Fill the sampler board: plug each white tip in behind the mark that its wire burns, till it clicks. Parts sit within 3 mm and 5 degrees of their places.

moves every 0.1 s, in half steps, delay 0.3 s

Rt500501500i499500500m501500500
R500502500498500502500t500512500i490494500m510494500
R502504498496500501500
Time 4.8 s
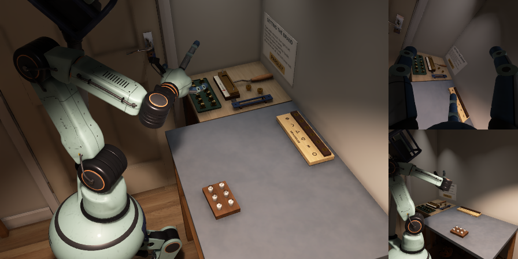C541 R484647495531507595594487470142t500418647i571541647m429541647e388616465

R505506497491502503500t500511500i491495500m509495500
R507508495487502506500t500507499i491495499m509495499
R507510493483502507500t500506500i491495500m509495500
R508514489479504506500t500505500i491495500m509495500
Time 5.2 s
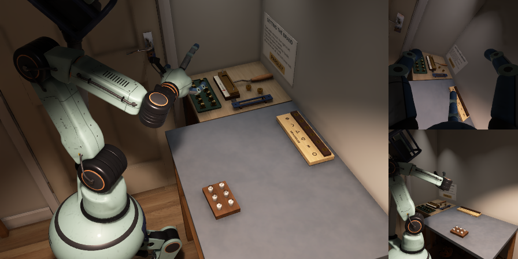C541 R485648494532511594594488470124t500430647i561535647m439535647e387616465

R509516485475504506500t500506500i490494500m510494500
R507518483474502508500t500507500i490494500m510494500
R505520481474502508500t500508500i490494500m510494500
R504522478473502505500t500508500i490494500m510494500
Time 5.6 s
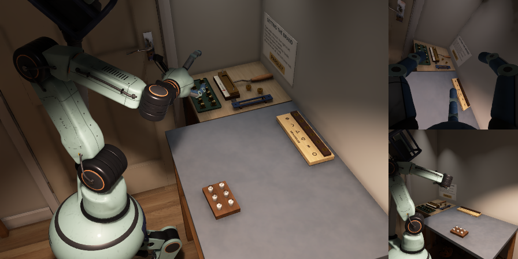C541 R487651492533527591594487470104t500437647i551529647m449529647e387616466

R504522478473502505500t500508500i490494500m510494500
R502522476471500505500t500508500i490494500m510494500
R501526472473500503500t500508500i489494500m511494500
R501528470473500503500t500511500i489494500m511494500
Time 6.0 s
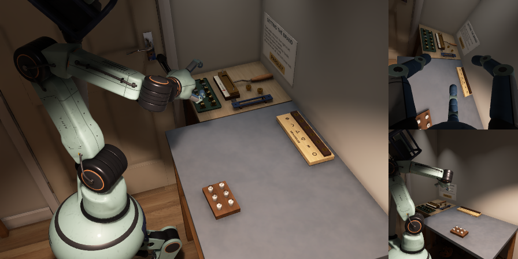C541 R488656487532546583595486471079t500447647i539522647m461522647e387616466

R500530467471498503500t500512500i489494500m511494500
R500530467471498501500t500512500i490494500m510494500
R500534465471498501500t500512500i495497500m505497500
R500536465473496501500t500513500i496498500m504498500
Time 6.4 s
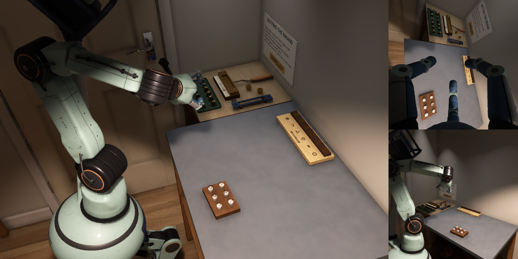C541 R488663480530563572595483475053t500459647i527515647m473515647e388616466

R500538464474496499500t500504500i497498499m503499499
R499540461472496499500t500508497i487492494m513492494
R499542461472494499500t500504500i499500500m500499500
R501544460472494499500t500510497i491495496m509495496
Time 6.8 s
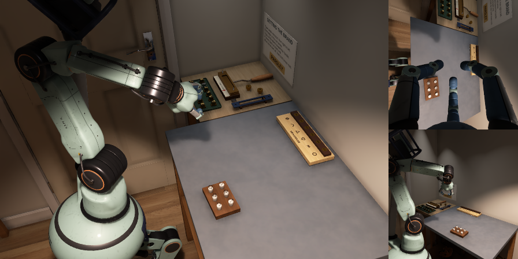C541 R488671472528576558596479481034t500473647i520512647m480512647e388616465

R503546460472494499500t500514495i487493493m513493493
R503546460472492497500t500500501i505503502m496503502
R503548458474492497500i509505504m491505504
R503550458474492497500t500492504
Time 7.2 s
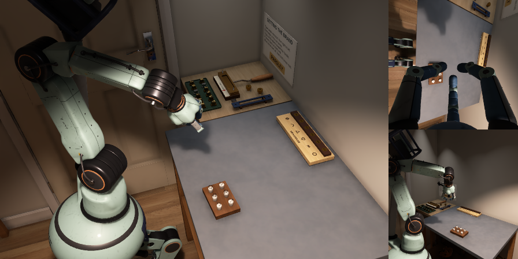C541 R488681463527586543596475490013t500482644i511506643m489506643e389615464

R505550460474490496500
R507552461472490495500
R507552461472490495500
R509552461474488496500
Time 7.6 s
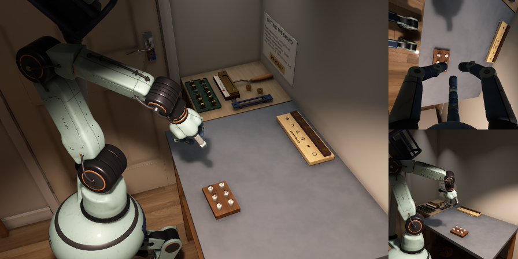C541 R489692453527592528596472502028t500477647i519511647m481511647e391614462

R511552461475488494500
R510552463477488494500
R510552467477488494500
R513550470477488494500
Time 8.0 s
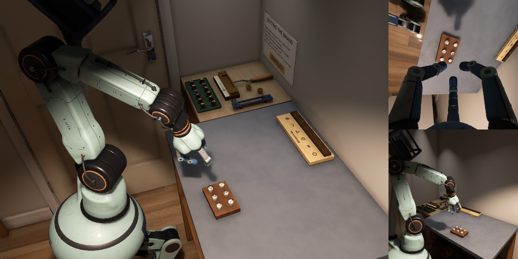C541 R491703444528595512594470516030t500477647i519511647m480511647e395613460

R513542474481488495500
R510534479485490495500
R509524485489492496500
R506516489492494497500
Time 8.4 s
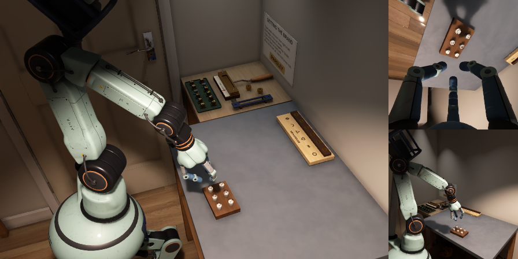C541 R493714437532595500590470530030t500477647i519511647m480511647e401612457

R503510494
R500504498498500500500
hold
hold
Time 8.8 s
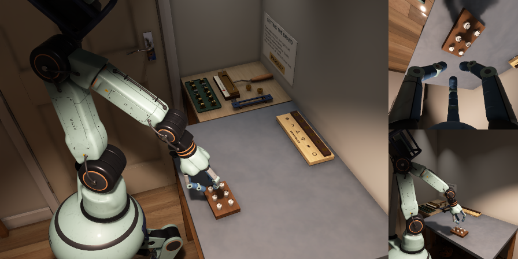C541 R495718435534594496588470536030t500477647i519511647m480511647e404611456

hold
B500505499
B500513498
B500521497
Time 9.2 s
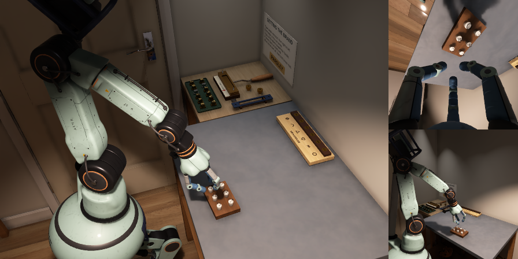C541 R495718435534594496588470536030t500477647i519511647m480511647e404611456

B501526496
B501530496
B501531495
R500500502 B501530495
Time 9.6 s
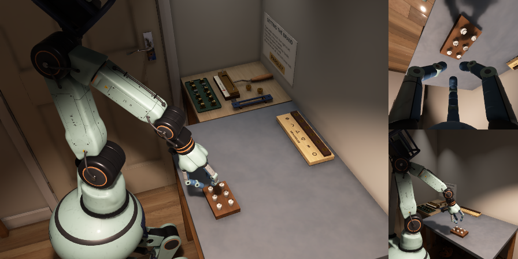C541 R493718441534594495589470535030t500477647i519511647m480511647e402611464

B501526496
B500519497
B500511498
hold
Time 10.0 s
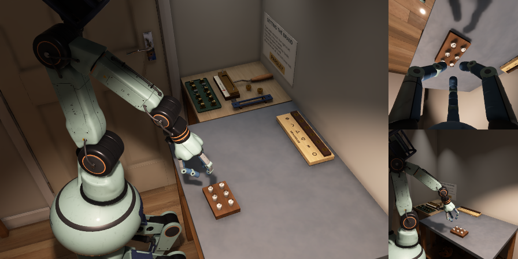C541 R489718453534594495589470534030t500477647i519511647m480511647e399611477

hold
R507510495506498503500 B500500500
R513520492512498504500
R522536491514498504500
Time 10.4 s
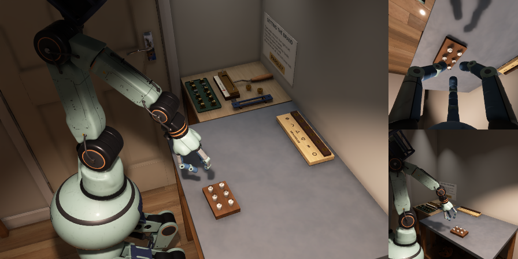C541 R489718455534594495589470534030t500477647i519511647m480511647e398611479

R524550489514496504500
R518556488514496504500
R511556492512498504500
R507544497
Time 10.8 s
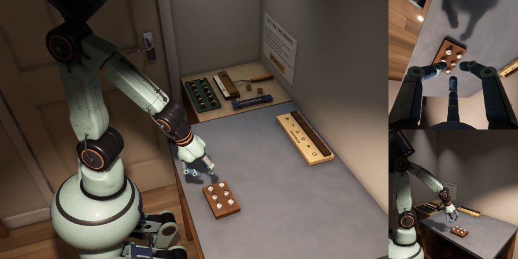C541 R492726454531595505589469533030t500477647i519511647m480511647e411611478

R502530498
R498514500500500500500
hold
hold
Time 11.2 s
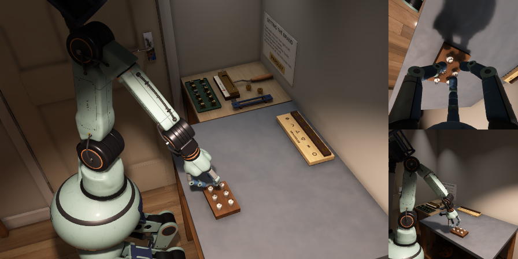C541 R494735453529595510589469532030t500477647i519511647m480511647e423612474

hold
R502506502
R504514503
R504520503
R502524500
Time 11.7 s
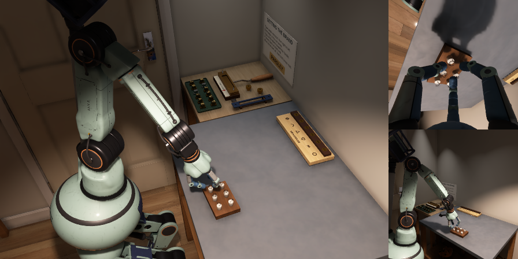C541 R494736454529595510590469532030t500477647i519511647m480511647e424612474

R500526500
R500524500
R498518500
R498510500
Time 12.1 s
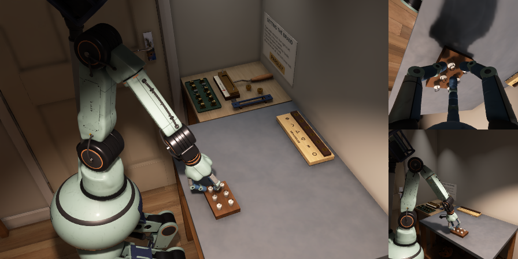C541 R495741454529595510589469532030t500477647i519511647m480511647e429613472

R500504500
hold
hold
hold
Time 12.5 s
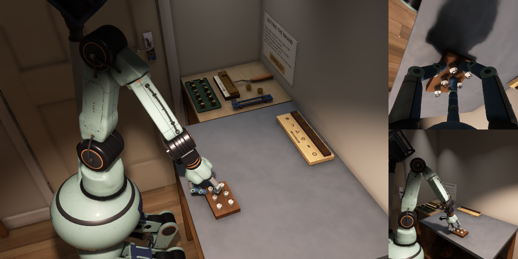C541 R495744454529595510589469532030t500477647i519511647m480511647e431614471

R498502502t500505500i496497500m504497500
R500504502
R500504502t500505500i495497500m505497500
Rt500505500i495497500m505498500
Rt500504499i495497498m505497498
Rt500513494i484491491m516491491
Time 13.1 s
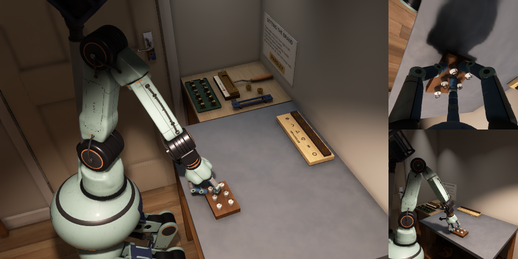C541 R495744454529595510589469532022t500482647i517509647m483509647e432614471

Rt500514493i482490489m518490489
Rt500512494i485492491m515492491
Rt500513493i483491490m517491490
hold
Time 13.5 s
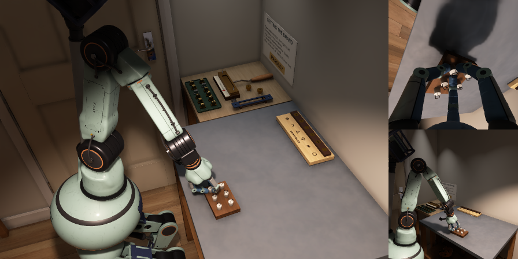C541 R495745454529595511589469532012t500486646i512506646m487507646e432614471

R500496500
R500484500
R504468501
R519454507500500498500
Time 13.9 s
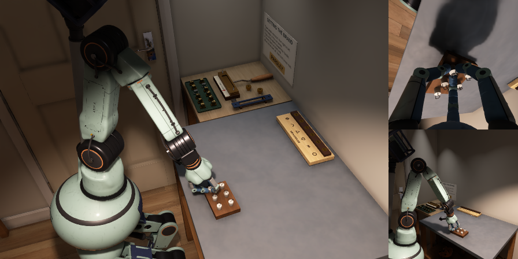C541 R495744454529595511589469532012t500486646i512506645m488507645e432614471

R538446516499502494500
R565454526
R586466535501502496500
R598478537500502498500
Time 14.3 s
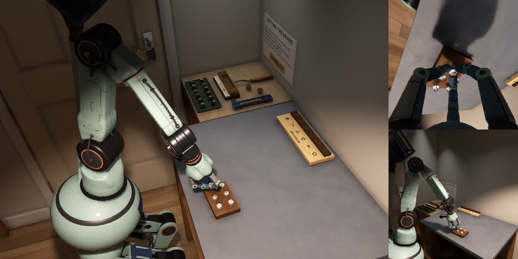C541 R497737455530595510589468532011t500487645i512506645m488507645e425612473

R599484539500502498500
R599488539
R599490539500502498500
R599492539
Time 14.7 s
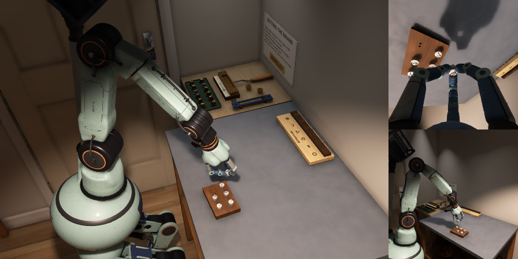C541 R515730462532594508589467531011t500487645i512506645m488507645e433614472

R599494541502502498500
R597496539502504498500
R597496539
R599498539500502498500
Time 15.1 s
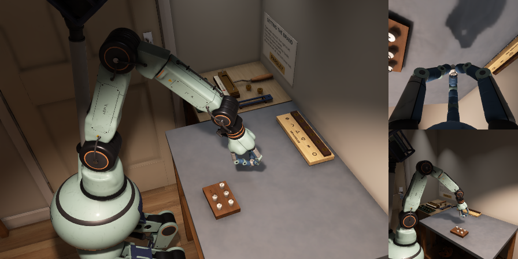C541 R537728470532594507590467530011t500487645i512506645m488507645e448620472

R598502537500502498500
R598502537
R596502536500502498500
R597506539
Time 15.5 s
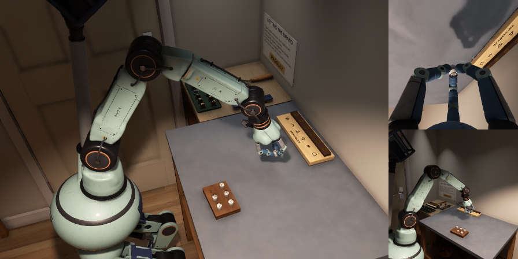C541 R559728478532594507590467528011t500487645i512506645m488507645e463630474

R596508536502502500500
R588508533501502506500
R577510528498502512500
R557508523498500512500
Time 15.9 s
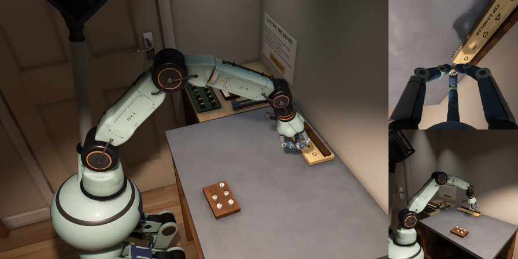C541 R579729486532594506591467526011t500487645i512506645m488507645e479645477

R542508516499500510500
R523504509
R510502503500500500500
hold
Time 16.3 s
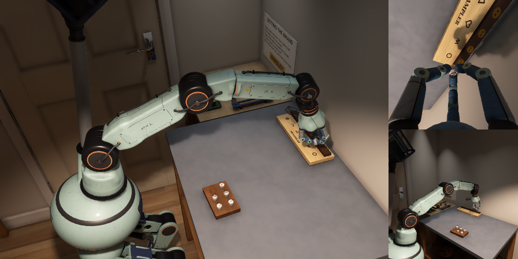C541 R594731491523597505594476525011t500487645i512506645m488507645e494672480

hold
hold
hold
hold
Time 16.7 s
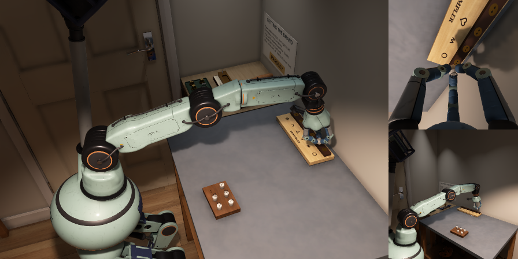C541 R596731492522597504594478525011t500487645i512506645m488507645e496677480

R500500500
R500502500t500513493i483492490m517490489e500488500
Re500478500
Re500470500
Re500468500
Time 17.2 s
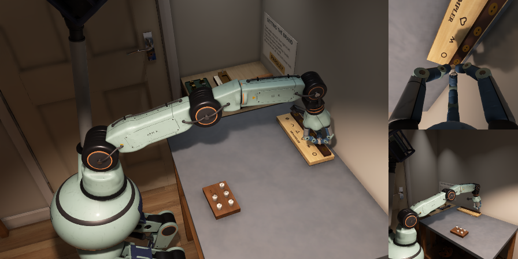C541 R596731492522597505594477525011t500487645i512506645m488507645e495675480

Rm518490489e500466500
Re502466500
R500500500e502464500
Re502464500
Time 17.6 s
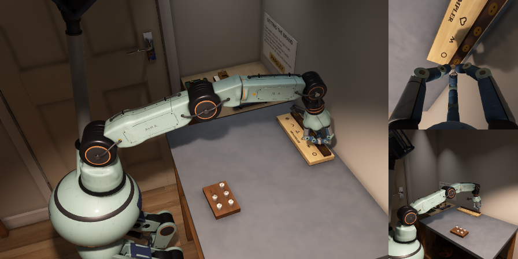C541 R596731492522597505594477525011t500487645i512506645m488507645e495669480

R500500500e504468501
Re504476501
R500500500
hold
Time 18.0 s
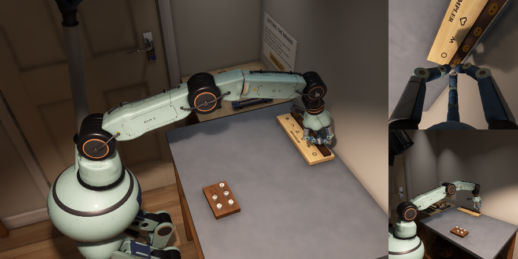C541 R596731492522597505594477525011t500487645i512506645m488507645e496661480

hold
hold
hold
hold
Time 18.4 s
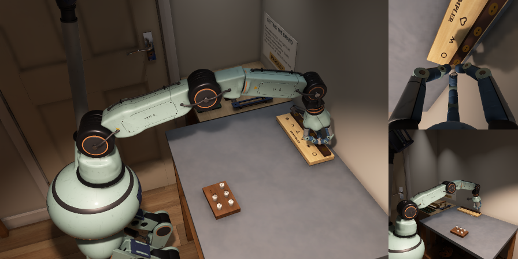C541 R596731492522597505594477525011t500487645i512506645m488507645e496660480

R496500499 B501500500
R492500499 B503499500
R486498498 B507499500
R482500497 B510498500
R478500499 B512498500
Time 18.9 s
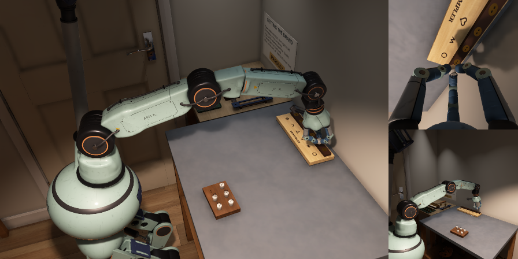C541 R595731492522597505594477525011t500487645i512506645m488507645e496658480

R474500498 B513497500
R472498498 B514497500
R472500498 B513497500
R472500498 B513498500
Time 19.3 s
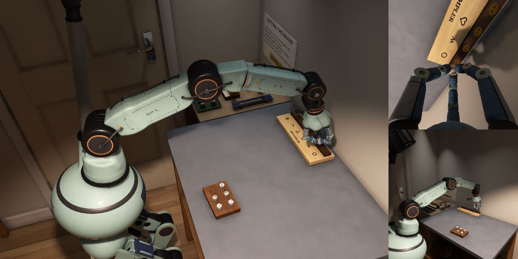C541 R596731492522597505594477525011t500487645i512506645m488507645e497649480

R476498498 B512498501
R482498499 B510498501
R486500498 B507499500
hold
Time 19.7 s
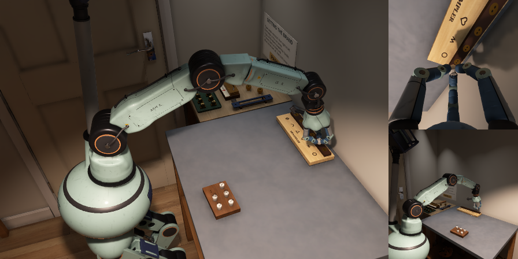C541 R596731492522597505594477526011t500487645i512506645m488507645e500642481

hold
hold
R498500500
hold
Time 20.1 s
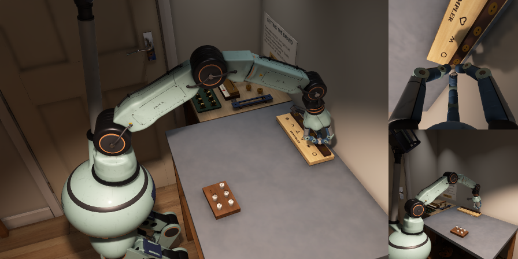C541 R596731492522597505594477526011t500487645i512506645m488507645e500640481

R500500500
hold
hold
R508500501499500504500
R516500502499502508500
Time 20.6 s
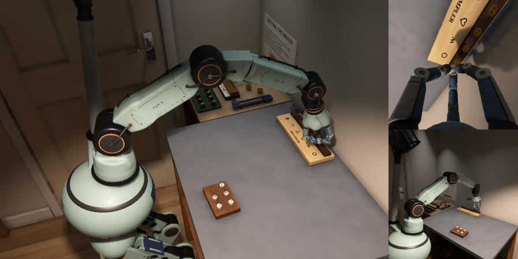C541 R595731492522597505594477526011t500487645i512506645m488507645e500640481

R526502504499504510500
R530502504498504512500
R527504506498502512500
R520506503499502508500
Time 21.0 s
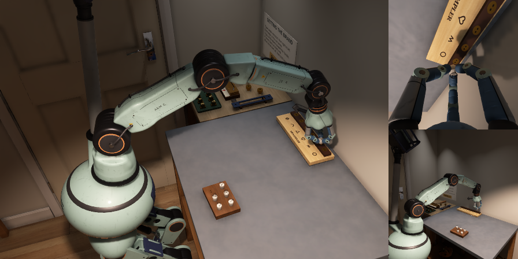C541 R598731492518598504595482524011t500487645i512506645m488507645e504647481

R510510501499502504500
R502514500
R500518500
R500520500
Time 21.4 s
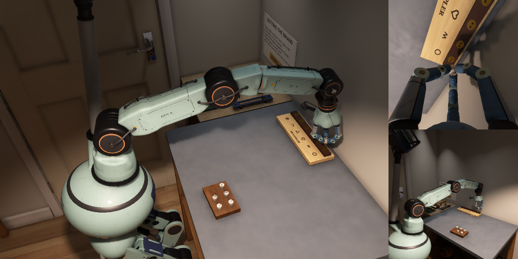C541 R602733493511599503597489523011t500487645i512506645m488507645e509662482

R500520500
R500518500
R500512500
R500506500
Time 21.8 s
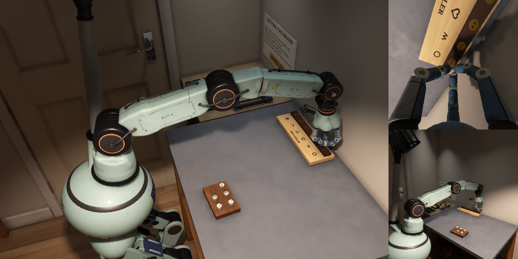C541 R602737493511599503597489523011t500487645i512506645m488507645e510663482

R500502500
hold
hold
R500502500
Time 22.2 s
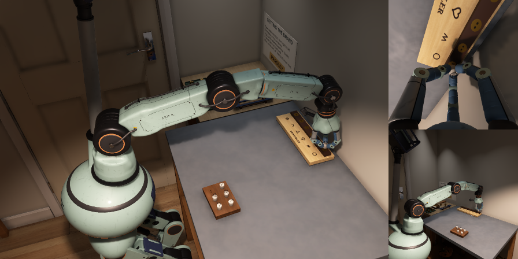C541 R602739493511599503597489523011t500487645i512506645m488507645e510664482

hold
R500506500
R500508500
R500512500
R500514500
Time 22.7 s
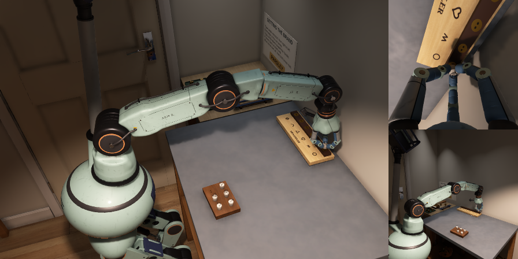C541 R602739493511599503597489523011t500487645i512506645m488507645e510664482

R500518500
R500522500
R500522500t500513493i482491489m519489488
R500514500
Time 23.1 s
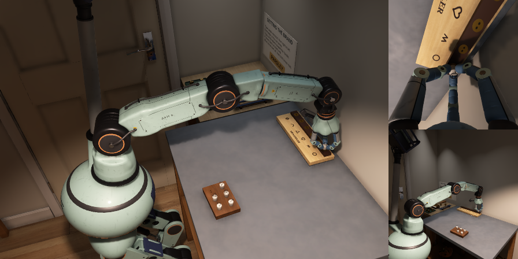C541 R602740493512599503597488523011t500487645i511507645m488507645e510664482

R500506500t500514492i481490488m520489487
R500500500t500514493
R500498500
R500496500
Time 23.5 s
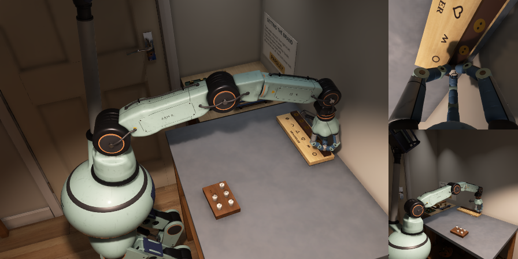C541 R602742493512599503597488523011t500487645i511507645m488507645e510665482

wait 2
R500498500t500507497i490495495m510494495
R500500500t500500499i499500500m501500500
Rt500498500i502501500m498501500
Rt500496500i503502500m497502500
Rt500493501i506504500m495503500
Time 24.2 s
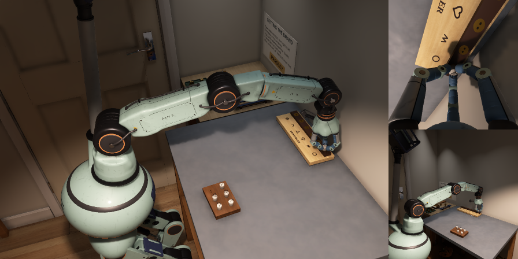C541 R602741493511599503597489523012t500486646i512507646m487507646e510665482

Rt500493500i507504500m494504500
Rt500495501i505503501
R500492500m498502500
R500476500m499500501
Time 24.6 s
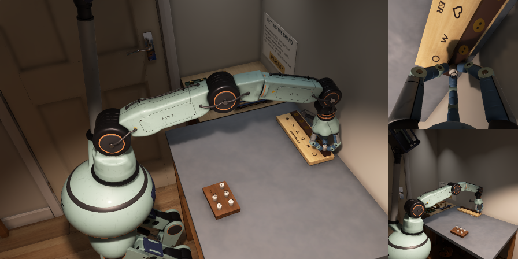C541 R602741493511599503597488523024t500480646i517510646m483510646e510665482

R491464495501500496500
R470464485501498490500
R451466477500498486500
R430476467500498484500
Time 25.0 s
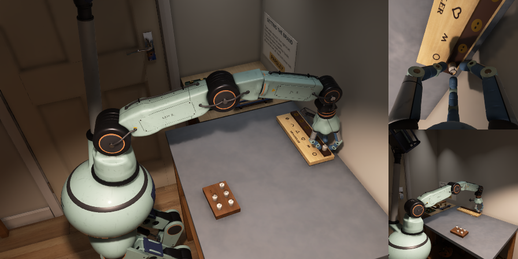C541 R602737493512599503597487523030t500477647i520511647m480512647e509660482

R411486458501498482500
R402494455501496482500
R398498452500496484500
R398502452499498490500
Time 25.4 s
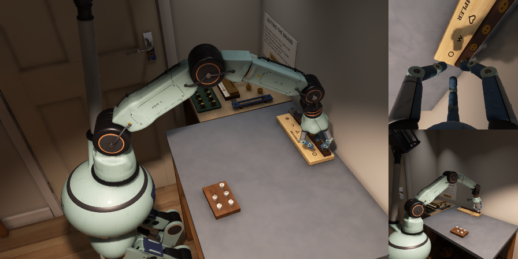C541 R588732486525597504594475524030t500477647i520511647m480511647e495632479

R396502452499498496500
R400502455498498500500
R400504453496498501500
R402506453495498503500
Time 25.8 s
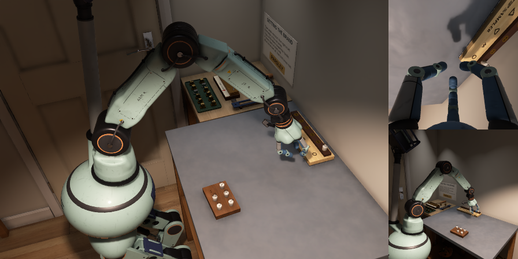C541 R567731476534594505590466527030t500477647i520511647m480511647e479615475

R400504451497496506500
R400504453499496508500
R400506453498498512500
R402508453498498514500
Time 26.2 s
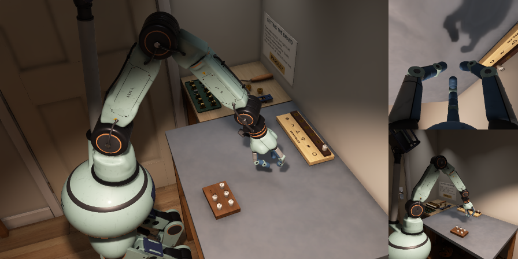C541 R545732466534594504590467529030t500477647i520511647m480511647e467607472

R404508453498496514500
R404510453500496514500
R404512453500498514500
R409512456500498512500
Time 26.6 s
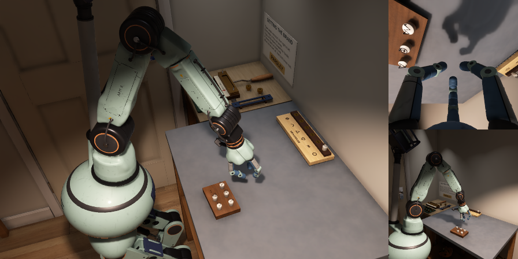C541 R523733456526596504591474532030t500477647i520511647m480511647e458602469

R419512462502498510500
R440510471501498508500
R461508480
R479506491499500504500
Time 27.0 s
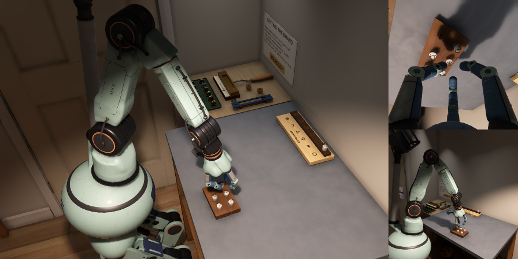C541 R504735448519598506592480533030t500477647i520511647m480511647e452600467

hold
hold
hold
R502506498
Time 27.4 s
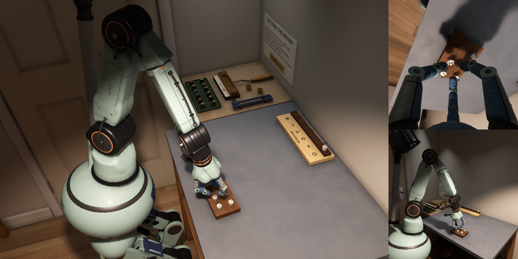C541 R498736445516598506593483533030t500477647i520511647m480511647e451599467

R502514498
R502522498
R500526500500502500500
R500526500
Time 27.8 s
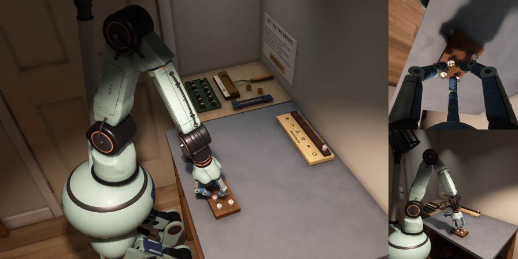C541 R498737445516598506593483534030t500477647i520511647m480511647e453600466

R498524500
R498518500
R498512500
R500506500
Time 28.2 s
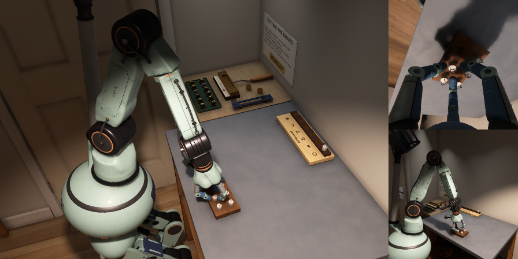C541 R499743445517598506593482533030t500477647i520511647m480511647e459603464

hold
hold
Rt500505500i495497500m505497500
hold
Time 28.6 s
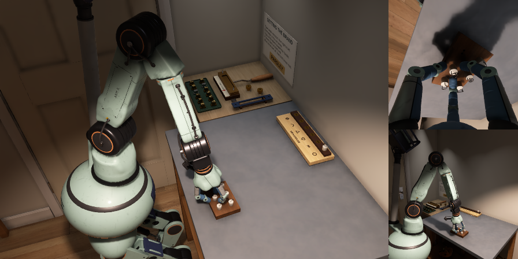C541 R498745445517598506593482533030t500477647i520511647m480511647e460603463

R500502500t500505500m505497500
Rt500505500i495497500m505497500
Rt500508497i490494495m510494495
Rt500503500i497499500m503499500
Rt500506497i492496496m508496496
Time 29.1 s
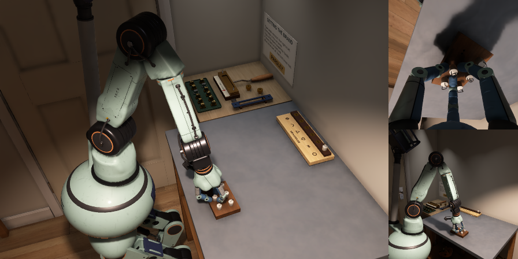C541 R499745445517598506593482533018t500483647i515508647m485508647e460603463

Rt500509496i489494494m512494494
hold
Rt500507497i491494495m510495495
Rm509495495
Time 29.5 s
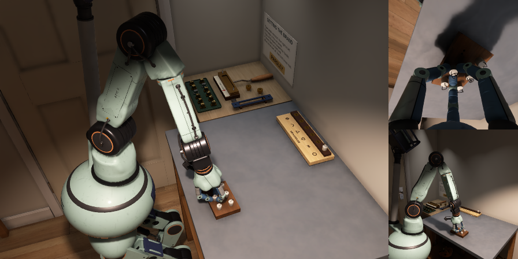C541 R498745445517598506593482533013t500486646i512507646m488507646e460603463

Rt500506497i491495495
Ri492495496
Rm508496496
hold
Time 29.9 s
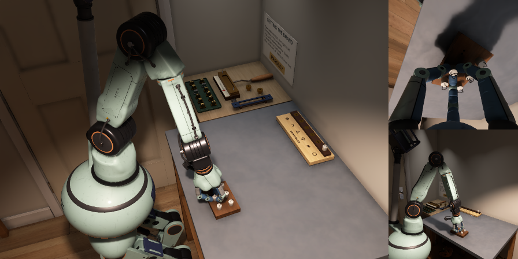C541 R498745445517598506593482533012t500486646i512507646m488506646e460603463

R500498500
R502484500t500507497i491495495m509495495
R504466503
R513450510498500498500
R527442520499500494500
R551452538499502492500
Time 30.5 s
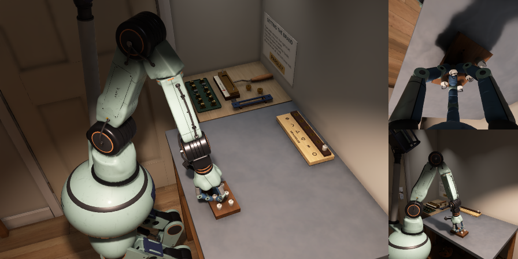C541 R499742445517598506593482533012t500486646i513507646m488506646e457602464

R573466553499502490500
R584478561500500488500
R586484563500502488500
R588488564502502488500
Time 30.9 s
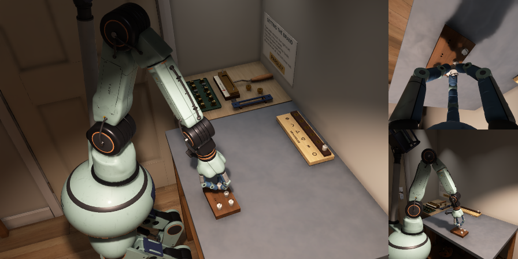C541 R507732451521598504592479532012t500486646i512507646m488506646e450599470

R588492564504502488500
R588494564504500488500
R586494563503500490500
R587496566505502495500
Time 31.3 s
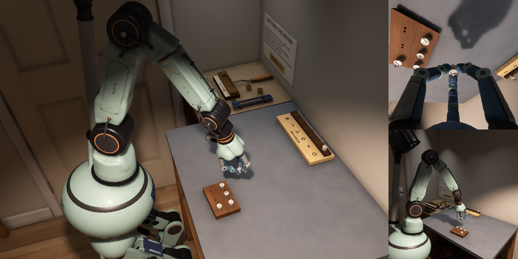C541 R525729464528596503591472532012t500486646i512507646m488506646e455601472

R589498566
R589500566504500499500
R587502566504500499500
R586502563
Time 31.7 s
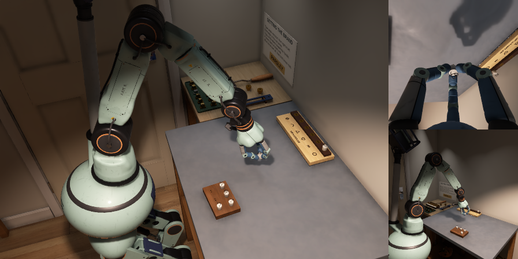C541 R544728477533594505590467530012t500486646i512507646m488506646e466606475

R586502561502500498500
R588504564503502505500
R588506564502502510500
R588508564500500514500
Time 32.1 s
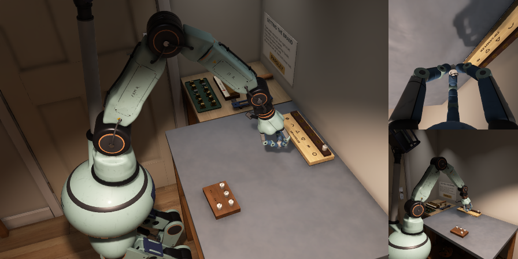C541 R563728491533594506590467529012t500486646i512507646m488506646e478615480

R588510562498500516500
R583510557497500518500
R572510549496500516500
R553510538496500512500
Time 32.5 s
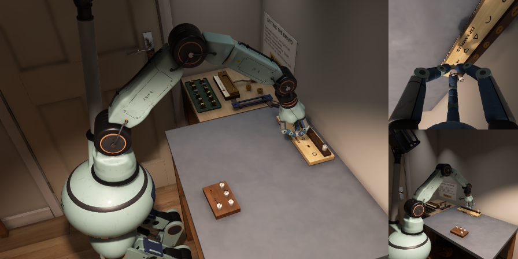C541 R582729504524597505593476528012t500486646i512507646m488506646e493632487

R535508523499500508500
R517502511
R506500503500500500500
hold
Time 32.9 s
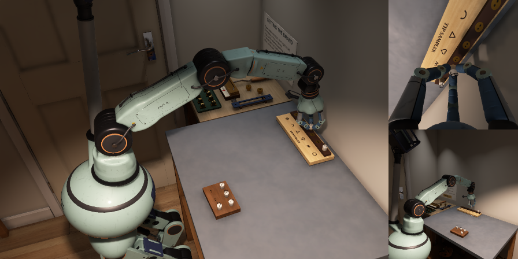C541 R595732513512599502595488528012t500486646i512507646m488506646e505655492

hold
R502504500
R502510500
R500516500
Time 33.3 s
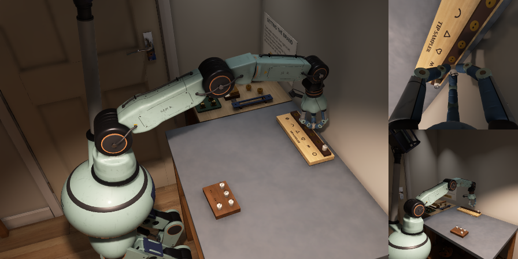C541 R596732514511599502595489528012t500486646i512507646m488506646e506657492

R500518498500498502500
R500520498
R502520500500500500500
R500514500
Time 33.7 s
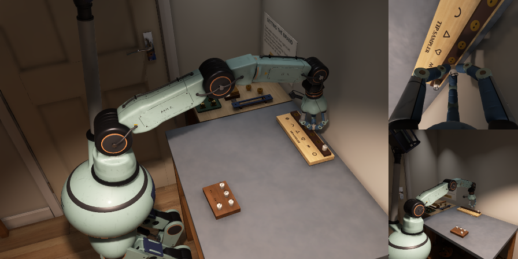C541 R597735514511599502595489528012t500486646i512507646m488506646e506659492

R500508500
R500504500
hold
hold
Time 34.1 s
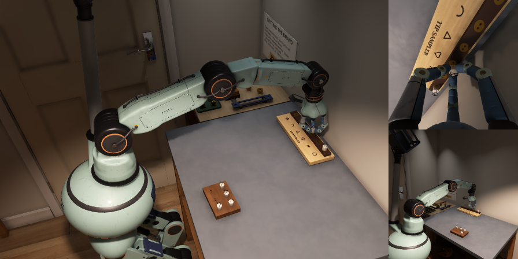C541 R597738514511599502595489529012t500486646i512507646m488506646e507660493

hold
R500500500
R500504502
R500506502
R500508500
R500512500
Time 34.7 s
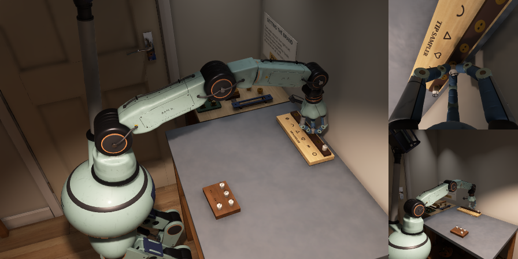C541 R597739514511599502595489529012t500486646i512507646m488506646e507661493

R500514500
R500518500t500508496i492494496m509496496
R500522500i491494495m509495495
R500520500t500509496i490493495m510495495
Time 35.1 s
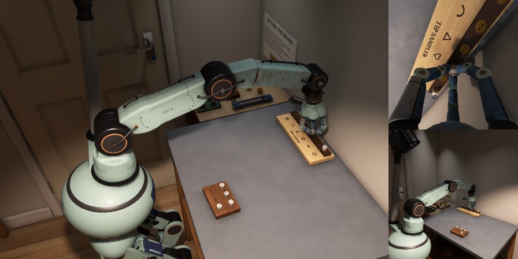C541 R597740514511599502595489529012t500486646i512507646m488506646e507661493

Rt500509495i489492494m511494494
R500504500t500510495i488492493m512493493
R500498500i487491493m513493493
R500496500t500511494i486491492m514492492
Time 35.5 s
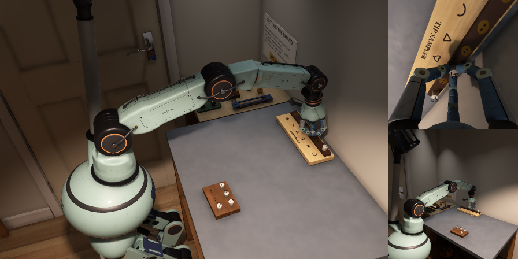C541 R597742514511599502595489529012t500486646i512507646m488507646e507662493

R500496500
R500496500
hold
hold
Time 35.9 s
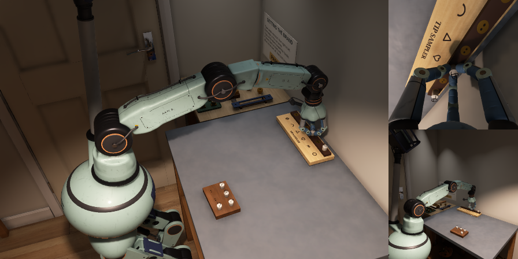C541 R597742514511599502595489529012t500486646i513507646m488506646e507662493

Rt500506497i493495496m507496496
R500498500t500501500i499500500m501500500
Rt500498500i502501500m498501500
Rt500496500i504502500m496502500
Rt500493500i506504500m493504500
Rt500493500i506504500m494504500
Ri504503500
R500494500i502501500
R500478500
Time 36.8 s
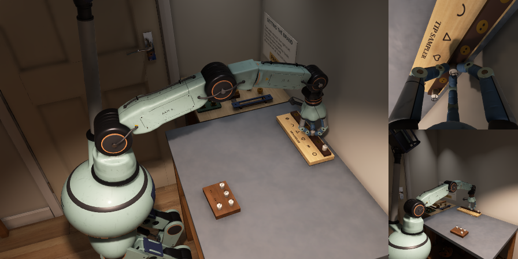C541 R597741514511599502595489529023t500480646i517510646m483509646e507662493

R491466493501500496500
R475462478503500490500
R455464463504500484500
R435476446505498481500
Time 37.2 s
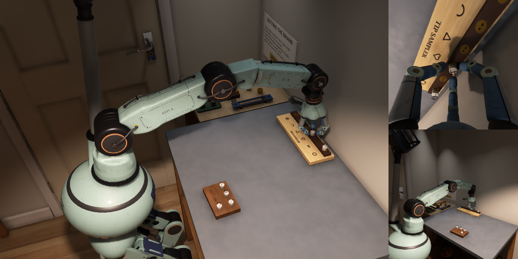C541 R597738514511599502595489529030t500477646i520511646m480511646e506658492

R421486436503498478500
R413494430503500480500
R413498430502500484500
R414500428499500492500
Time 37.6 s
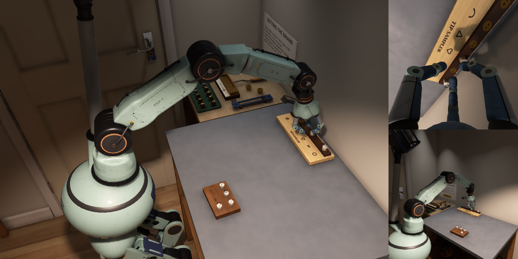C541 R586732505524597506592475529030t500477646i520511646m480511646e492630486

R416502429
R418502429496498501500
R418502429
R417502431
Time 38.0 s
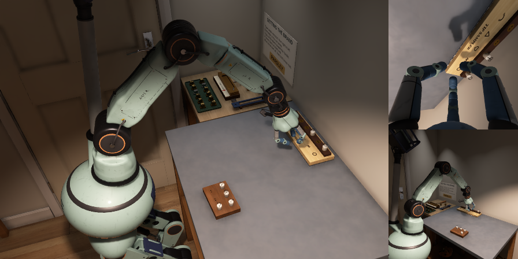C541 R568731490534594507589465529030t500477646i520511646m480511646e479615479

R418504429497500504500
R418504429495500505500
R419504431497498508500
R419506431499498510500
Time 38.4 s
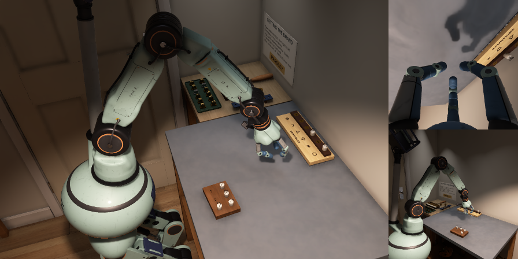C541 R550731476534594506589466530030t500477646i520511646m480511646e469608474

R420508429498500512500
R419508431498500512500
R417508431501498510500
R419508431501498510500
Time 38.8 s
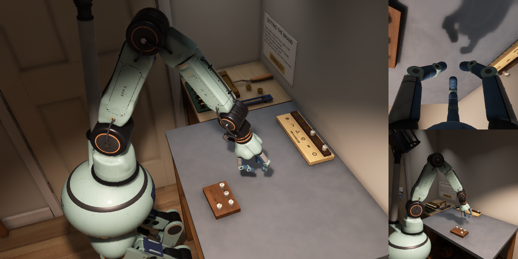C541 R532732461529595506590470532030t500477646i520511646m480511646e461603469

R422508430501498508500
R427510436501498506500
R437512448
R455510463
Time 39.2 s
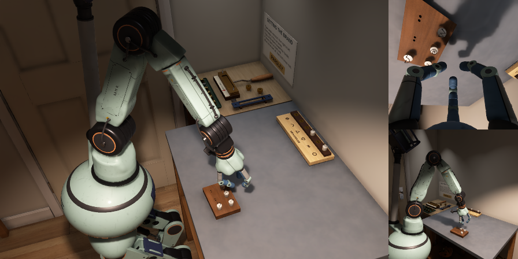C541 R515733446523597507592476532030t500477646i520511646m480511646e456601465

R473508476
R488504488
R496502497
hold
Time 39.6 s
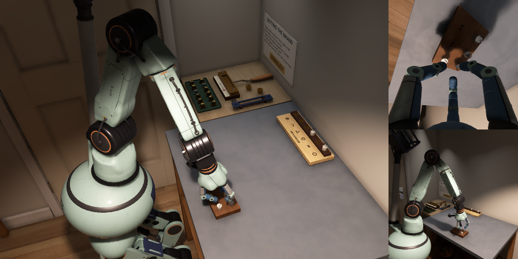C541 R502735436522597508592477533030t500477646i520511646m480511646e454601462

hold
R502506500
R502514500
R502522500
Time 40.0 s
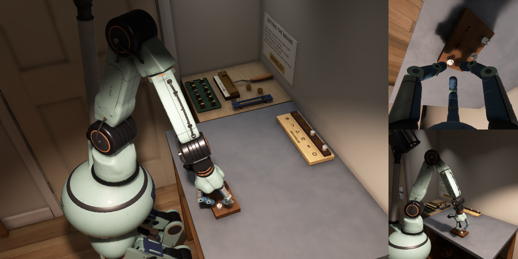C541 R502736436522597507592477533030t500477646i520511646m480511646e454601462

R500526500
R498526500
R498524500
R500518500
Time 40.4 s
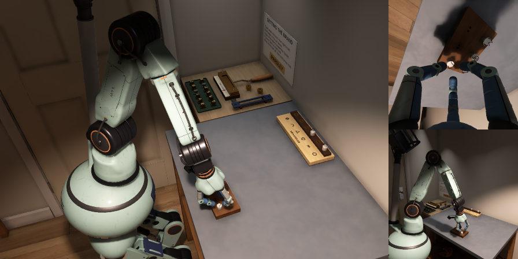C541 R502739436522597508592477533030t500477646i520511646m480511646e458603460

R500512500500500502500
hold
hold
hold
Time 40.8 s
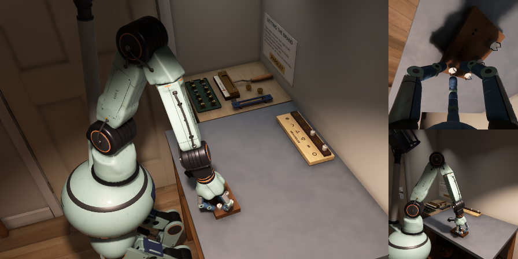C541 R502744436522597508592477533030t500477646i520511646m480511646e462605458

R500502500t500509500i496498500m504498500
hold
Rt500504500
Rt500503500i496498500m504498500
Ri496498500m504498500
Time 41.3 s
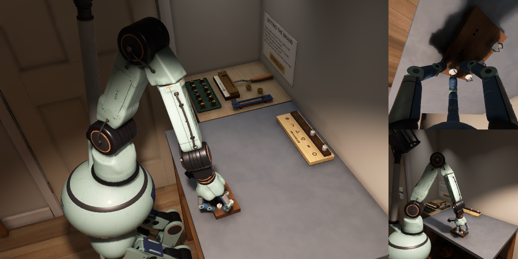C541 R502744436521598507592478533025t500481646i519511646m481510646e462605458

Ri496498500
Rt500506497i492495496m508495496
Rt500512494i485491491m515491491
Rt500513493m516491490
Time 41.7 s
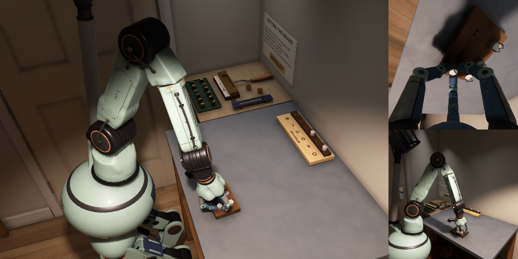C541 R502744436521598507592478533016t500485646i514508646m486508646e462605458

Rt500511494i487493492m513492492
Rt500510495
R500490500t500510495m513492492
R500474500t500511495i487493492m514492492
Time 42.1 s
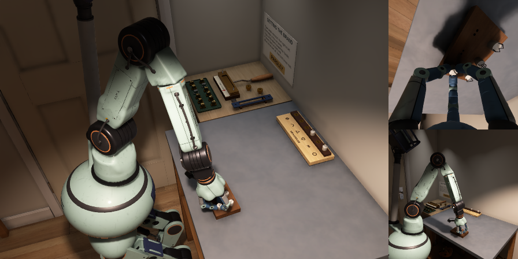C541 R502744436521598507592478533012t500487645i512506645m488507645e462605458

R507456507500500498500
R519442521t500512494i486493492m515491491
R538448542500502498500
R557462563499504496500
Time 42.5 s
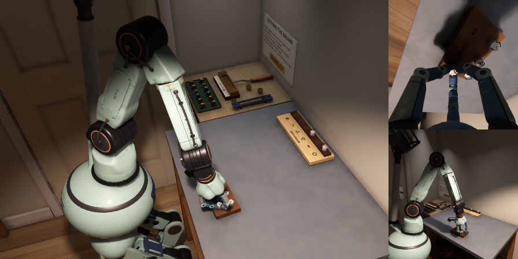C541 R502741436521597507592478533012t500487645i512506645m487507645e457602461

R567474577499502494500
R571482581501502492500t500513493i485492491m516490490
R571488581501502490500i484491490m517490489
R570490583501502490500
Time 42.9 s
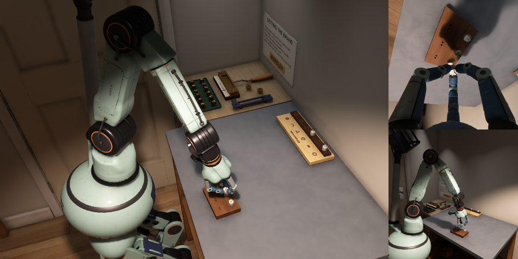C541 R511731446523597506592476532011t500487646i512507645m488507645e452600468

R570492583503502490500
R570494583503502490500
R572494584505502493500
R572496584505502495500
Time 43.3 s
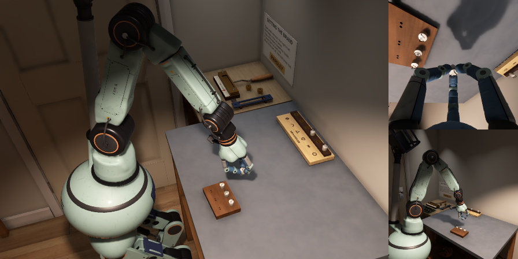C541 R526728463529596505591471530011t500487645i512506645m488507645e456601472

R572498584505502497500
R570500583
R572502586504502499500
R570502583
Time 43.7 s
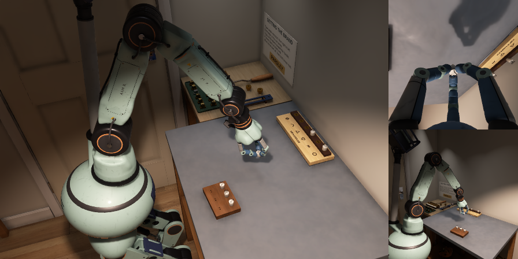C541 R542727481533594506590467528011t500487645i512506645m488507645e463605476

R570502583504502501500
R570502583
R570504583504500499500
R570506583504502499500
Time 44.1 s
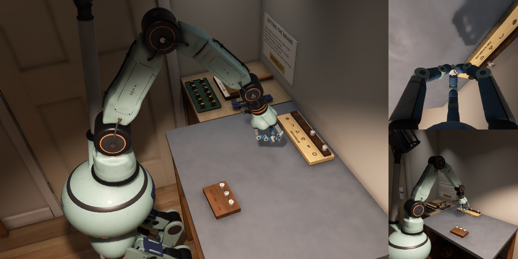C541 R558727499533594507590466527011t500487645i512506645m488507645e474612483

R571508581502502502500t500514492i484492490m516489489
R572508584501502508500
R569510577498500514500
R564512570496500516500i483491490m517489489
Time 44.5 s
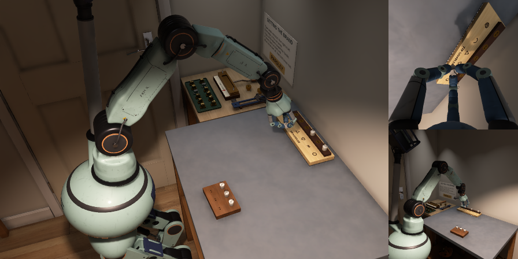C541 R573728517533594508591466524011t500487645i512506645m488507645e485623491

R550510556496502514500t500514492i483491489
R537508540497502510500t500515492m518488488
R521504523499500506500
hold
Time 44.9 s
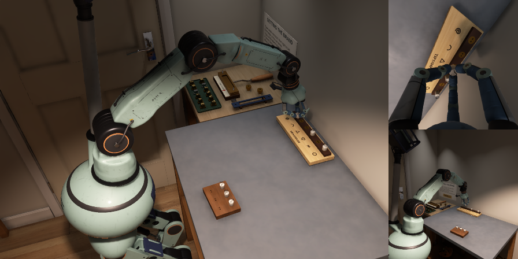C541 R587731532522597505594477524011t500487645i512507645m488507645e497644500

hold
hold
hold
R502506500498500502500
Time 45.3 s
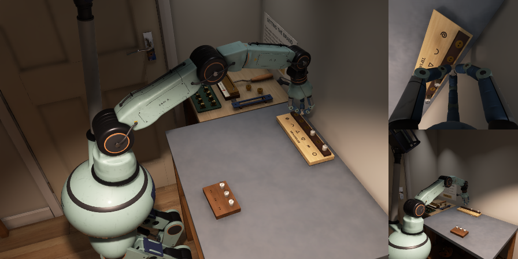C541 R590732536518598504595482524011t500487645i511507645m488507645e500651502

R502510498497500504500
R502518498
R502520500500500502500
R500522500
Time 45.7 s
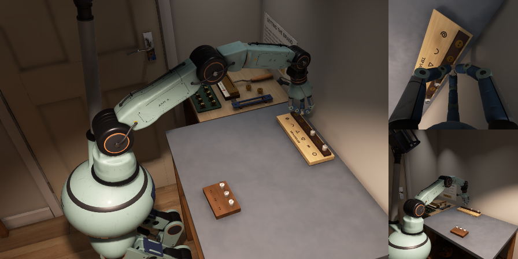C541 R590732536517598503595483524011t500487645i511507645m488507645e501653502

R500518500
R500514500
R500508500
R500504500
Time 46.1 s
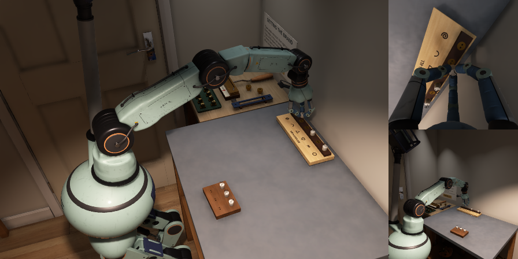C541 R591737536516599503596484524011t500487645i511507645m488507645e502656503

hold
hold
hold
R498504500
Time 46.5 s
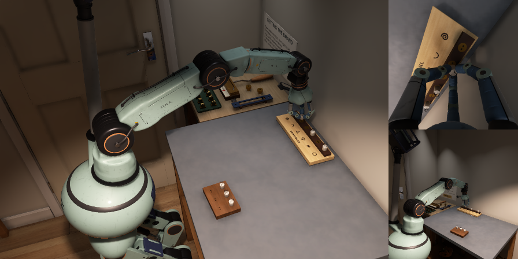C541 R591738536516599503596484524011t500487645i511507645m488507645e502657503

R498506500
R500508500
R500510500
R500512500
R500514500
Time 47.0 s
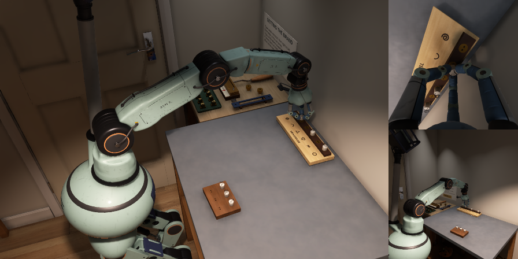C541 R591739536516599503596484524011t500487645i511507645m488507645e502657503

R500520500
R500522500
R500520500
hold
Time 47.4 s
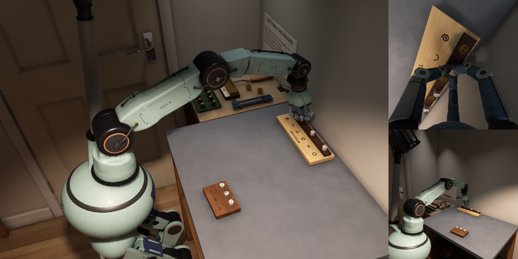C541 R591741536516599503596483524011t500487645i511507645m488507645e502657503

R500506500t500516491i482490489m519487487
R500500500
R500498500
hold
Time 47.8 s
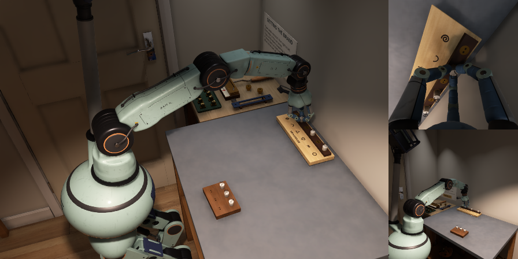C541 R591742536516599503596484524011t500488645i511507645m488507645e503658503

R500498500
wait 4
R498496500
hold
hold
Rt500512493i486493492m514490491
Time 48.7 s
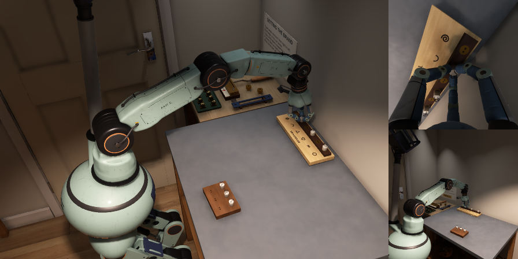C541 R591741536516599503596484524011t500488645i512507645m488507645e502658503

R500498500t500504498i495497498m505497498
Rt500499500i501500500m499500500
Rt500497500i503502500m498502500
Rt500495500i504503500m496502500
Rt500492500i506504500m494503500
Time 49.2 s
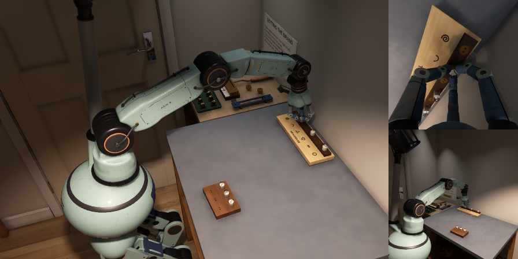C541 R591741536516599503596484524012t500487645i512507645m487508646e502658503

Rt500493501i505503501
Rm497502501
R500502500i502501501
R500504500
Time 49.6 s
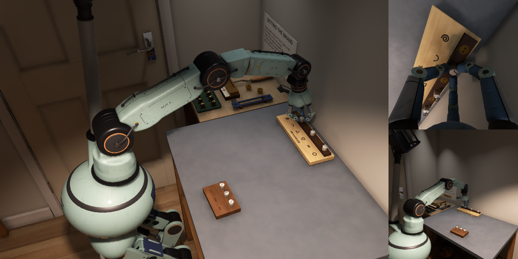C541 R591741536516599503596484524024t500480646i517510645m482510646e502657503

hold
hold
hold
R500484500
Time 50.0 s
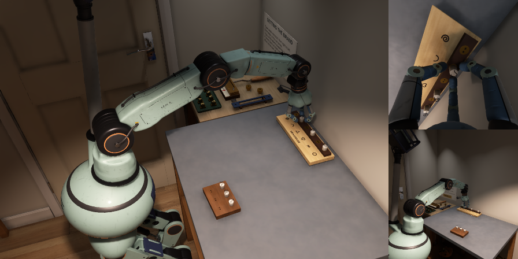C541 R591742536516599503596484524029t500478646i519512646m480511647e502658503

R496470497
R484462485503500492500
R468460471506500485500
R445468451507498481500
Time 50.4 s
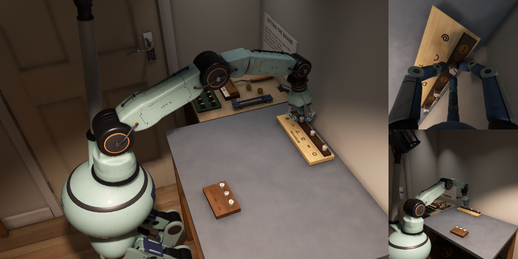C541 R590738536516599503596484524029t500477646i519512646m480511647e502656503

R431482437505498482500
R424492430504498486500
R422496428501498490500
R423498430499498496500
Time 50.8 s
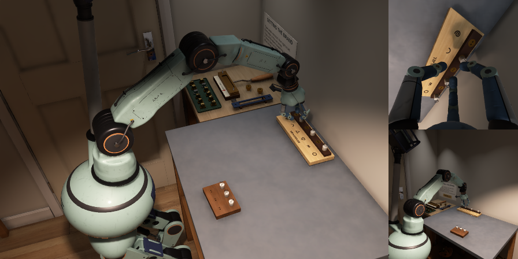C541 R580732527529596508592470524029t500477646i519512646m480511647e490631495

R424500430498498500500
R425502430498498502500
R424502428498498502500
R425502430
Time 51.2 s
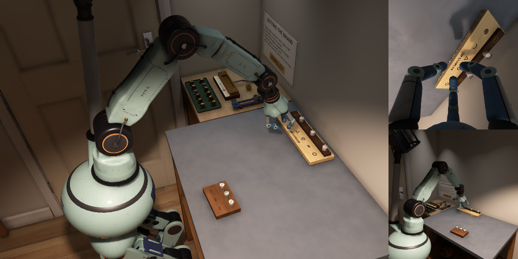C541 R564731512534594509590465526029t500477646i519512646m480511647e479617487

R425502430498498502500
R427504433495498503500
R427504433495498505500
R427504431497498510500
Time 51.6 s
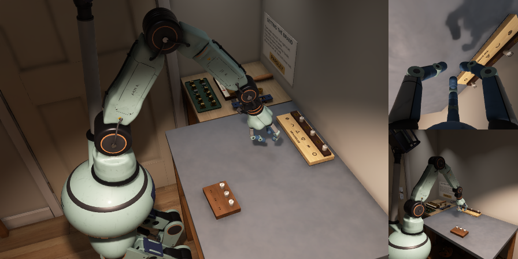C541 R547731497534594509590465528029t500477646i519512646m480511647e468608481

R428506429496498512500
R427506431496498512500
R425506430497498510500
R426508428497498510500
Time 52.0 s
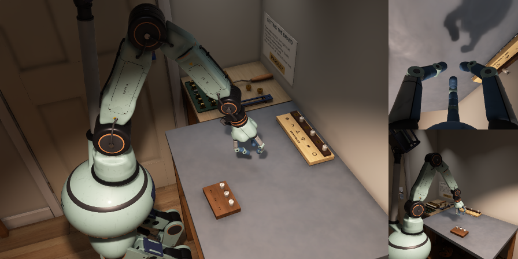C541 R531732482529596508591470530029t500477646i519512646m480511647e460603476

R429510431499498510500
R434512438499498508500
R443512447
R458510459
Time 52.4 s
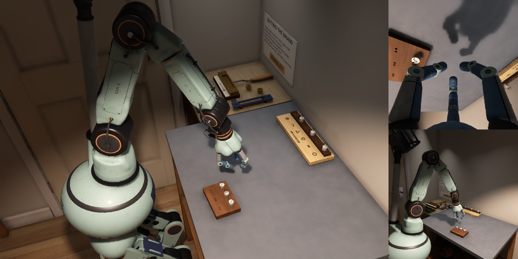C541 R515733467522597507592476532029t500477646i519512646m480511647e454600472

R474508474
R486504488
R495502495
hold
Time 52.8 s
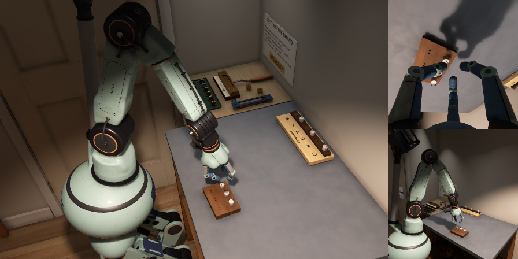C541 R506735459521597508592477532029t500477646i519512646m480511647e451599470

hold
R502508500500498502500
R502514498
R500522498
R500526498
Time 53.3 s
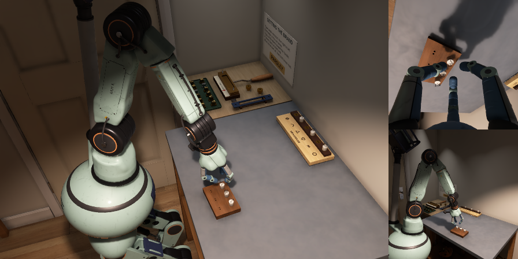C541 R505736458521598507592478532029t500477646i519512646m480511647e452600470

R500528498
R500524500
R498518500
R498512500
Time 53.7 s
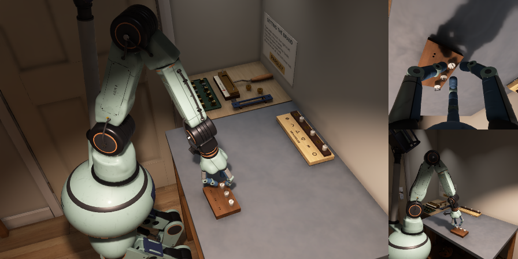C541 R505741458520598507592478533029t500477646i519512646m480511647e458602468

hold
R500502500
hold
hold
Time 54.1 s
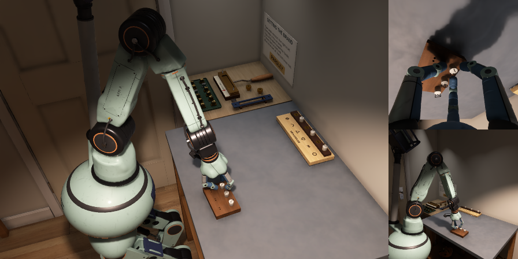C541 R505744458520598508592478533029t500477646i519512646m480511647e461603468

Rt500504500i496497500m504497500
R502502500
Rt500504500i496497500m504497500
Rt500504500i496497500m505498500
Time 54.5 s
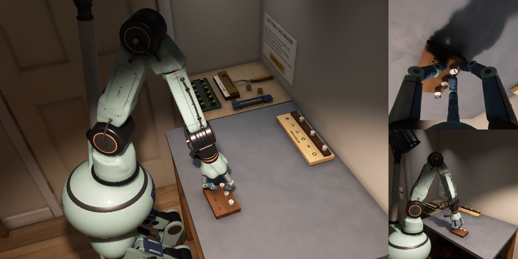C541 R505744458521598508592478533028t500478646i519511647m481511647e461603468

Rt500504500i496498500m504498500
Rt500502499i496498498m504498498
Rt500511495i485492492m514492492
Rt500516492i480489487m520488487
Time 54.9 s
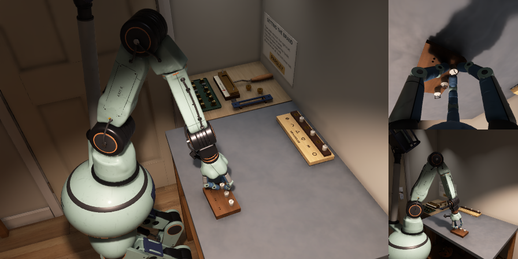C541 R505745458521598508592478533017t500483646i514508647m486508647e461604467

Rt500517491i479488486m521488486
Rt500517490i479488485m522488485
R500498500t500516491i479488486m521489486
R502484502i480488487m520489487
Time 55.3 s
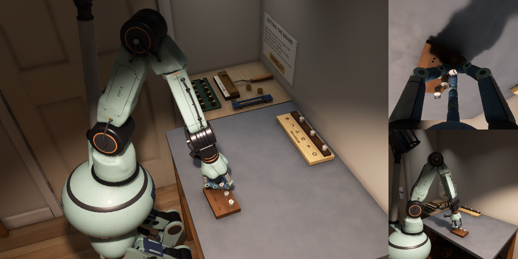C541 R505745458521598508592478533011t500486645i512507645m489506645e461604467

R504468503i479488486m521488486
R517454509
R536448517
R558456529499500496500
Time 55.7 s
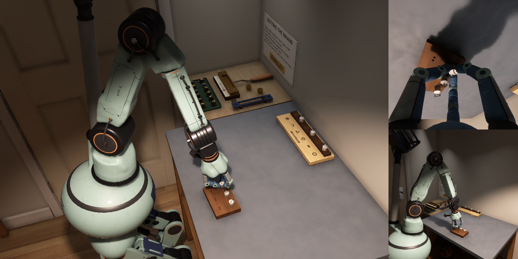C541 R506741458520598508592478533011t500486645i512506645m489506645e458602468

R577468540499502490500
R588476546500502488500
R590484546502502488500
R592488546502502486500
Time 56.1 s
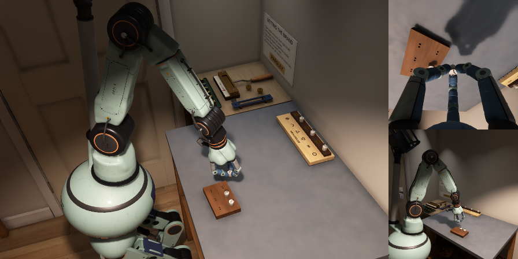C541 R517732464523597506591476533011t500486645i512506645m489506645e454600471

R592490546502500486500
R592492548
R592494548503502496500
R592496546
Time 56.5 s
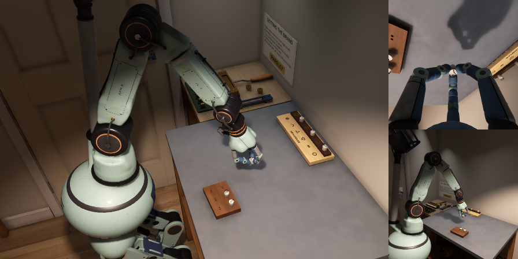C541 R537729473532595506589468532011t500486645i512506645m489506645e461604474

R590498546i480488487m520489487
R592500546502500498500
R592500548
R590502546502502500500
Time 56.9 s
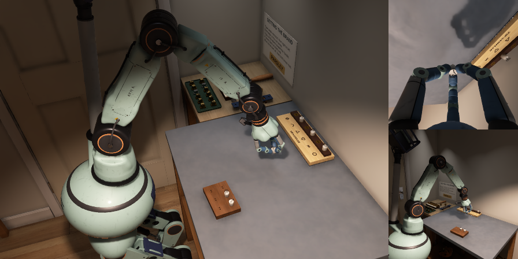C541 R557728483533594506589467531011t500486645i512506645m489506645e473610477

R592504546501502504500
R593506544501500510500
R594508546500500514500
R587510541498502516500
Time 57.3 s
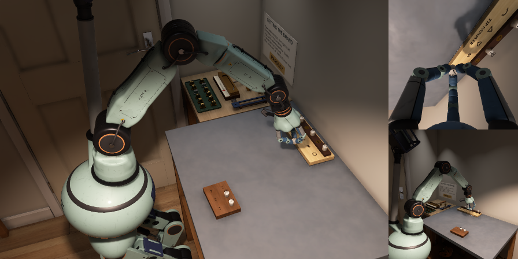C541 R577728493531595506590468529011t500486645i512506645m489506645e486622481

R575510538497502518500
R555508526498500514500
R536506517499500508500
R517502507500500502500
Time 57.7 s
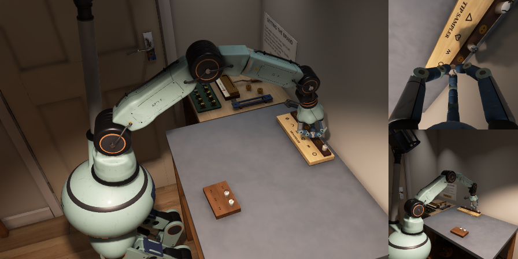C541 R595731501518598504594482529011t500486645i512506645m489506645e502644485

R506500503
hold
hold
hold
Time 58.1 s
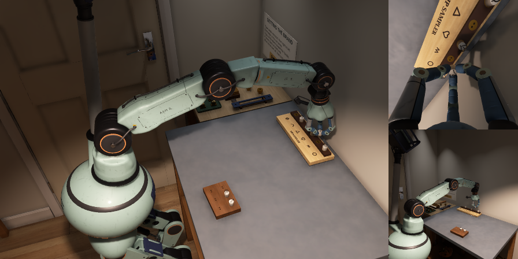C541 R600732503514599503595486529011t500486645i512506645m489506645e507656487

R500504500
R498510500500500502500
R498518500
R500522500
R500522500
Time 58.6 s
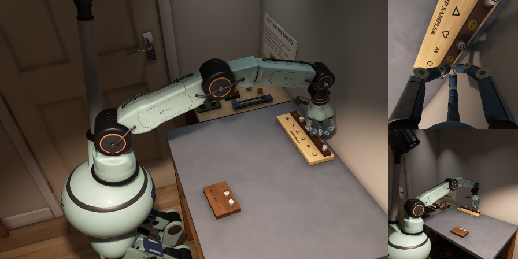C541 R600732504514599504595486529011t500486645i512506645m489506645e507656487

R498520500
R500514500
R500508500
R500504500
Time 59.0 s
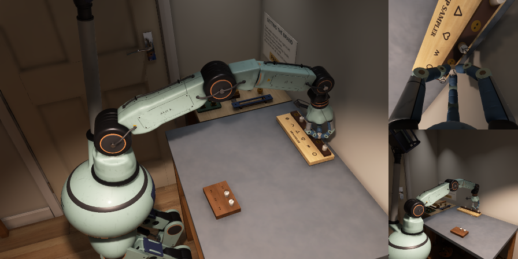C541 R600737504513599503595486529011t500486645i512506645m489506645e507658487

hold
hold
R502502500
R502504498
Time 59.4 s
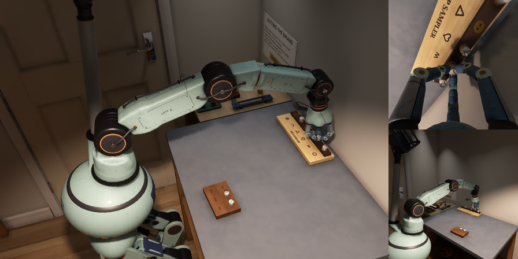C541 R599739504513599503595486529011t500486645i512506645m489506645e507658487

R500508498t500516491i480487486m520490487
R500510500
R500512500
R500516500
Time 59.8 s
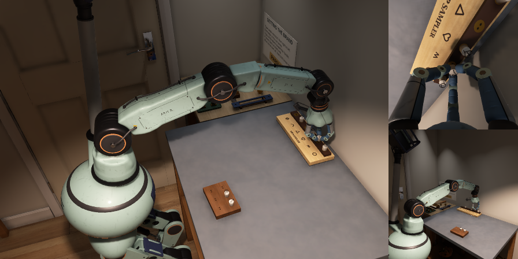C541 R600740503513599503595486529011t500486645i512506645m489506645e508659487

R500520500
R500524500t500517491i479486486m521489487
hold
Ri478486485m522488486
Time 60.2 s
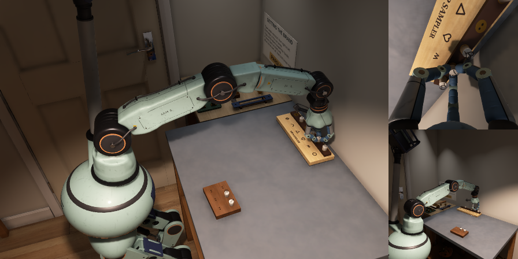C541 R600741503514599504595486529011t500487645i512507645m489507645e508659487

R500506500
R500500500
R500498500
R500498500i479486486m521489487
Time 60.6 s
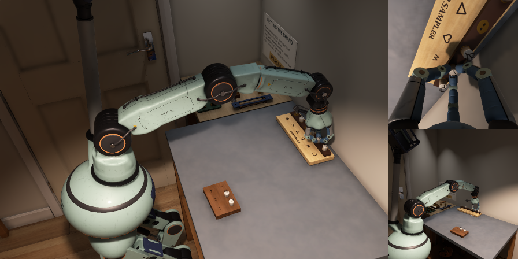C541 R600742503514599504595486529011t500487645i512507645m489507645e508660487

hold
Rt500515492i481487487m519490488
R500498500m518490488
Rt500514492i482488488m517491489
Ri483488489
Rt500514493m517491490
Rt500507497i491494495m509495496
R500500500t500501500i499500500m501500500
Rt500498500i502501500m498501500
Rt500496500i503502500m497502500
Rt500493500i506503500m493504500
Rt500492500i507504500m493504500
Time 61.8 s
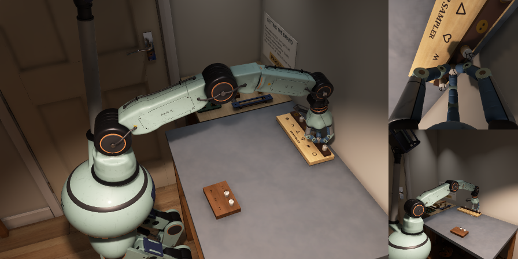C541 R600741503513599503595486529013t500485646i513507646m488507646e508660487

Rt500496500i505503500m495503500
R500498500
R500486500
R496470499500500498500
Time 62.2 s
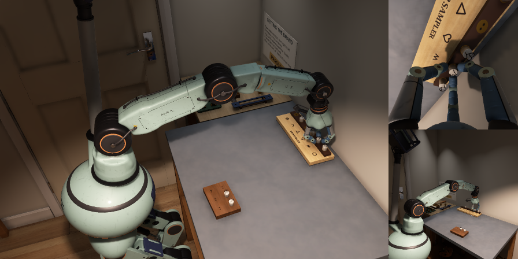C541 R600741503513599503595486529027t500478646i519510646m482510646e508660487

R481462489501500492500
R461460476502500484500
R435468460503500480500
R417482449503498480500
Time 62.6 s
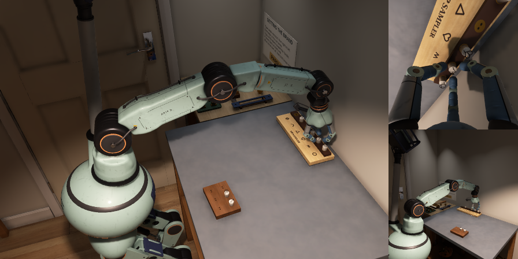C541 R599737503515599504594485529030t500477646i520511646m480511646e505653486

R409492446503498482500
R407498444502500488500
R409500446499500494500
R411502446
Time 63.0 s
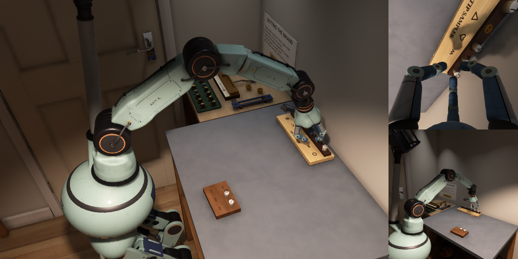C541 R585732494529595506591470529030t500478646i520511646m480511646e490626481

R413502447498498502500
R411502444
R411502444
R411504444497498504500
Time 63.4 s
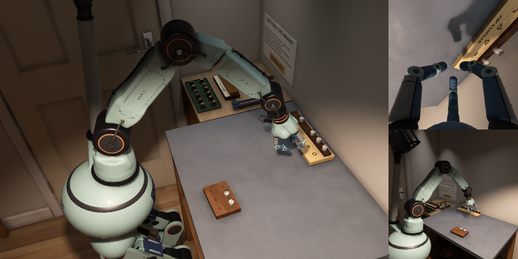C541 R566731483535594507589465530030t500478646i520511646m480511646e478614476

R411506444497498506500
R413506445497500508500
R413506447498500512500
R411508444500498514500
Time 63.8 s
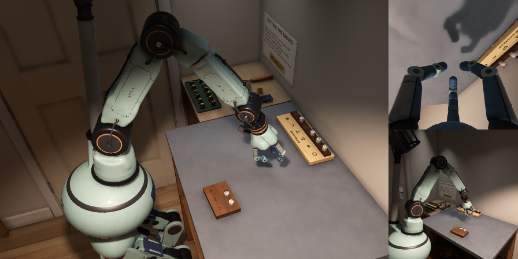C541 R547732471534594507589466532030t500478646i520511646m480511646e467607472

R413510445500498512500
R417510447501498510500
R422510452501498510500
R434510458
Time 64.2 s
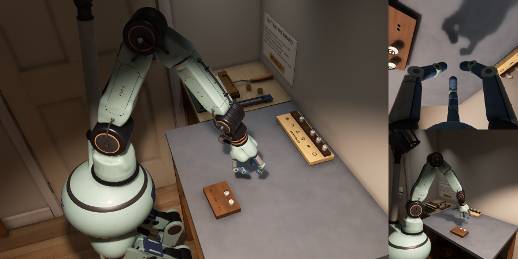C541 R527733460527596507591472532030t500478646i520511646m480511646e459603469

R452510471499500504500
R467510479
R483506489
hold
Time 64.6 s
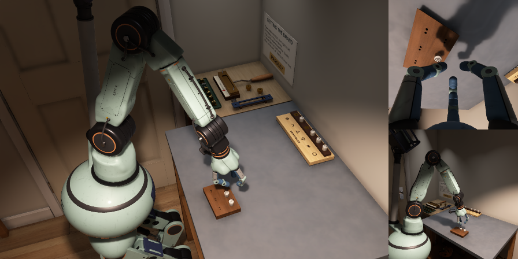C541 R512735450522597508591476533030t500478646i520511646m480511646e455601467

hold
hold
R502506500
R502514498
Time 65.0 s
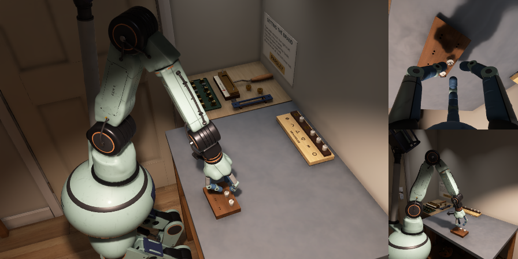C541 R508736449522597508592477533030t500478646i520511646m480511646e455601467

R500520498
R500526498
R500526500
R500524500500500502500
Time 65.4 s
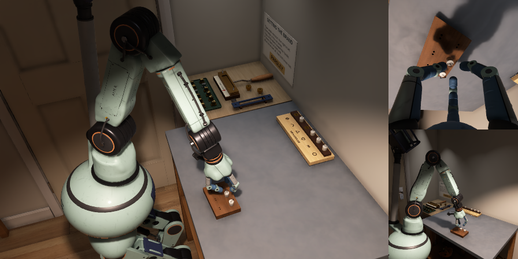C541 R509738449522597508592477533030t500478646i520511646m480511646e458602465

R500518500
R500510500
R498504500
hold
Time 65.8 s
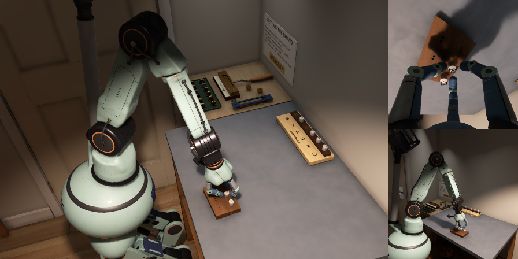C541 R509743448521597508592478533030t500478646i520511646m480511646e463605464

hold
hold
R500502500t500504500i492496500m504498500
R502504502
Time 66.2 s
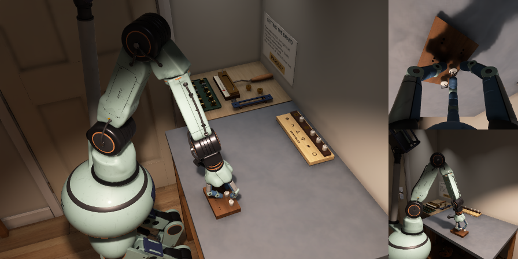C541 R509744448521597508592478533030t500478646i520511646m480511646e463605464

Ri496498500
R500502500t500504500i497498500m504498500
Ri498499500m504498500
Rt500503500
Ri497498499m503498499
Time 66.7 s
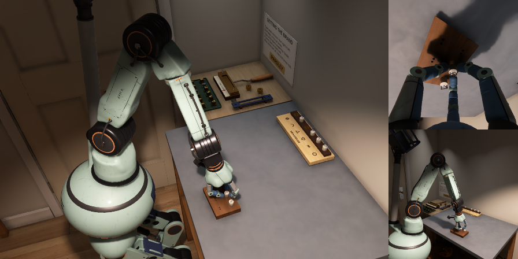C541 R509745449521597508592478533020t500481646i514508646m484509646e464605463

Rt500510495i486492492m513492492
Rt500517491i477487484m522487485
Rt500519490i476487483m523487484
R500496500t500517491i478488485m521488486
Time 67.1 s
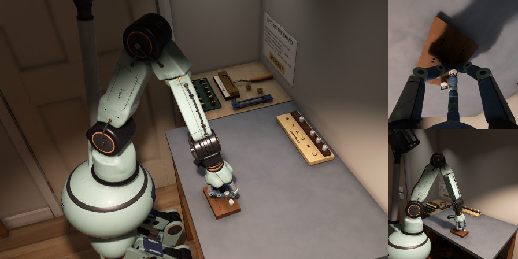C541 R509745449521597508592478533015t500484646i513507646m487508646e464605463

R500484500
R504470503t500516491i480488486
R512456514m520489486
R524450530500502500500
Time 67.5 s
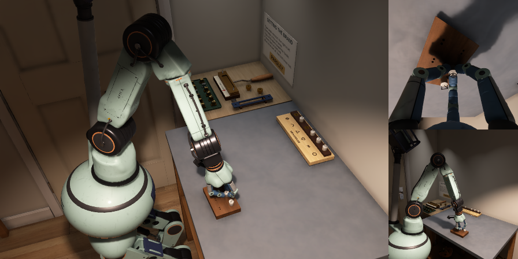C541 R509744449521597508592478533011t500486645i510506645m488507645e462604464

R541456553501502496500m520489487
R554470569499502492500i480489486
R561480578501502492500
R565484582501502490500
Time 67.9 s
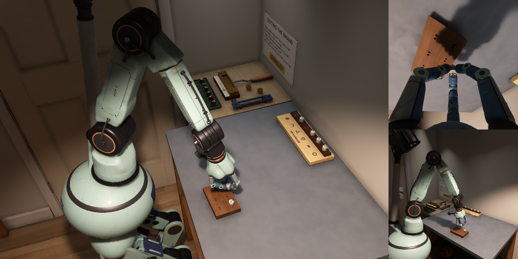C541 R512735453521597507592478532011t500486645i511506645m488507645e455601469

R561488580503502490500
R563488582503502490500
R563490582503500490500
R563494582505500493500
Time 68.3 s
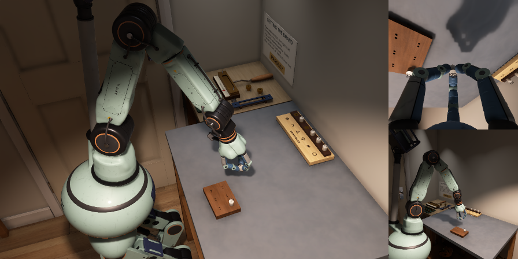C541 R525731469527596506591472531011t500486645i511506645m488507645e457602473

R563496580505502495500
R563496582505502497500
R563496582504500499500
R563498582504500501500
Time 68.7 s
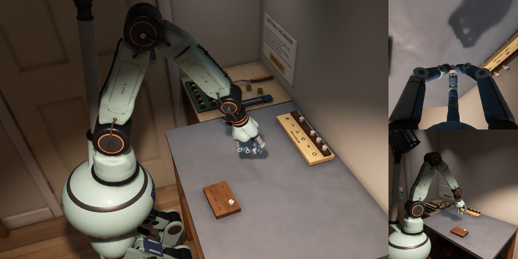C541 R539729487532594507589467530011t500486645i511506645m488507645e463605478

R563500580504502501500
R561502580504502501500
R561502582
R561502580504500499500
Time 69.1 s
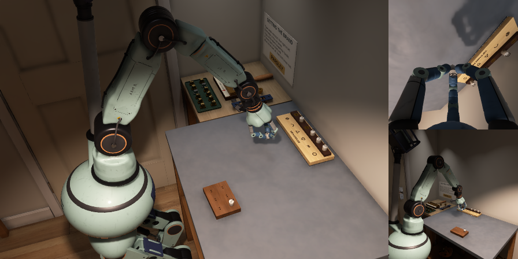C541 R553728504532594509590466529011t500486645i511506645m488507645e472611484

R563504580
R563504578502500502500
R565506580499500508500
R565508580498502514500
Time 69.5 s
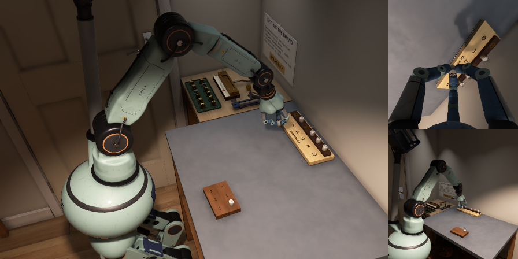C541 R567729521532594510590466527011t500486645i511506645m488507645e481620492

R560510574495502518500
R549510562493500517500
R538508546494500511500
R526506530497500508500
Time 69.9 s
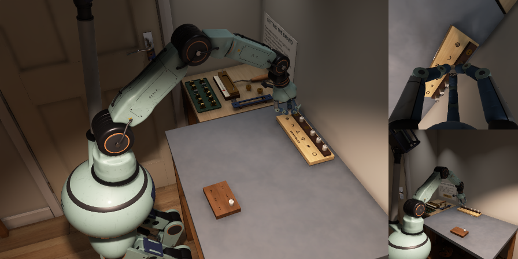C541 R581730538524597508593474526011t500486645i511506645m488507645e494639502

R512502514
R503500505
hold
hold
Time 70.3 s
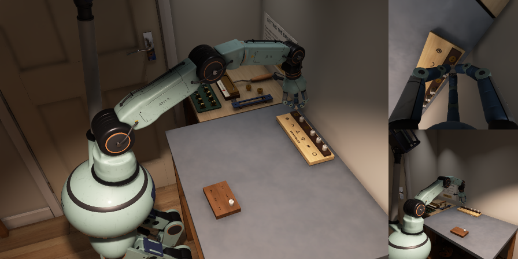C541 R587732547515599504595484527011t500486645i511506645m488507645e500657508

R504504501500500502500
R506510499499502506500
R504518499
R502522498
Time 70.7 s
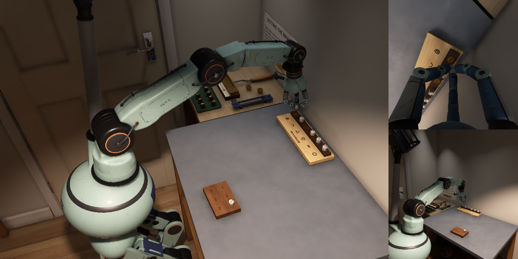C541 R587732547515599504595484527011t500486645i511506645m488507645e500658508

R500520500500500502500
R500518500
R500514500t500517490
R500508500
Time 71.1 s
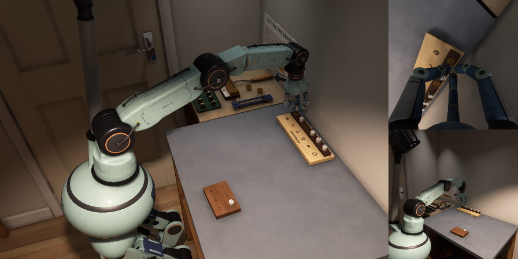C541 R588736547513599504596487526011t500486645i511506645m488507645e502663508

R500504500
hold
Rt500517490i479488486m520488487
hold
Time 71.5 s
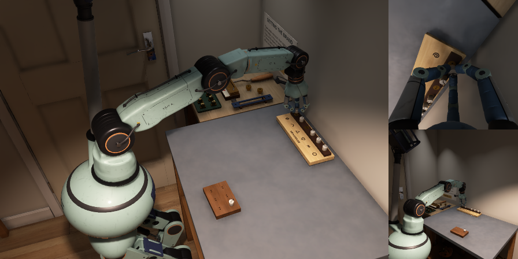C541 R588738547512599504596487526011t500486645i511506645m488507645e502665508

hold
R500502500
R500506500
R500508500
R500510500
R500512500
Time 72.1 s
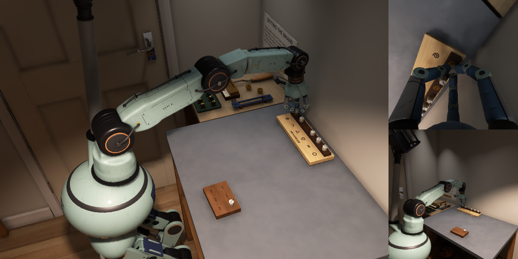C541 R588739547512599504596487526011t500486645i511506645m488507645e502665508

R500514500
R500520500
R500522500t500517490i478488485m521487486
R500520500i478487484
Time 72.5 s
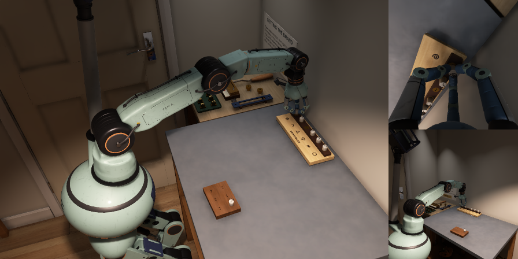C541 R588740547512599504596487526011t500486645i510506645m488507645e503665508

R500512500t500518489m522487485
R500506500i477487484
R500500500m522486485
R500498500
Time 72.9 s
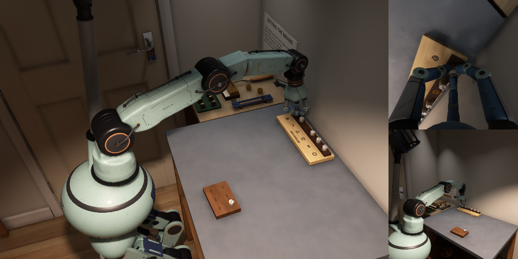C541 R588742547513599504596487526011t500487645i510506645m488507645e503666509

R500496500
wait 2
R500498500t500510495i488493493m512493493
Rt500501500i499500500m501500500
R500500500t500498500i502501500m498501500
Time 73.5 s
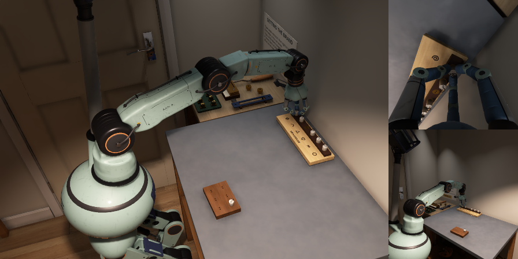C541 R588742547512599504596487526012t500486645i511507646m487507645e503666509

Rt500496500i503502500m497502500
Rt500494500i507504500m495503500
Rt500493501i508504501m494504501
Rt500496501i506503501m495503501
R500496500t500498501
R500482500
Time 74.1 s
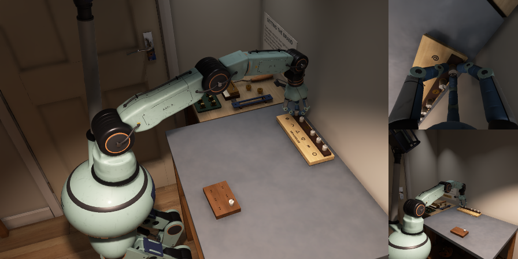C541 R588742547512599504596487526024t500479646i517510646m483510646e503666509

R497468495500500498500
R487464482503500492500
R475464464506500487500
R458472441507498483500
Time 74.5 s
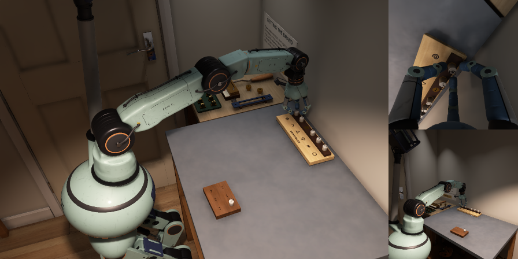C541 R588738547513599504596487526030t500477646i520511647m480512646e502663508

R445484423507498481500
R436492414505498482500
R435496409504500484500
R436498414501500490500
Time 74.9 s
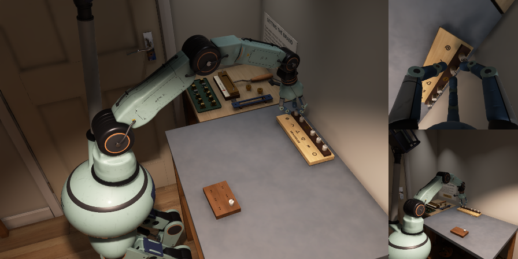C541 R580732536525596509593474526030t500478647i520511647m480512646e492635499

R438500412499500496500
R440502414496498499500
R438502412496498501500
R440502414496498501500
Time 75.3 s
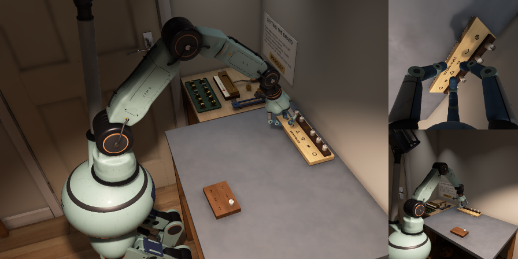C541 R567731517534594511590465526030t500477647i520511647m480512646e481619489

R440502412496500501500
R440502412496500501500
R440502412496500501500
R440502412495498503500
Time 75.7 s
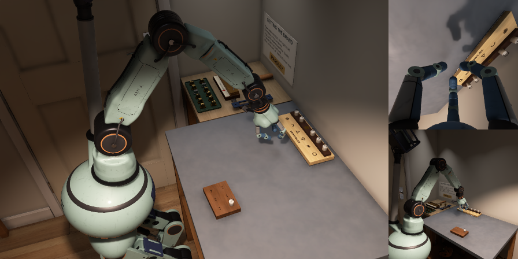C541 R554731498534594510589465528030t500477647i520511647m480512646e472611482

R440504412495498505500
R440506414495500507500
R440506412495500509500
R442506413497498510500
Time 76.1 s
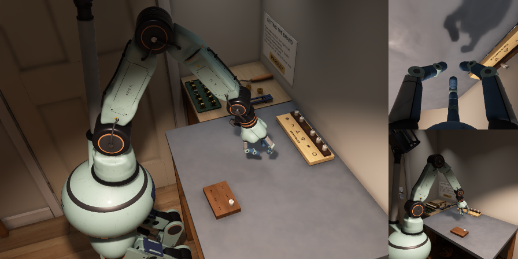C541 R540732480532594508590467530030t500477647i520511647m480512646e465606475

R442508413499498508500
R440508412499498508500
R440508414499498508500
R445510421499498508500
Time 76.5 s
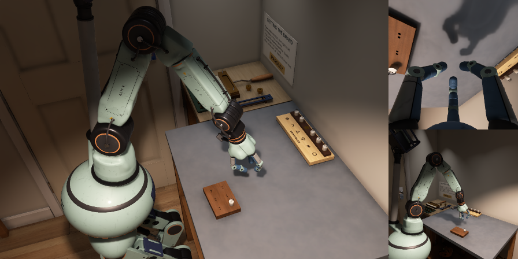C541 R527733461527596507591472531030t500477647i520511647m480512646e460603470

R452510430
R462510446499500504500
R475508464499500504500
R487506482
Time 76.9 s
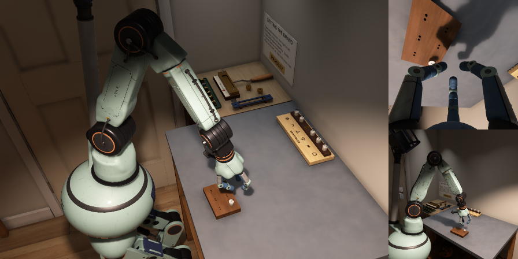C541 R515735444523597508592476532030t500477647i520511647m480512646e458602464

R497502493
hold
R500500500
hold
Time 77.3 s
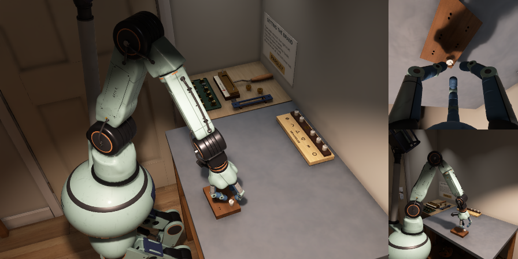C541 R512736439521597508592477532030t500477647i520511647m480512646e459603462

R500506500
R502512500
R502520498
R500524498
R500526500
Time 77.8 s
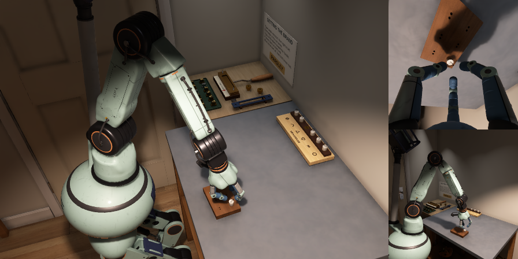C541 R512737439521597508592477532030t500477647i520511647m480512646e460603462

R500526500
R500520500
R498512500
R498506500
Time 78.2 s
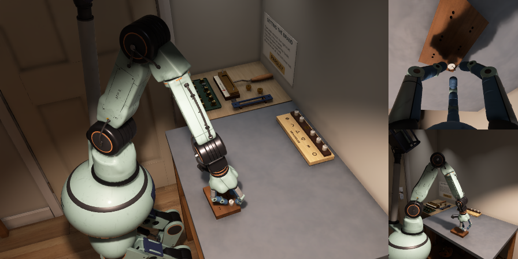C541 R512742439521597508592477532030t500477647i520511647m480512646e464606460

hold
hold
R500502500t500503500i497498500m502498500
R500504500t500505500i496498500m504498500
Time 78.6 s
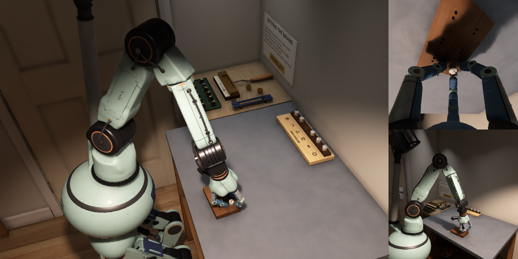C541 R512744439521597508592477532030t500477647i520511647m480512646e466607459

Rt500505500i496498500m504498500
Rt500505500i495497500m504498500
Rt500504500i496497500m504498500
Rt500503500m504498500
Rt500503499i496498498m504498499
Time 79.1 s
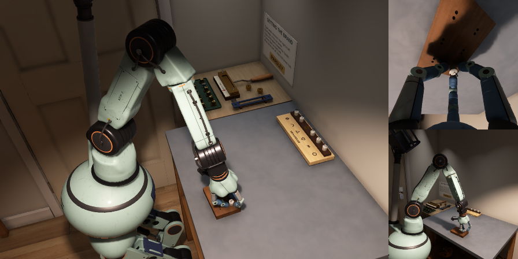C541 R512745439521597508592477532022t500482647i516509647m483510646e466607459

Rt500508496i490494494m509495495
Rt500509495i489494493m510494494
Ri489494494
Rt500508496
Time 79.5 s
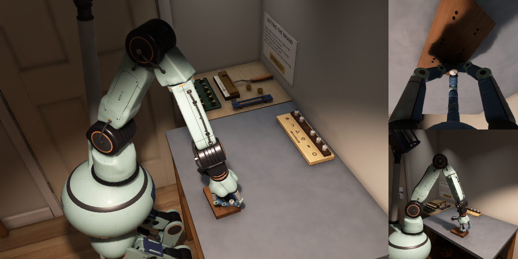C541 R512745439521597508592477532015t500485647i513507647m487508646e466607459

R500490500t500509496i488493494m511493494
R500474502t500510495i487493493m512493493
R509458509
R521450523498502498500i488493493
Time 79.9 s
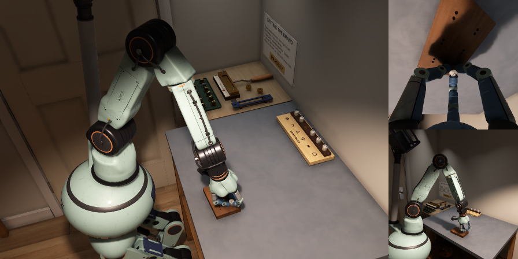C541 R512744439521597508592477532012t500486646i512507645m487507645e465606459

R540452542497502493500
R558464561497500491500
R568476573499500492500
R571482577501502490500i487492493
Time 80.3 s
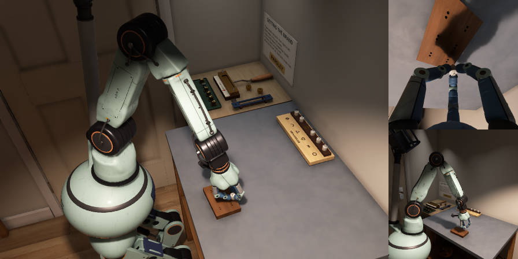C541 R515735442523597506592477532012t500486646i512507646m488507645e458602465

R569486577501502490500t500511494i486492492m513493492
R571488577502502488500t500513494i485491491m515492491
R571490577t500514493i483490489m517491490
R571492577503500494500
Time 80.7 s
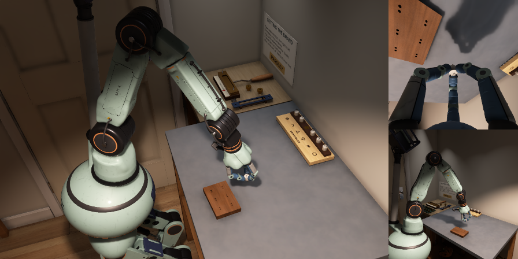C541 R530730458529596505591471531012t500486646i512507646m488507645e460603470

R573494580505500497500
R571496577504502499500m516491490
R571498577
R571500577502502498500
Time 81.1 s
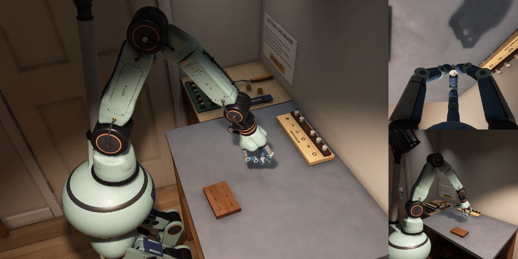C541 R545728474533594505589467531011t500487646i512507646m488507645e466606475

R569500577t500513493i484490490m515491491
R569500577504500499500
R570502575
R572504575502502500500
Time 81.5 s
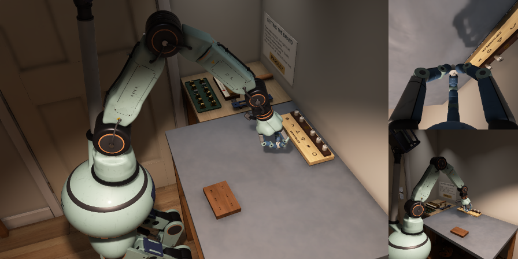C541 R561728491533594505590467529011t500487646i512507646m488507645e476613480

R571506577502502502500
R571508577499500506500
R568510573498500512500
R563510566496502516500
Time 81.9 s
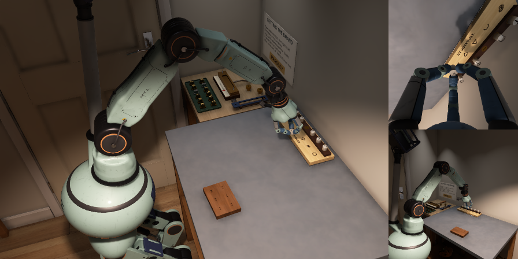C541 R577728507533594506590467527011t500487646i512507646m488507645e486624487

R549510552496502514500
R533508533497500510500
R519504519
hold
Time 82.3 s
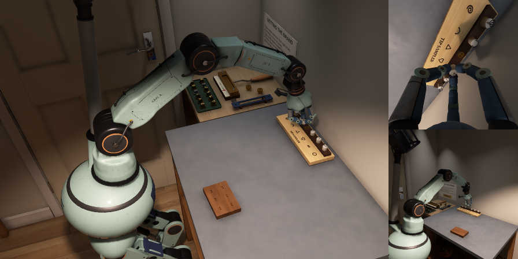C541 R590731522523597503594477527011t500487646i512507646m488507645e499643496

R502500502502500500500
R502498500
hold
hold
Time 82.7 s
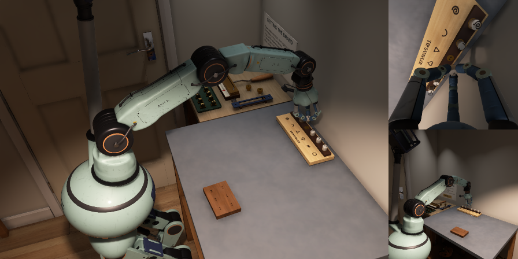C541 R594732525520598502594481527011t500487646i512507646m488507645e501650497

R500502500
R500508500501502504500
R500514498503504507500
R500522498
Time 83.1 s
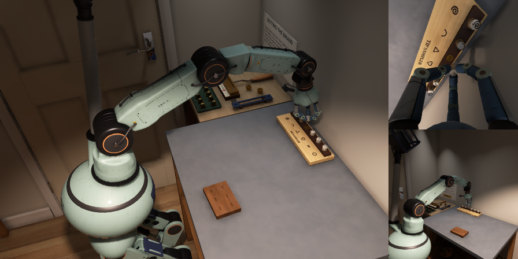C541 R594732525519598503594481527011t500487646i512507646m488507645e501650497

R500522500
R498522500
R500518500
R500512500
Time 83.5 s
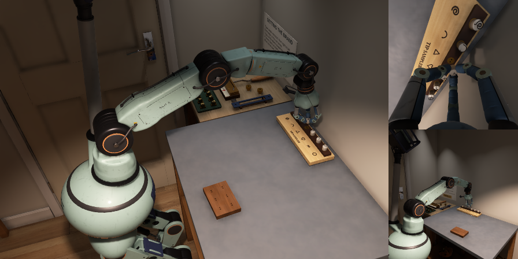C541 R594736525516599504595483525011t500487646i512507646m488507645e503653497

R500506500
hold
hold
hold
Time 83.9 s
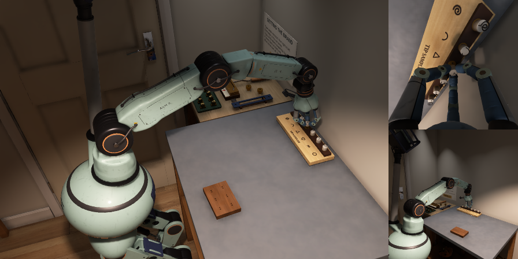C541 R594739525517599504595483525011t500487646i512507646m488507645e503654497

R500502502
R500504502
R500508500
R500510500
R500512500
R500514500
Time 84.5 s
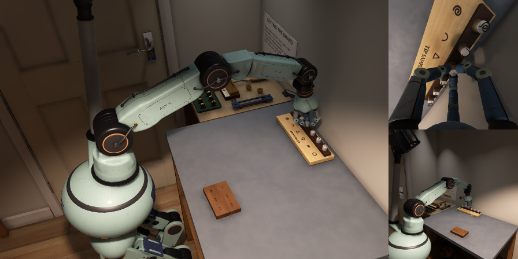C541 R594739525517599504595483525011t500487646i512507646m488507645e503655497

R500518500500500502500
R500522500
R500522500
R500512500t500514492i483490489m516490490
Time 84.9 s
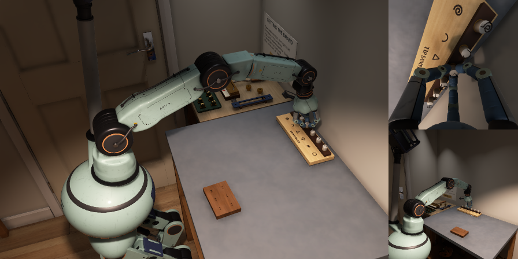C541 R594741525517599504595483525011t500487645i512507645m488507645e504656497

R500506500i482489489
R500500500
R500498500t500515492i482489488m517489489
R500498500
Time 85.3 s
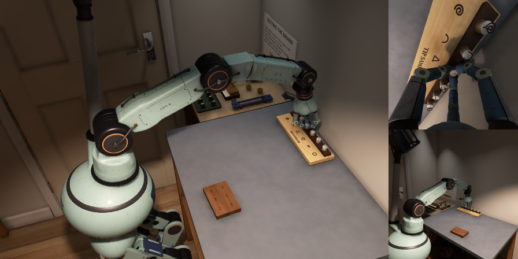C541 R594742525516599504595483525011t500487645i512507645m488508645e504656498

hold
R500498500
Rt500510495i488493493m510493494
hold
Rt500507496i491494495m508495496
Rt500503499i497498499m503498499
R500500500t500499500i501500500m499500500
Rt500497500i502502500m498501500
Rt500495500i504502500m496502500
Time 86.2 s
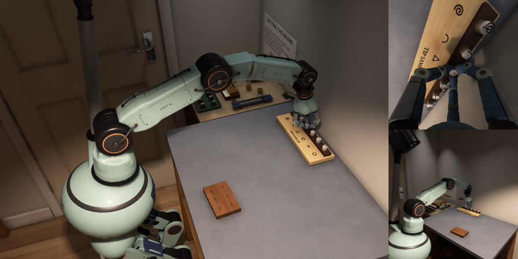C541 R594741525516599504595484525014t500486646i513507646m487508646e504656498

Rt500493500i506504500m494504500
hold
Rm497502501
R500492500t500498501
R500478500m499500501
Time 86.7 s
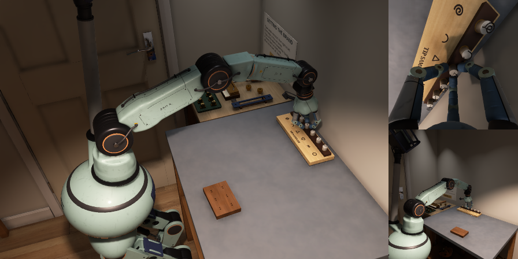C541 R594742525516599504595484525026t500479646i518510646m482511646e504656498

R498458498503500492500
R495440495507500479500
R482428485508500475500
R470422471507502479500
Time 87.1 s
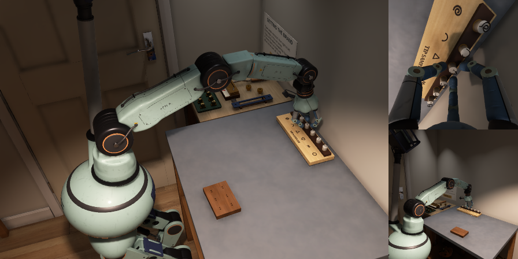C541 R594737525518598505595481525030t500477647i519511646m480512647e502652497

R458424459504502488500
R448436454501500496500
R446446458
R447458464
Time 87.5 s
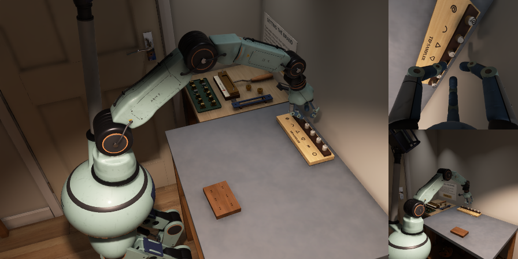C541 R588721520533594509591466523030t500477647i519512646m480511647e490629491

R455472473
R468482483
R481490493
hold
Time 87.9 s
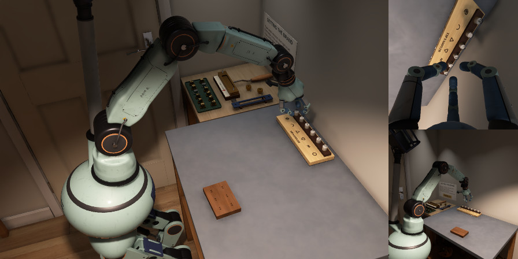C541 R577711512534594509591465524030t500477647i519512646m480511647e479617486

hold
hold
hold
hold
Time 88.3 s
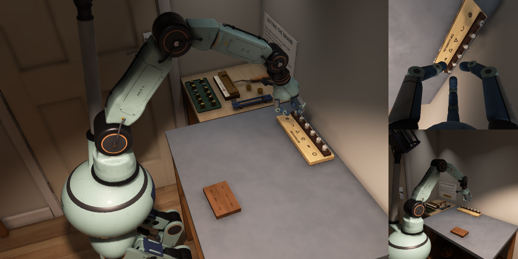C541 R574710511533594509591466524030t500477647i519512646m480511647e477615486

hold
hold
hold
hold
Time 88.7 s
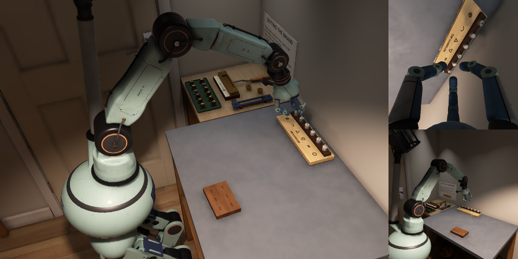C541 R574710511533594509591466524030t500477647i519512646m480511647e477615486

hold
hold
hold
hold
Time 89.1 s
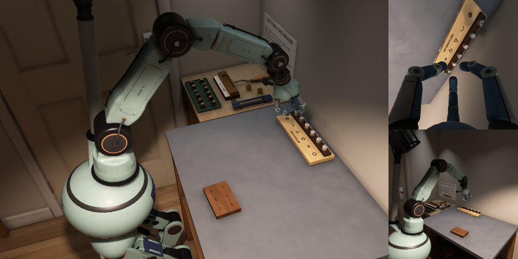C541 R574710511533594509591466524030t500477647i519512646m480511647e477615486

done
